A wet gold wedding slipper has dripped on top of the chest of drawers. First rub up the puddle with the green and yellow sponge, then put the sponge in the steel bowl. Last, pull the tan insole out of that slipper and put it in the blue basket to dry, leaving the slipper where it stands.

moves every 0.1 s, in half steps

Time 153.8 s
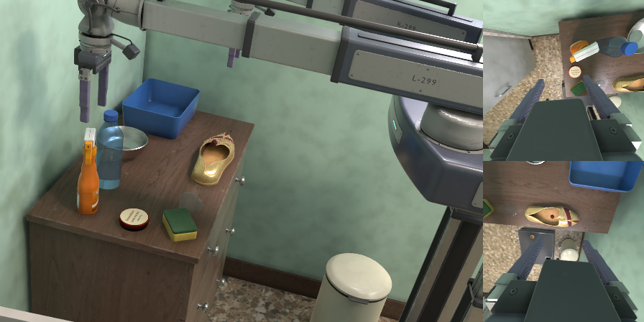C530 R520645644500600500521500598080e541582632 L441645531500600500521500598080e466582525

R502498499 L502498499
R499498486500504500500 L501498484500498500500
R495498464500510500500 L500498464500494500500
R490498435500516500500 L497498434500490500500
R483498409500522500500 L496498410500486500500
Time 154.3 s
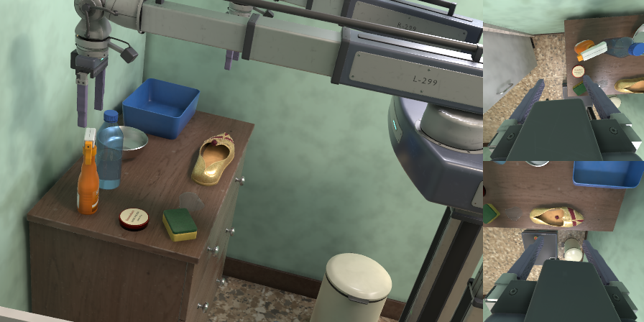C530 R518645636500600500528500596080e541582627 L441645523500600500516500599080e466582520

R480498396500528500500 L495498392500484500500
R480498389500530500500 L495498390500484500500
R480498389500530500500 L495498390500484500500
R480498389498528501500 L495498390500484500500
R480498392498528501500 L498498403500486500500
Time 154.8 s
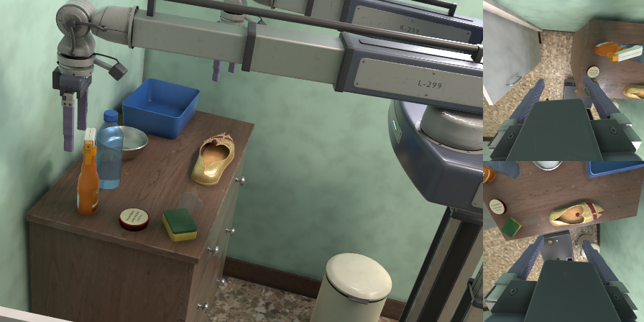C530 R513645613500600501548499588080e537582606 L439645499500600500504500600080e464582498

R481498391498528501500 L498498423498488501500
R481498391500530500500 L499498450498492501500
R480498392498530501500 L499498473
R480498392498530501500 L500498490500498500500
R480498392498528501500
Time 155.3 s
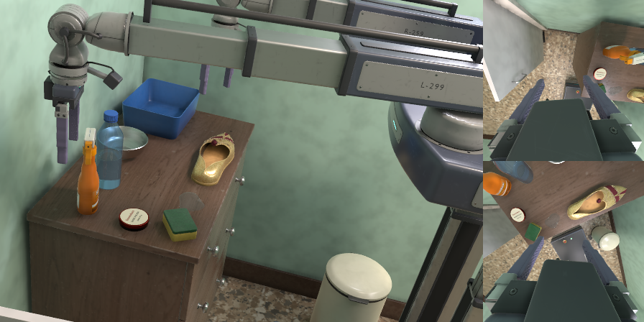C530 R507645585500600501569500572080e532582585 L438645488500600500498500600080e464582488

R481498391500528500500
R480498389499530498500
R481498391497530500500
R481498393498530501500
R481498393498528501500
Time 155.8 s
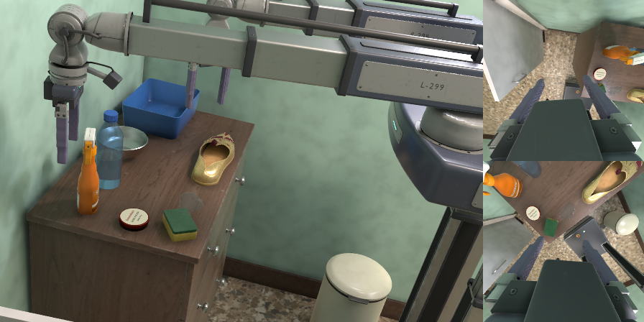C530 R501645559500600501584500554080e527582564 L438645488500600500498500600080e464582488

R480498392498528501500
R481498403498526501500
R486498423500520500500
R492498451500514500500
R498498474
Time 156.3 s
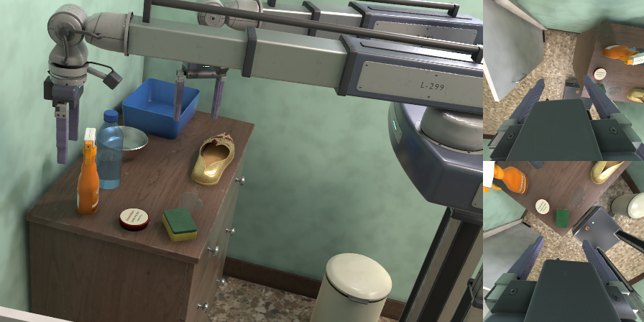C530 R497645540500600501592500539080e522582546 L438645488500600500498500600080e464582488

hold
R502498499
hold
hold
hold
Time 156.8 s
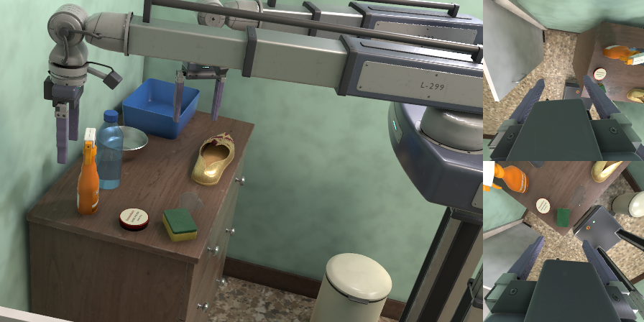C530 R497645539500600500592500538080e522582545 L438645488500600500498500600080e464582488

hold
hold
R502498503 L504498502
hold
hold
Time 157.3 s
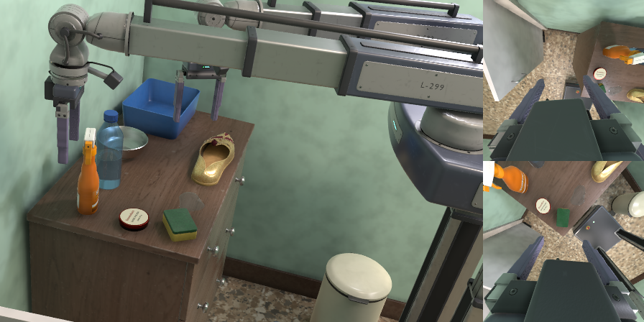C530 R497645540500600500592500538080e522582546 L439645488500600500498500600080e464582488

hold
hold
R501504502 L501502502
R501512502e498514501 L501512502e500514500
R501524502e498526501 L501524502e500526500
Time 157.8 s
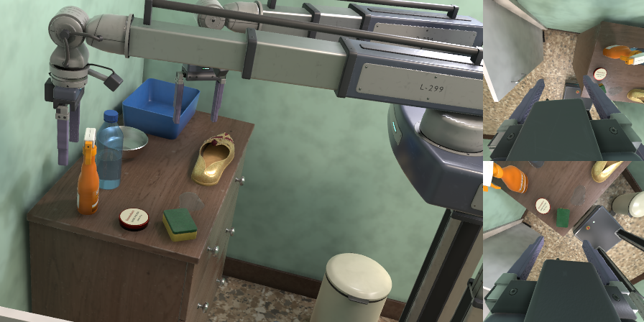C530 R497647540500600500592500539080e522583546 L439647488500600500498500600080e464583488

R502534499e500536500 L500534500e500536500
R502544499e500544500 L500544500e500544500
R503554500e500550500 L503552500e500550500
R501562502e500552503 L503562500e500552500
R501564502e500552503 L501564502e500552500
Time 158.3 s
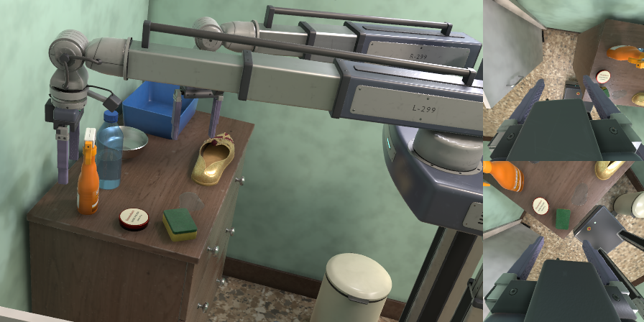C530 R497658540500600500592500539080e522594546 L439658488500600500498500600080e464594488

R501562502e498552501 L501562502e498552501
R501562502e500550500 L501562502e500550500
R501562502e500550500 L503562500e500550500
R501562502e498550501 L501560502e500550500
R503562500e500550500 L501560502e500550500
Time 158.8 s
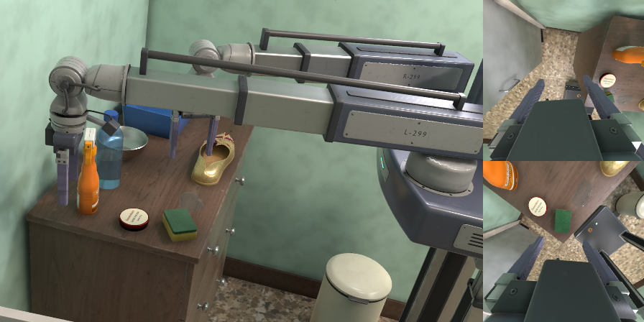C530 R497670540500600500592500539080e522606546 L439670488500600500498500600080e464606488

R503560500e500550500 L501560502e500550500
R502560499e500550500 L501560502e500550500
R500564500e498550501 L502564499e500550500
R500564500e498550501 L500562500e500550500
R501562502e500550503 L500562500e500550500
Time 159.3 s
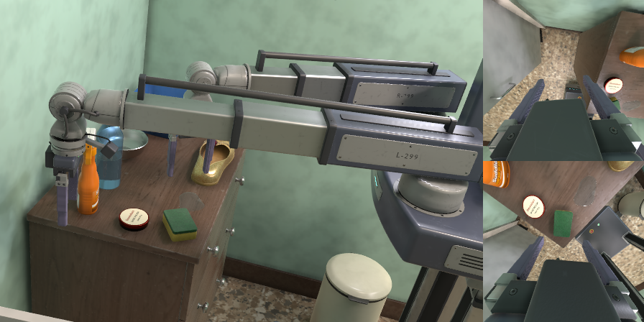C530 R497683540500600500592500539080e522619546 L438683488500600500498500600080e464619488

R501564502e500552503 L501562502e500552500
R501562502e500552503 L503560500e501552502
R501564502e500550500 L503562500e501550502
R503562500e500550500 L501562502e500550500
R503562500e500552500 L501560502e500552500
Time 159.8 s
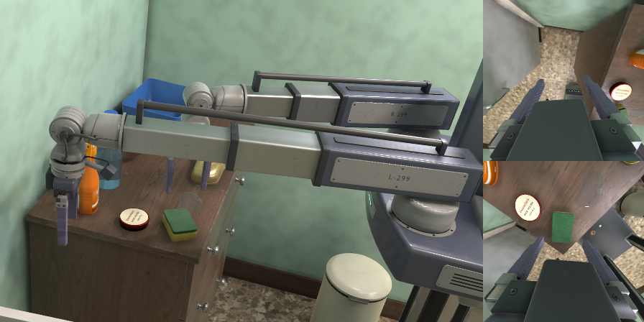C530 R497695540500600500592500539080e522631546 L439695488500600500498500600080e464631488

R503562500e500552500 L501562502e500552500
R501560502e498552501 L501560502e500552500
R500554500e498550501 L501554502e500550500
R500544500e498546501 L501544502e500546500
R500530500e498532501 L500530500e500532500
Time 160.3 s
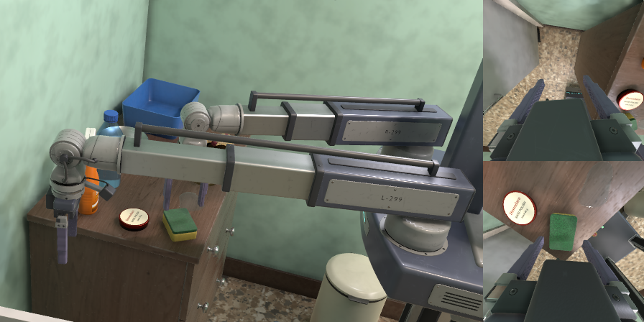C530 R497707540500600500592500539080e522644546 L439707488500600500498500600080e464644488

R501514502e500516503 L502512499e500516500
hold
hold
L501496502
hold
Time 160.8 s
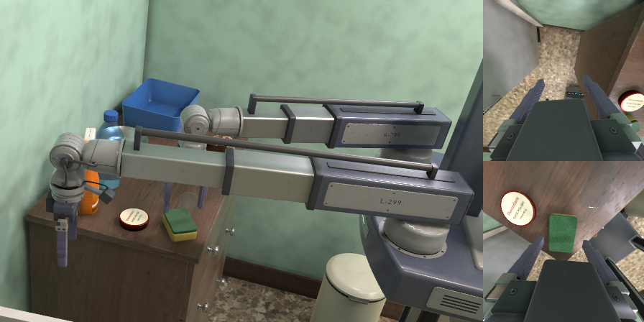C530 R497708540500600500592500539080e522646546 L439708488500600500498500600080e464646488

hold
L501500502
R503510500e500512500 L501510502e500512500
R503528500e500530500 L501526502e500530500
R501546502e498544501 L501546502e500544500
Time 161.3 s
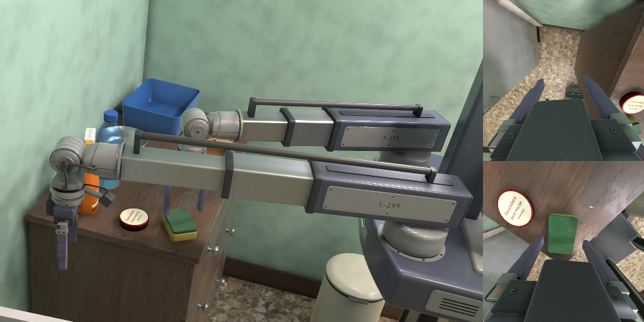C530 R497710540500600500592500539080e522648546 L439710488500600500498500600080e464648488

R500554500e498550501 L500554500e500550500
R500552500e498552501 L500552500e500552500
R500544500e498546501 L501542502e500546500
R501524502e498526501 L503524500e500526500
hold
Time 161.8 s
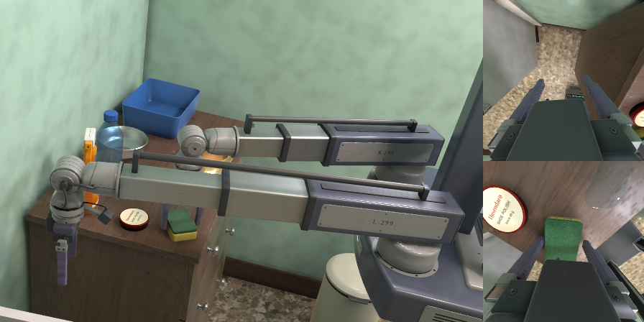C530 R497721540500600500592500539080e522659546 L439722488500600500498500600080e464659488

hold
hold
hold
R502498499500500500497
R503498498
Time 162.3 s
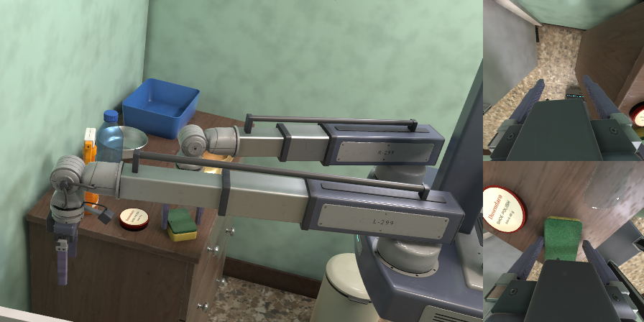C530 R497721540500600500592500539080e522658546 L439721488500600500498500600080e464658488

hold
R502498499
R500498500500500500497
hold
R501498502500500500497
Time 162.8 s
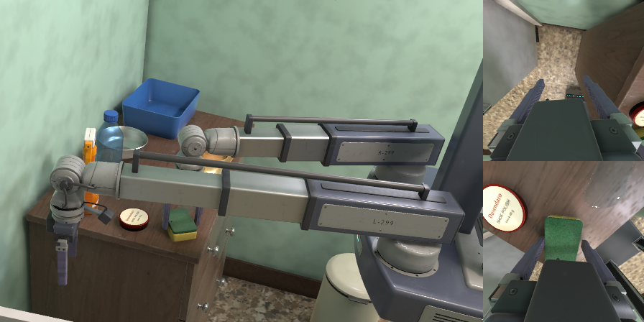C530 R497721539500600500592500539071e522658545 L439721488500600500498500600080e464658488

hold
R503498500498500501497
hold
R500498500500500500497
R500498500
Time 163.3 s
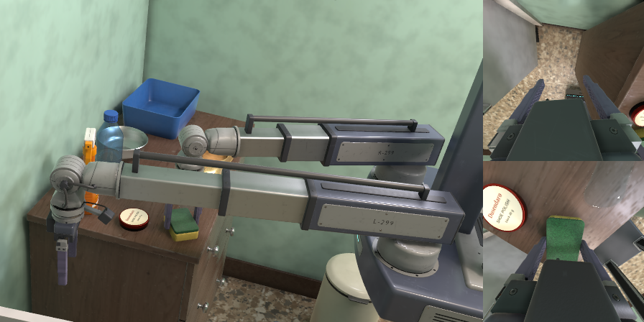C530 R497721539500600500592500539065e522658545 L439721488500600500498500600080e464658488

R500498500500500500497
hold
R501498502500500500497
hold
R501498502500500500497
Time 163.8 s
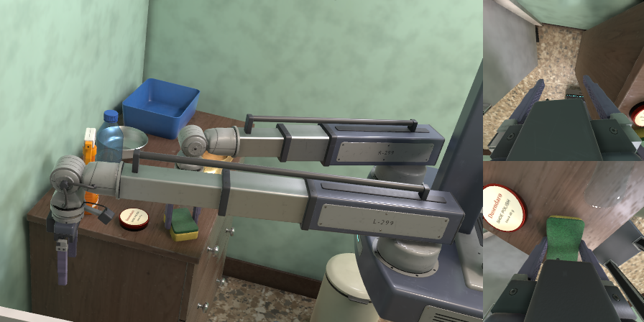C530 R497721539500600500592500539060e522658545 L439721488500600500498500600080e464658488

R501494502 L501494502
R501484502500500500497e500486500 L501484502e498486501
R503472500e500474500 L501472502e498474501
R502470499500500500497e500472500 L500470500e498472501
R502480499 L500480500
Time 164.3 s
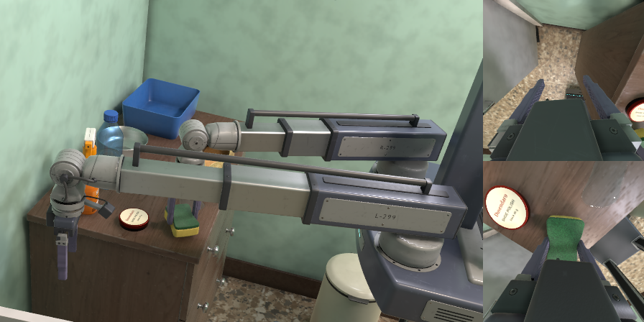C530 R498717539500600500592500539054e522655545 L439718488500600500498500600080e464655488

R500492500500500500497
hold
R501498502500500500497
hold
R501498502500500500497
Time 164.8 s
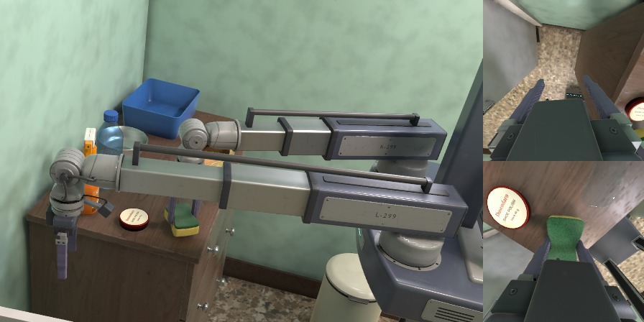C530 R498717539500600500592500539048e522654545 L438717488500600500498500600080e464654488

R501498512500506500500
R505498529500512500497
R510498555498522501500
R513498579498530501497
R514498593500534500500
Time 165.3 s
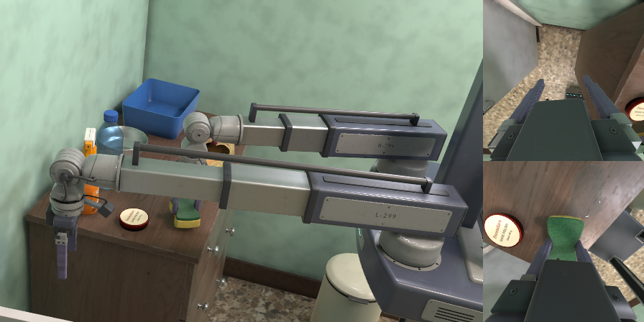C530 R499717550500600500597500524045e524654553 L438717488500600500498500600080e464654488

R515498597500536500497
R515498587500534500500
R512498571501528502497
R507498548501520502500
R504498528
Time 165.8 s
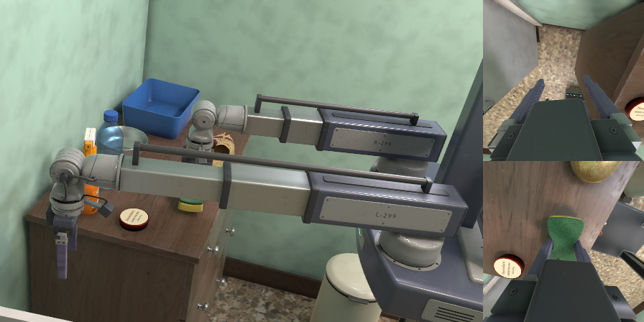C530 R502717566499600500600501502042e527654568 L439717488500600500498500600080e464654488

R501498512500504500497
hold
hold
hold
hold
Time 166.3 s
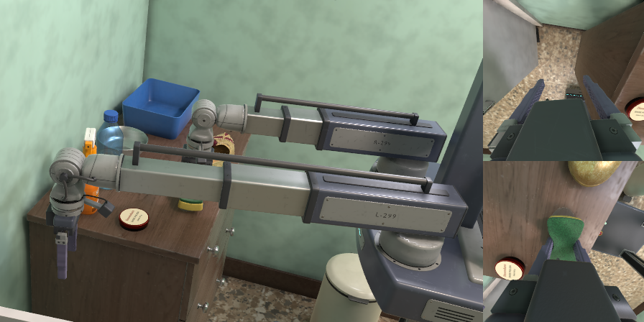C530 R502717568499600500600501500041e528654569 L438717488500600500498500600080e464654488

hold
R502498499
hold
hold
hold
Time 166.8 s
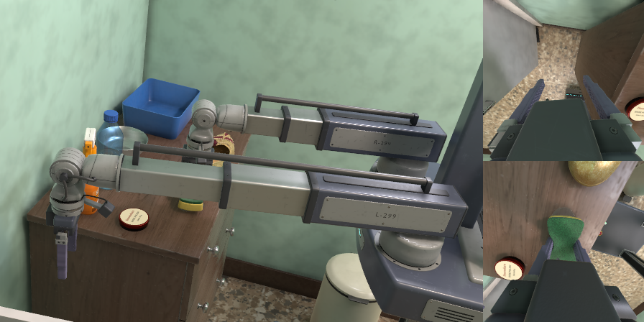C530 R502717568499600500600501501041e528654569 L438717488500600500498500600080e464654488

R500502500 L501502502
R500514500e499516498 L501514502e500516500
R500528500e499530498 L501528502e500530500
R503532500e500534500 L500532500e500534500
R503524500e500526500 L502524499e500526500
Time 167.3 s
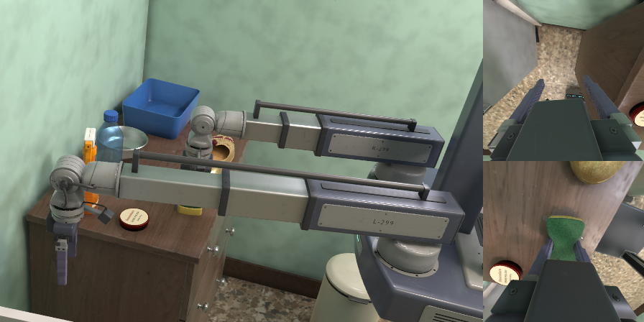C530 R502722568499600500600501501041e527658569 L438722488500600500498500600080e464658488

hold
L501500502
hold
hold
hold
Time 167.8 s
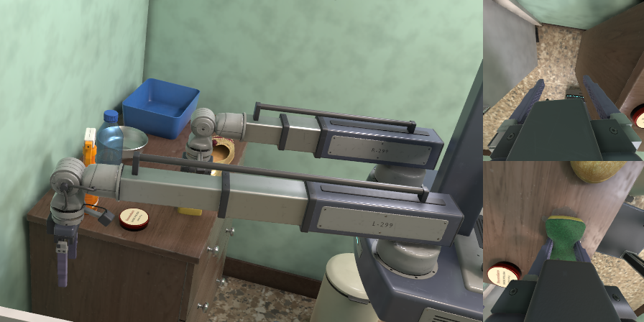C530 R502723568499600500600501501041e528660569 L439723488500600500498500600080e464660488

R518498504
R536498507500500497500
R543498517
R537498525
R523498533
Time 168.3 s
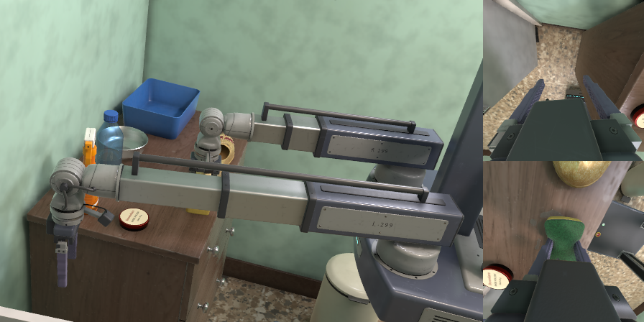C530 R508723570500600500600500501041e533660571 L439723488500600500498500600080e464660488

R509498534
R490498533
R475498530
R460498521 L500498500
R453498511
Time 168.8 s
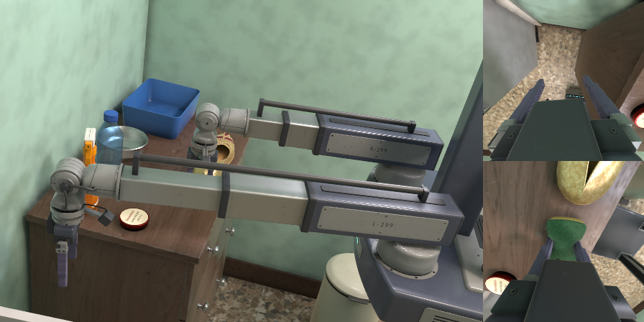C530 R505723576501600499600499501041e530660576 L439723488500600500498500600080e464660488

R449498499 L500498500
R451498490
R463498478
R480498470
R496498465
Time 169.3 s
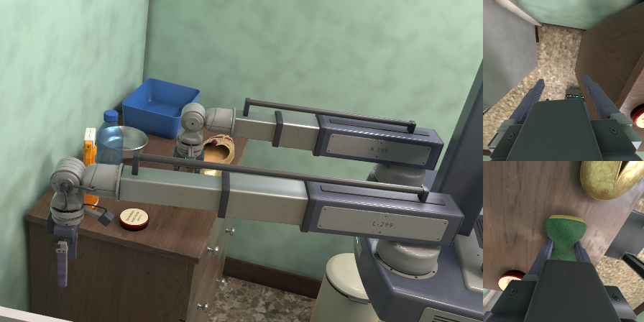C530 R497723573501600500600499500041e521660574 L439723488500600500498500600080e464660488

R509498465
R525498473
R541498481
R551498491
R553498500
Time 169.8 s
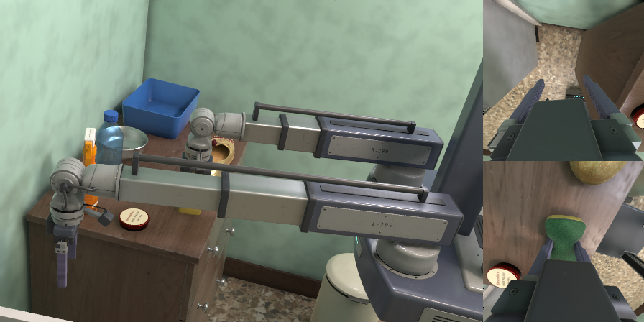C530 R503723568500600500600500501041e527660569 L439723488500600500498500600080e464660488

R545498513
R534498524
R517498532
R505498532
R486498528
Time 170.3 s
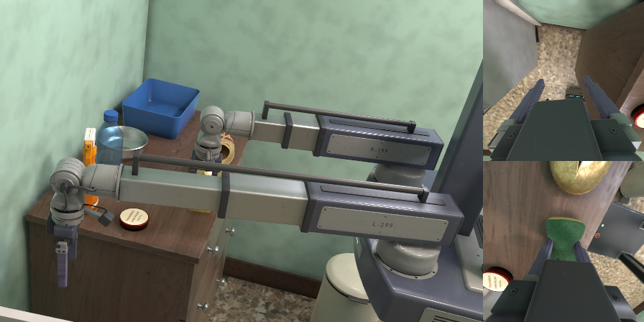C530 R508723573500600499600500501041e533660573 L439723488500600500498500600080e464660488

R476498524
R465498514
R462498507
R462498497
R467498490
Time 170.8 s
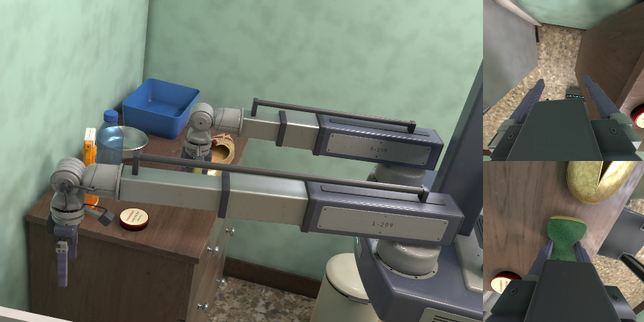C530 R501723575501600500600499500041e526660575 L439723488500600500498500600080e464660488

R479498483
R490498480
hold
hold
hold
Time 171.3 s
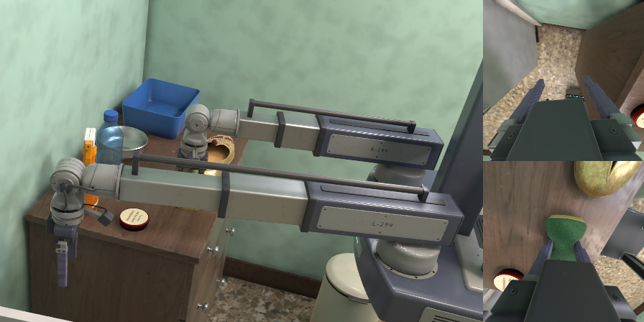C530 R499723572501600500600499500041e524660573 L439723488500600500498500600080e464660488

hold
R498490497e502492499 L500490500e500492500
R498476497e502478499 L500476500e500478500
R499458498e500462500 L501458502e500462500
R502442499e503452500 L501442502e500452500
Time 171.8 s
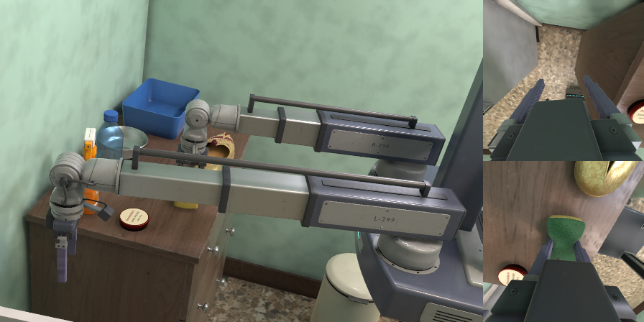C530 R499719572501600500600499501041e524656572 L438719488500600500498500600080e464656488

R503432500e503448500 L501430502e500448500
R501432502e500448500 L501432502e500448500
R501434502e501448502 L502432499e500448500
R501434502e500450500 L503434500e500450500
R502434499e500450500 L502432499e500450500
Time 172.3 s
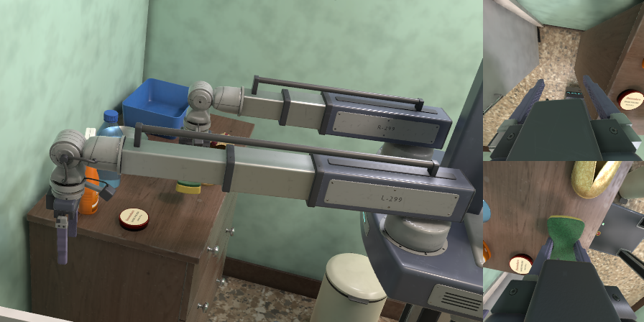C530 R499705572501600500600499501041e524644573 L439705488500600500498500600080e464644488

R500434500e500450500 L501434502e498450501
R500440500e500450500 L500440500e498450501
R501452502e500454500 L501452502e498454501
R503470500e503472500 L501470502e500472500
hold
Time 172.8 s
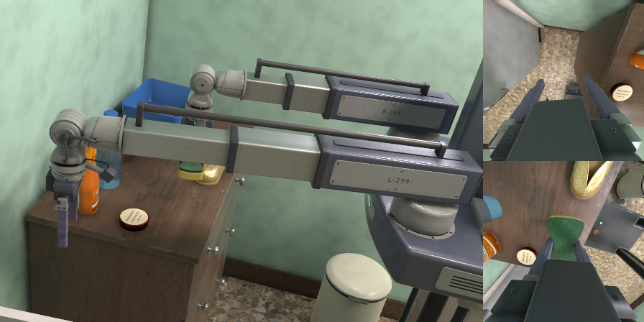C530 R499695572501600500600499501041e524633573 L439695488500600500498500600080e464633488

hold
hold
hold
R485498517500502500500
R466498534500504500500
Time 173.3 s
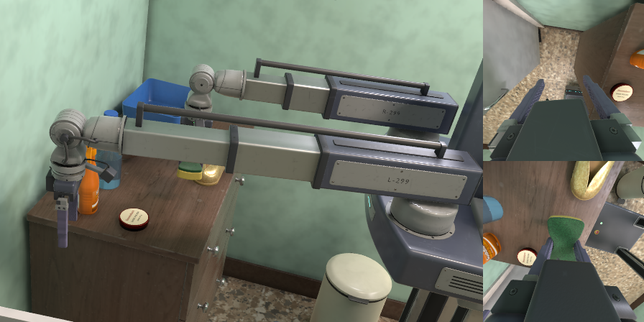C530 R498696572501600500600499500041e523633573 L439696488500600500498500600080e464633488

R443498557500506500500
R431498568500508500500
R423498577501508502500
R420498577501508502500
R420498577501508502500
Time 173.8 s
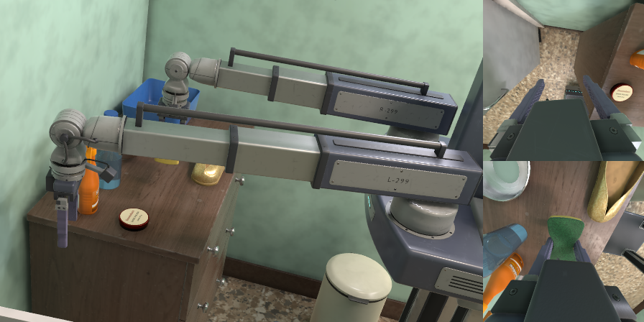C530 R483696588500600500600500494041e508633586 L439696488500600500498500600080e464633488

R422498578500510500500 L502498499
R422498578500510500500
R423498577500510500500
R420498577501508502500
R420498577501508502500
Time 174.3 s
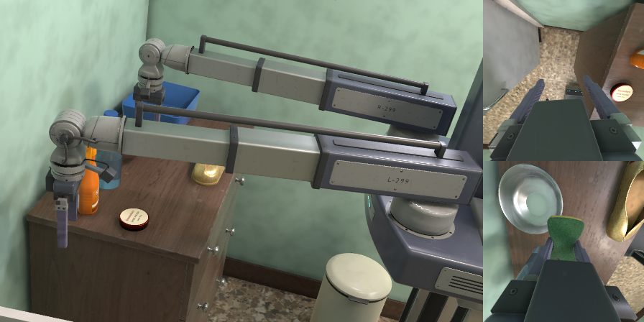C530 R462696609500600500599500486041e489633603 L439696488500600500498500600080e464633488

R422498578501510502500
R425498576500510500500
R436498565500508500500
R453498547
R474498528501502502500
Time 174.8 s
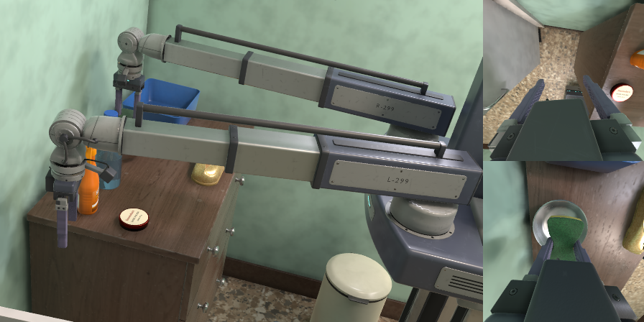C530 R447696624501600500598499480041e472633617 L438696488500600500498500600080e464633488

R487496513500502503500
hold
hold
R503496500
hold
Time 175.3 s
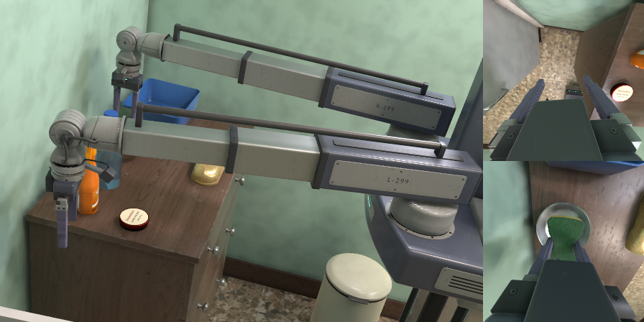C530 R446696625500600500598500479041e471633619 L438696488500600500498500600080e464633488

hold
R503500500 L501500502
R502512499e499516498 L501512502e500516500
R502530499e499532498 L503530500e500532500
R500548500e499546498 L502550499e500546500
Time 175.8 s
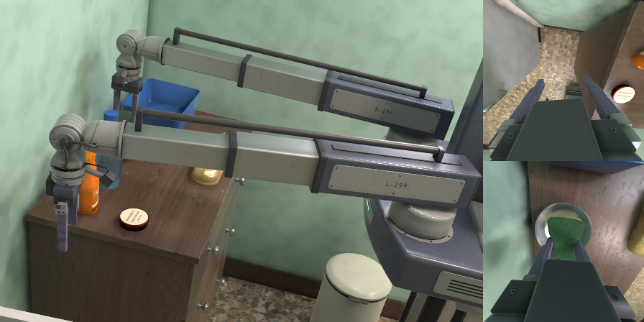C530 R446699625500600500598500479041e471635619 L439699488500600500498500600080e464635488

R501562502e499552498 L502562499e500552500
R501562502e499552498 L500562500e500552500
R503560500e499552498 L503560500e500552500
R502560499e499550498 L503560500e500550500
R502556499e499550498 L503556500e500550500
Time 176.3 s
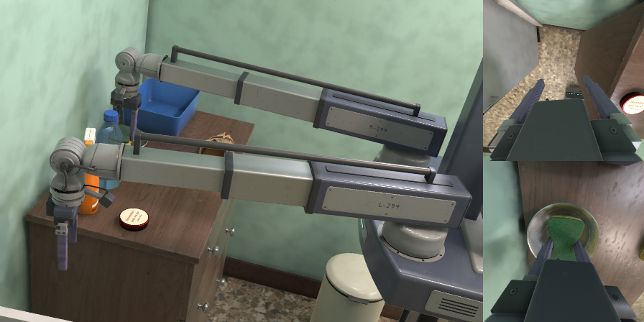C530 R446712625500600500598500479041e471648619 L439712488500600500498500600080e464648488

R502544499e499546498 L500544500e498546501
hold
hold
hold
R501496502500500500531
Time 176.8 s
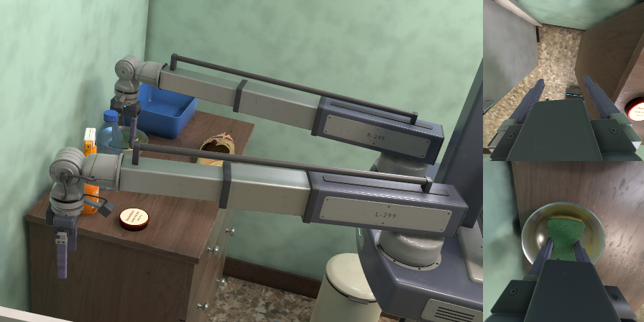C530 R446717625500600500598500479041e471654619 L438717488500600500498500600080e464654488

hold
hold
hold
hold
hold
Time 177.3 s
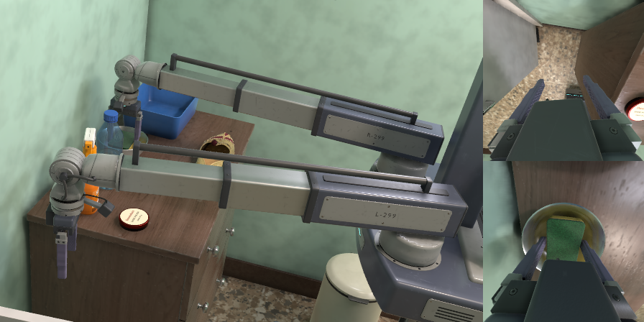C530 R446717625500600500598500479072e470654619 L438717488500600500498500600080e464654488

hold
hold
hold
hold
R502496499 L503496500
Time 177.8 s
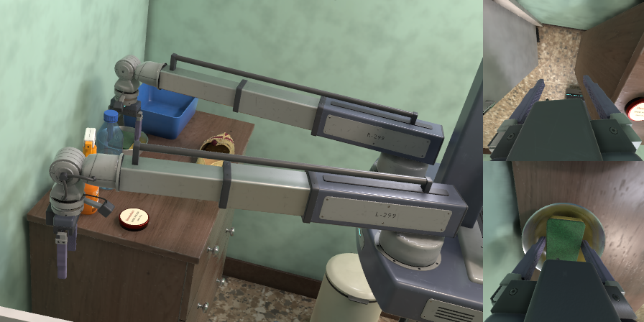C530 R446717625500600500598500479072e470654619 L438717488500600500498500600080e464654488

R502486499e500490497 L503486500e500490500
R503470500e500472497 L503470500e500472500
R503450500e500458500 L502450499e500458500
R503438500e500450500 L502438499e500450500
R502434499e499448498 L502434499e500448500
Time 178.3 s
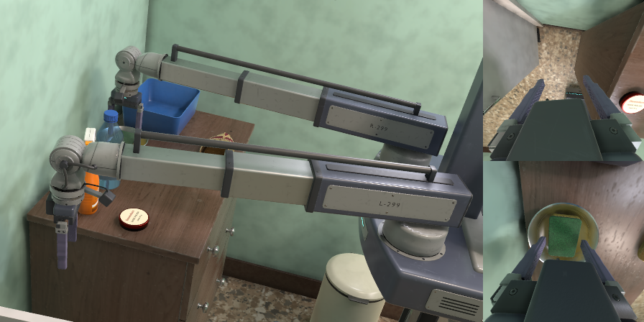C530 R446710625500600500598500479072e471647619 L439710488500600500498500600080e464647488

R502436499e499448498 L501436502e500448500
R502446499e499450498 L501446502e500450500
R501462502e500466500 L501462502e500466500
hold
hold
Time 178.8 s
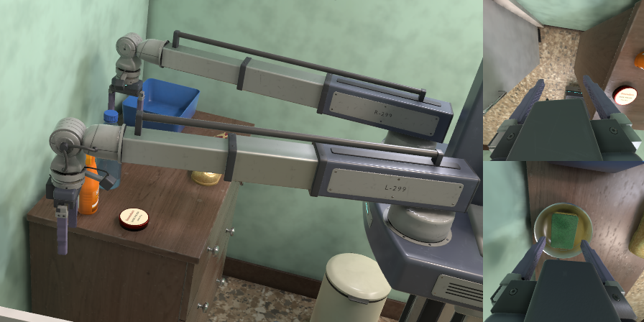C530 R446700625500600500598500479072e470637619 L438700488500600500498500600080e464637488

L502500499
hold
hold
R527498499500500500497
R553498500500500500493
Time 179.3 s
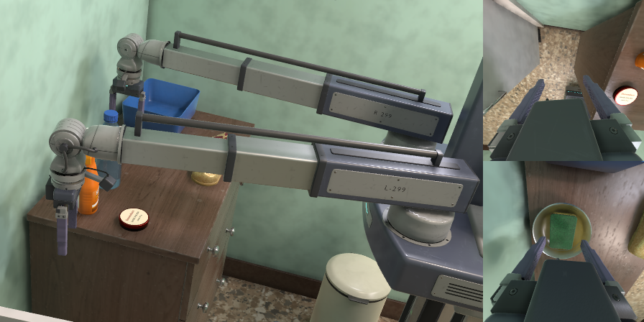C530 R447701625500600500598500479072e471638619 L438701488500600500498500600080e464638488

R588496500
R607496501500500500491
R620496501
R622496501500500500496
R621496503
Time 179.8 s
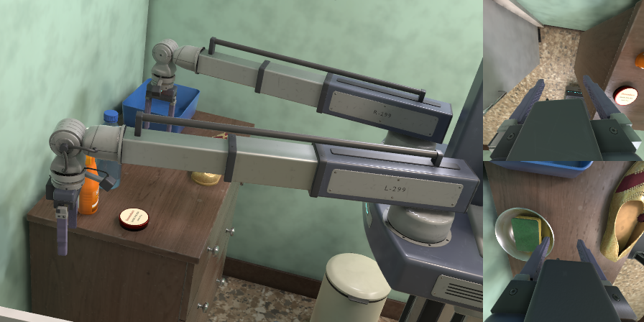C530 R471701625500600500598500479056e495638618 L439701488500600500498500600080e464638488

R621496503502500499495
R620498501
R621498500502500499496
R620498501
R618498502
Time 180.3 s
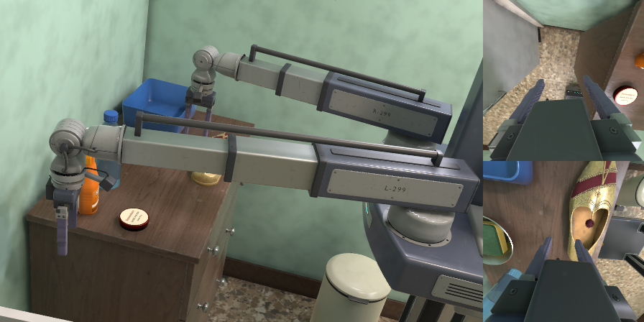C530 R499701625500600501598500479047e523638616 L439701488500600500498500600080e464638488

R597498501
R576498500
R544498501
R523498500500500500497
hold
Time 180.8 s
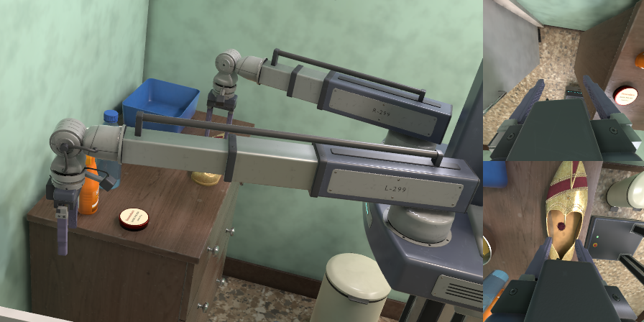C530 R515701625500600501598500479047e539638615 L439701488500600500498500600080e464638488

hold
hold
hold
hold
R501502502 L501502502
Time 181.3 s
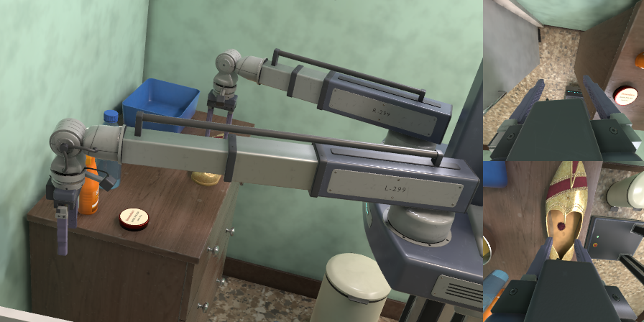C530 R515701625500600501598500479044e539638615 L439701488500600500498500600080e464638488

R501514502e498516501 L501514502e500516500
R501530502e498532501 L500530500e500532500
R502548499e498544501 L502548499e500544500
R502560499e498550501 L502560499e500550500
R502562499e498552501 L502562499e500552500
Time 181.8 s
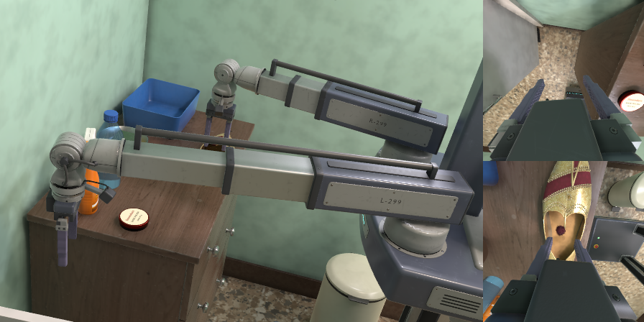C530 R515709625500600501598500479044e539645615 L439709488500600500498500600080e464645488

R500562500e498552501 L500562500e498552501
R500562500e498550501 L500560500e498550501
R500558500e498550501 L501558502e500550500
R502548499e498550501 L501546502e500550500
Re498532501 L501528502e500532500
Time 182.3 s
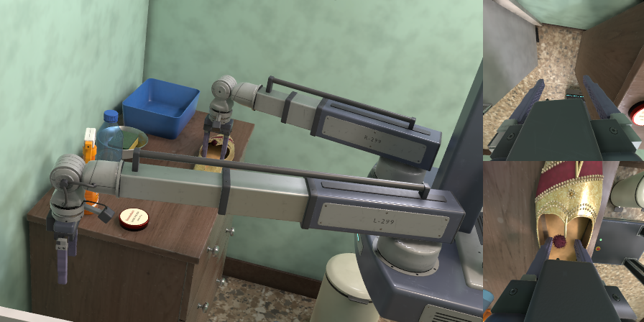C530 R515721625500600501598500479044e539658615 L439721488500600500498500600080e464658488

hold
hold
R498502501
R500500500
hold
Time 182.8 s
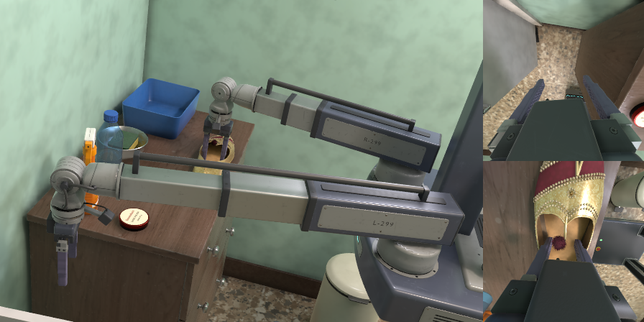C530 R515722625500600501598500479044e539659615 L439722488500600500498500600080e464659488

hold
hold
R500500500500500500490
R500500497500500500490
R500500497500500500490
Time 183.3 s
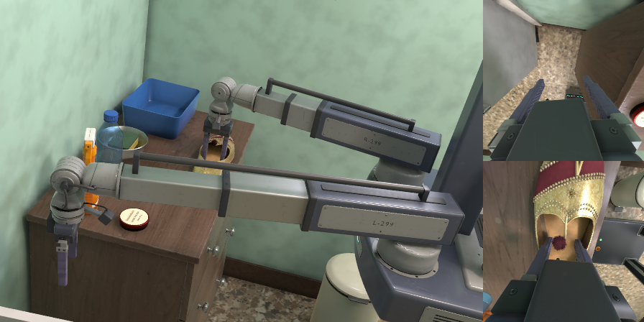C530 R515722624500600500598500479044e538659615 L439722488500600500498500600080e464659489

hold
hold
R499500498500500500490
R499500498500500500490
R499500498500500500490
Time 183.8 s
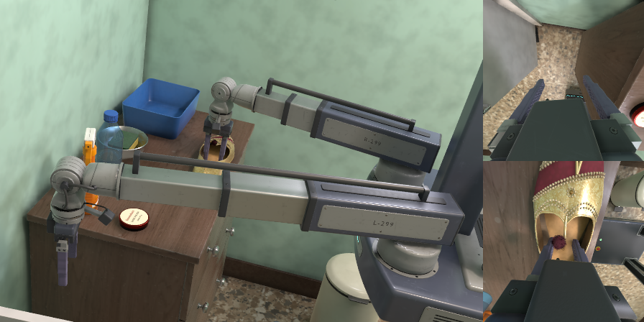C530 R515722624500600500598500479034e538659615 L439722488500600500498500600080e464659489

R499500498501500502490
R500500500500500500490
R500500500500500500490
R498500501500500500490
R498500501501500502491
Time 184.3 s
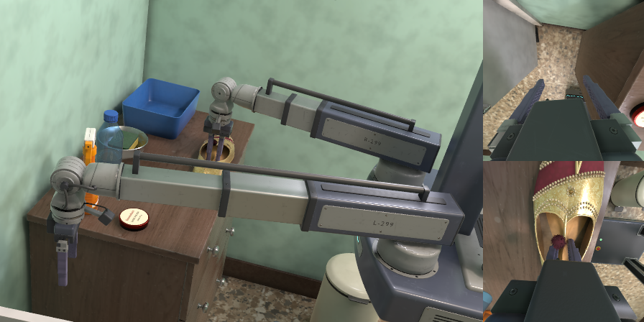C530 R515722624500600500598500479012e539659615 L439722488500600500498500600080e464659488

R500500500500500500492
R500500500500500500495
hold
hold
hold
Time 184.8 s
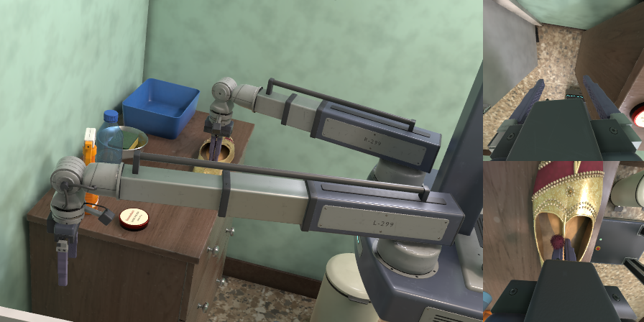C530 R516722624500600500598500479003e539659615 L439722488500600500498500600080e464659488

R496498501
R496492501e499492498 L498492501e500492500
R497480500e499482498 L500480500e500482500
R500466500e500466497 L500464500e500466500
R503450500e502456499 L502450499e500456500
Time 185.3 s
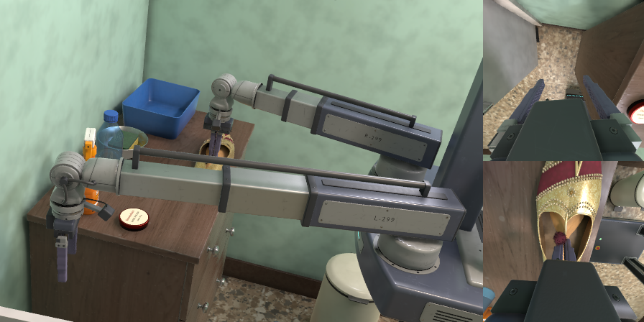C530 R515718624500600500598500479002e539656615 L438718488500600500498500600080e464656488

R501440502e500450500 L502440499e500450500
R500432500e500448500 L500432500e500448500
R500432500e500448500 L501432502e500448500
R502432499e502448499 L501432502e500448500
R503434500e502450499 L503434500e500450500
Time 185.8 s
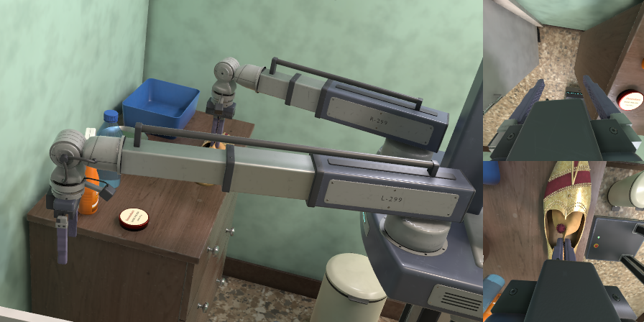C530 R515705624500600500598500479002e539644615 L439705488500600500498500600080e464644489

R503436500e502450499 L502434499e500450500
R500432500e500450500 L500432500e500450500
R500436500e499450498 L500434500e500450500
R500434500e500450500 L500434500e500450500
R502434499e502448499 L503434500e500448500
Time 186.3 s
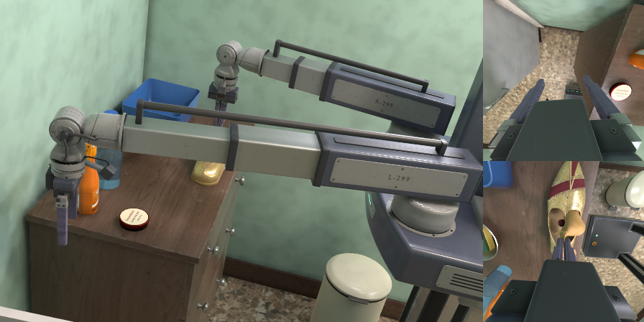C530 R515694624500600500598500479002e539631615 L438694488500600500498500600080e464631489

R502434499e502450499 L503434500e500450500
R500434500e500448500 L502434499e500448500
R501436502e500450500 L500436500e500450500
R501442502e500450500 L500442500e500450500
R503454500e502456499 L501454502e500456500
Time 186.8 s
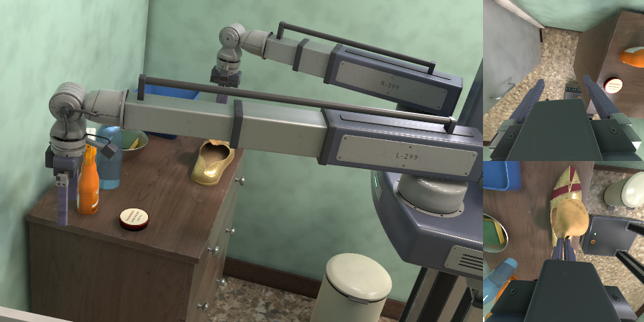C530 R515681624500600500598500479002e539619615 L438681488500600500498500600080e464619488

R502470499e502472499 L501470502e500472500
hold
R500498500 L502498499
hold
hold
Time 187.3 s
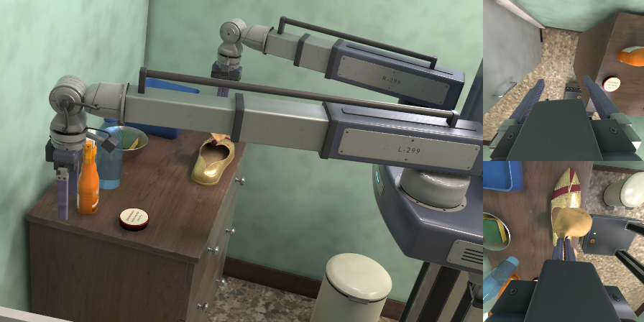C530 R515678624500600500598500479002e539616615 L439678488500600500498500600080e464616488

hold
hold
hold
hold
hold
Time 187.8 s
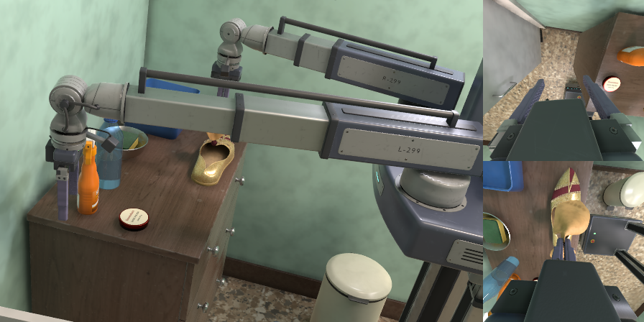C530 R515678624500600500598500479002e539616615 L439678488500600500498500600080e464616488

hold
hold
hold
hold
hold
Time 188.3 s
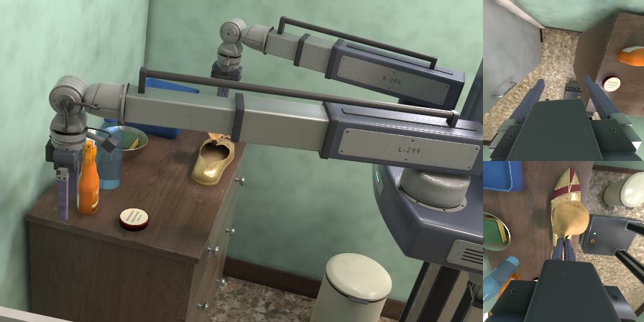C530 R515678624500600500598500479002e539616615 L439678488500600500498500600080e464616488

hold
hold
hold
hold
hold
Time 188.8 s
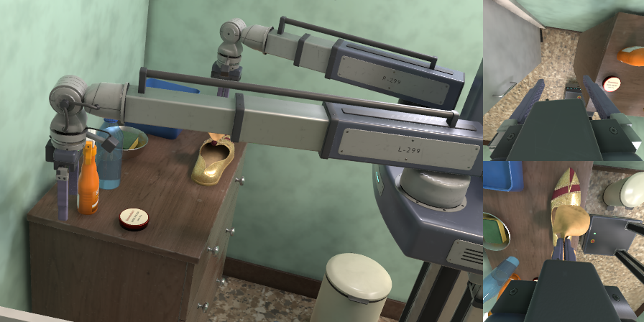C530 R515678624500600500598500479002e539616615 L439678488500600500498500600080e464616488

hold
hold
hold
hold
hold
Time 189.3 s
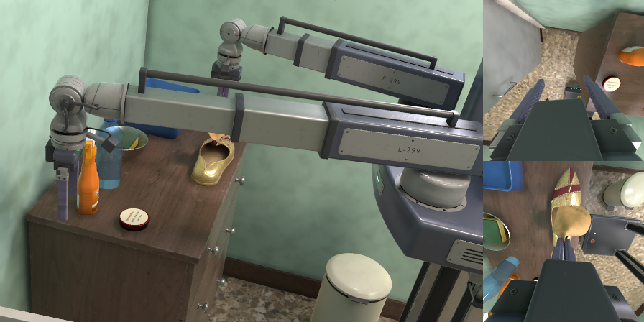C530 R515678624500600500598500479002e539616615 L439678488500600500498500600080e464616488

hold
hold
hold
hold
hold
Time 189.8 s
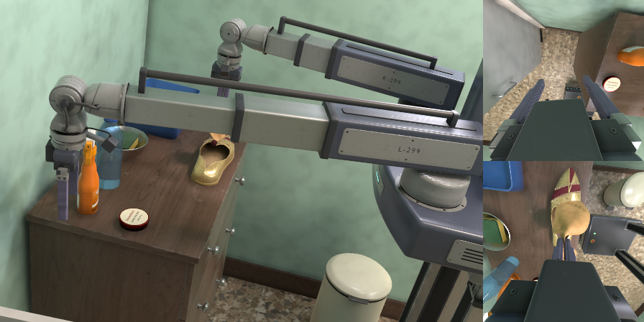C530 R515678624500600500598500479002e539616615 L439678488500600500498500600080e464616488

hold
hold
hold
hold
hold
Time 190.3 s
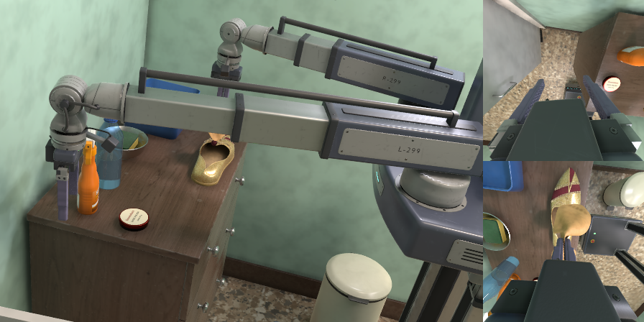C530 R515678624500600500598500479002e539616615 L439678488500600500498500600080e464616488

hold
hold
hold
hold
hold
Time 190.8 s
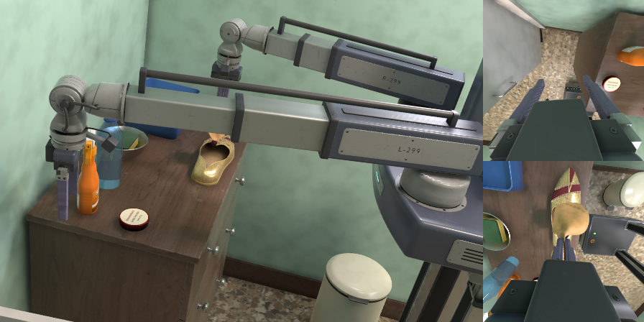C530 R515678624500600500598500479002e539616615 L439678488500600500498500600080e464616488

hold
hold
hold
hold
hold
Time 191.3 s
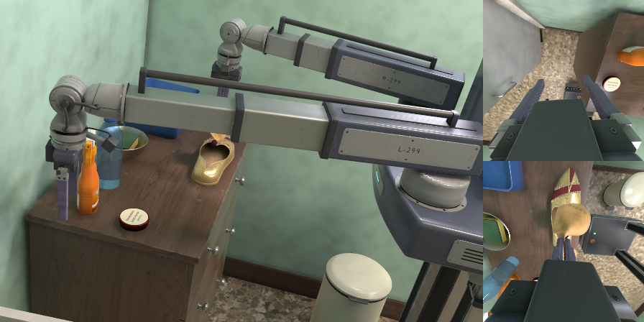C530 R515678624500600500598500479002e539616615 L439678488500600500498500600080e464616488

hold
hold
hold
hold
R486498518
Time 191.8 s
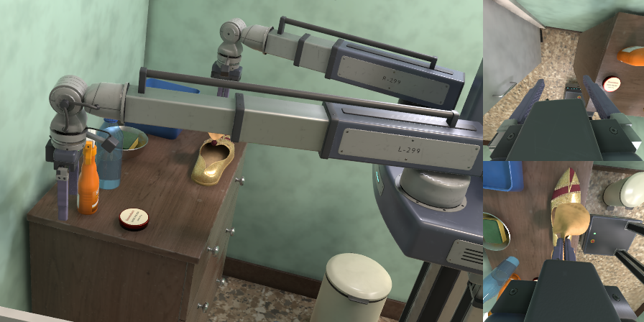C530 R515678624500600500598500479002e539616615 L439678488500600500498500600080e464616488

R471498540
R450498566
R438500583
R430498592
R428498594
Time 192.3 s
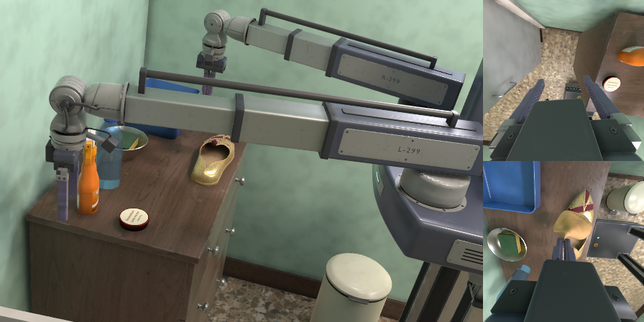C530 R502678642500600500598500479002e527616629 L439678488500600500498500600080e464616488

R428498594500502500500
R430498592
R430498592
R430498592
R430498592
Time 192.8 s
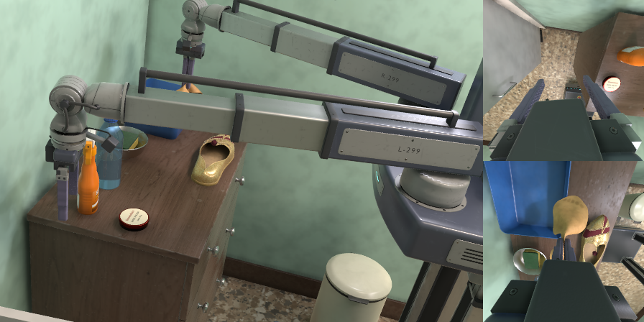C530 R485678664500600500598500478002e509616649 L439678488500600500498500600080e464616488

R431498594
R430498592501502502500
R433498590
R443498577
R457498556
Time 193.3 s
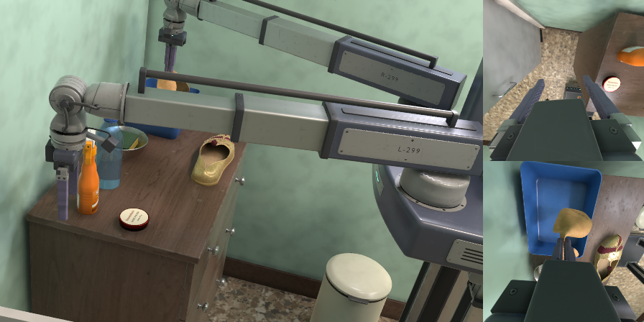C530 R471678683500600500597500477002e493616670 L439678488500600500498500600080e464616488

R475498532
R489496516
hold
hold
R502498499
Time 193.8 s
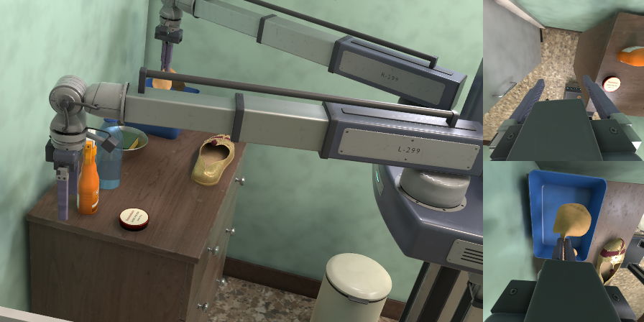C530 R468678688500600500597500477002e489616674 L439678488500600500498500600080e464616488

hold
hold
hold
R502500499 L500500500
R502508499e497512500 L500510500e500512500
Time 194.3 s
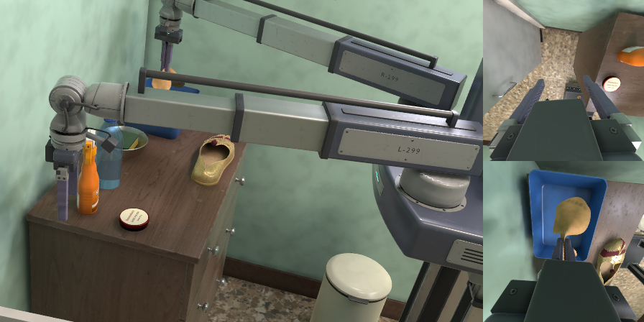C530 R468679688500600500597500477002e489616674 L438678488500600500498500600080e464616488

R502522499e497526500 L502522499e500526500
R501538502e497538500 L503538500e500538500
R501550502e498548501 L502550499e500548500
R503560500e498552501 L502562499e500552500
R502564499e497552500 L502564499e500552500
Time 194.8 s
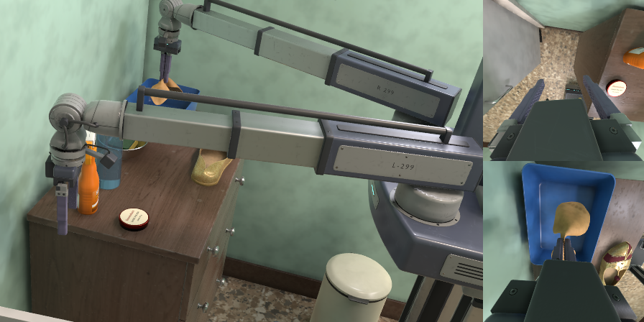C530 R468688688500600500597500477002e489625674 L438688488500600500498500600080e464625488

R502560499e497550500 L502560499e500550500
R502562499e497550500 L502562499e500550500
R502560499e497550500 L502560499e500550500
R502562499e497550500 L503562500e500550500
R502562499e497550500 L503562500e500550500
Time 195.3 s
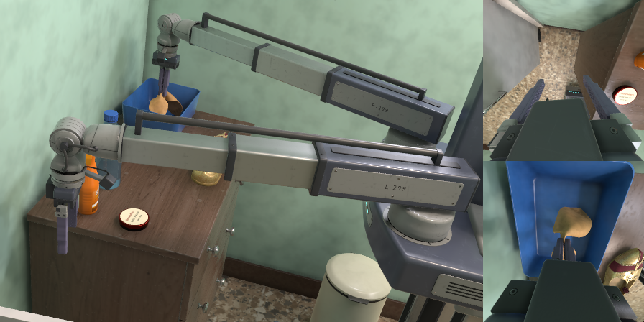C530 R468701688500600500597500477002e489637674 L439701488500600500498500600080e464637488

R502562499e497550500 L501562502e500550500
R502560499e498550501 L500560500e500550500
R503562500e498550501 L500562500e500550500
R503562500e498550501 L502562499e500550500
R501556502e498552501 L502556499e500552500
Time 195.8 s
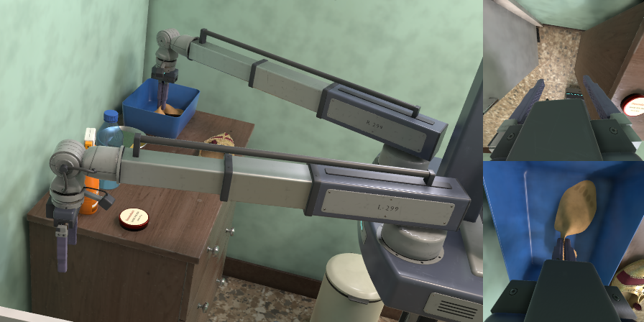C530 R468713688500600500597500477002e489650674 L438712488500600500498500600080e464650489

R500546500e497548500 L502546499e500548500
R500528500e497532500 L502530499e500532500
R502510499
hold
hold
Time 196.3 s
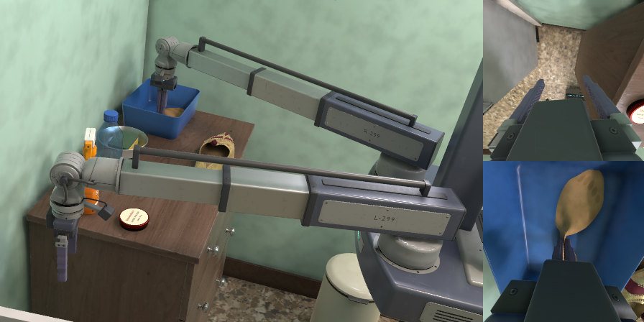C530 R468719688500600500597500477002e489656674 L438719488500600500498500600080e464656488

hold
hold
R502498499500500500540
R502496499500500500540
R502496499500500500540
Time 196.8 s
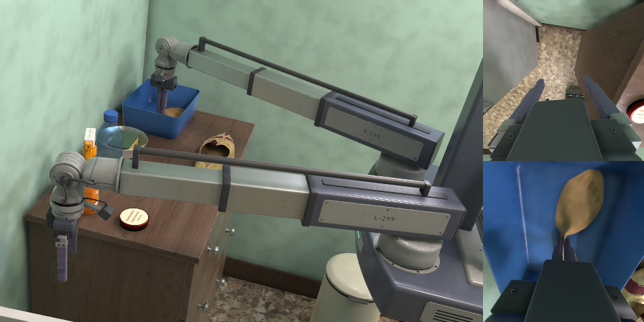C530 R468719688500600500597500477002e489656674 L438719488500600500498500600080e464656488

R502496499500500500540
R502496499500500500540
R503496500500500500540
R501496502500500500540
R501496502500500500535
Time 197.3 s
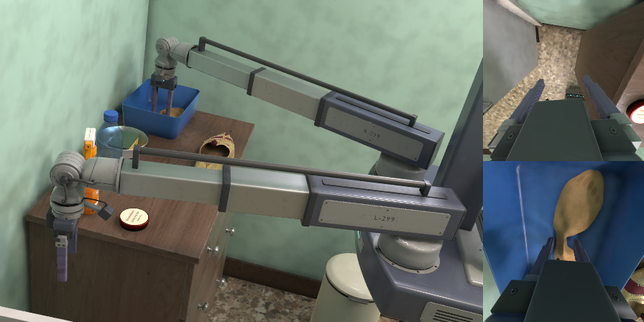C530 R468719688500600500597500477038e489656674 L438719488500600500498500600080e464656488

hold
R502496499
hold
hold
hold
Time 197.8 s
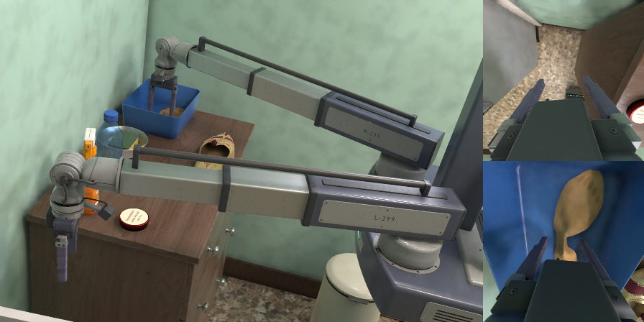C530 R468719688500600500597500477064e489656674 L438719488500600500498500600080e464656488

hold
R502494499 L502494499
R502486499e499488498 L502486499e500488500
R502472499e499474498 L502472499e500474500
R502456499e499462498 L503456500e500462500
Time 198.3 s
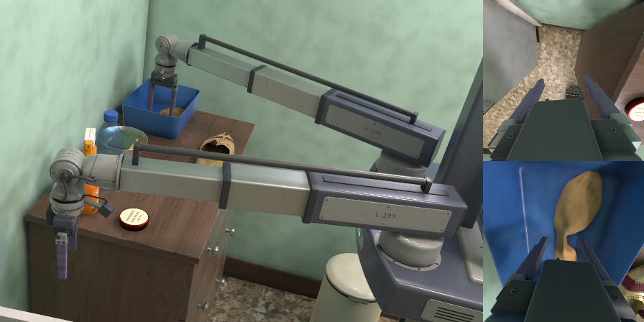C530 R468717688500600500597500477064e489654674 L438717488500600500498500600080e464654488

R502442499e499452498 L503442500e500452500
R502432499e500448500 L500432500e500448500
R501432502e498448501 L500432500e500448500
R501432502e498450501 L500432500e500450500
R503434500e500450500 L503434500e500450500
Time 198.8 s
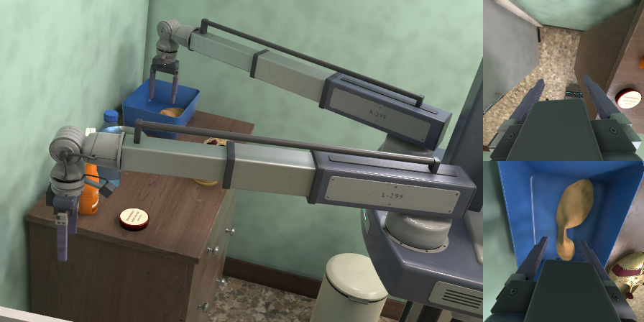C530 R468704688500600500597500478064e489642674 L438704488500600500498500600080e464642488

R502432499e499450498 L502432499e500450500
R502432499e499450498 L502432499e500450500
R502434499e497450500 L502434499e500450500
R502434499e499450498 L502434499e500450500
R502434499e499450498 L502434499e500450500
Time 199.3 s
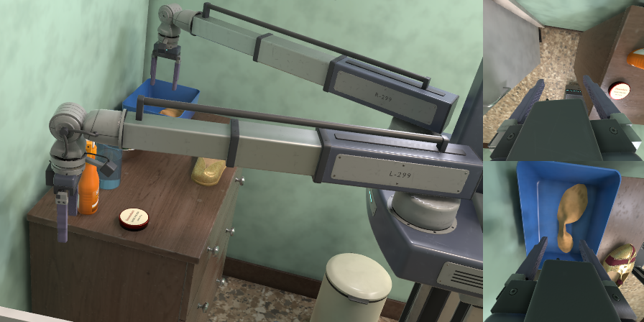C530 R468691688500600500597500477064e489629674 L438691488500600500498500600080e464629488

R500438500e497450500 L502438499e500450500
R502446499e498450501 L502448499e500450500
R503462500e500466500 L503464500e500466500
hold
hold
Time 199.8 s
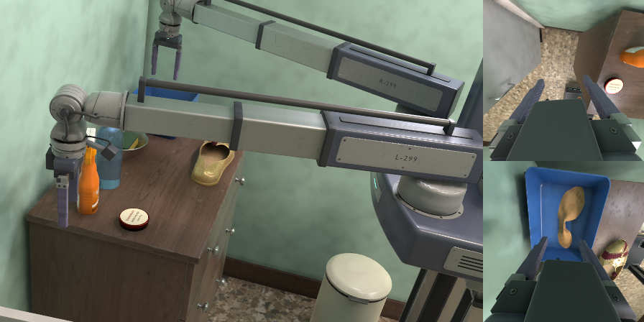C530 R468683688500600500597500477064e489620674 L439683488500600500498500600080e464620488

L500500500
hold
R502496499
hold
hold
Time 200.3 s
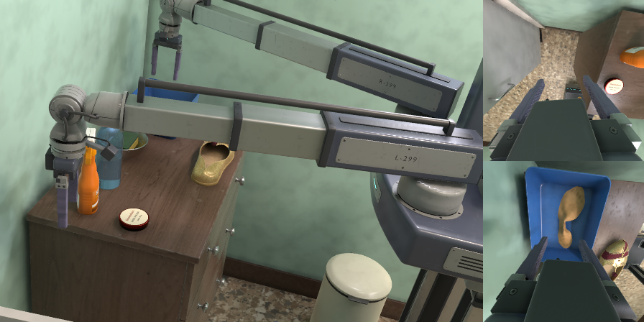C530 R468683688500600500597500477064e489620674 L438683488500600500498500600080e464620489

hold
hold
hold
hold
hold
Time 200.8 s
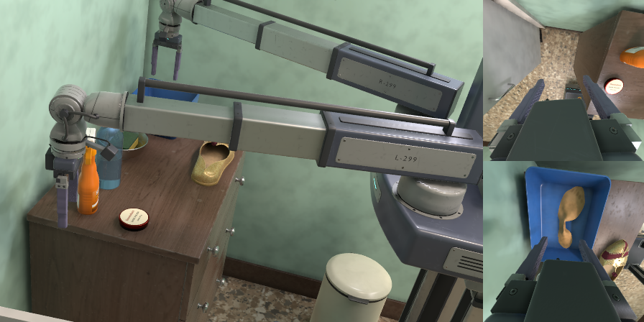C530 R468683688500600500597500477064e489620674 L438683488500600500498500600080e464620489

hold
hold
hold
hold
hold
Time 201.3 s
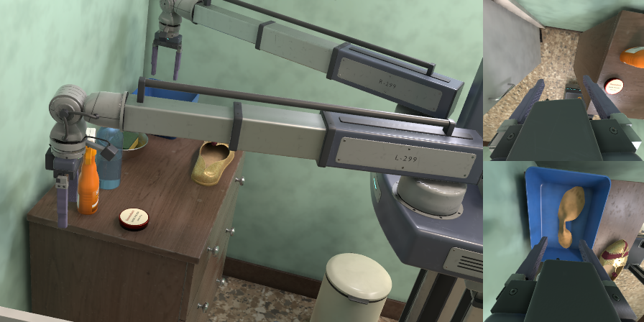C530 R468683688500600500597500477064e489620674 L438683488500600500498500600080e464620489

done
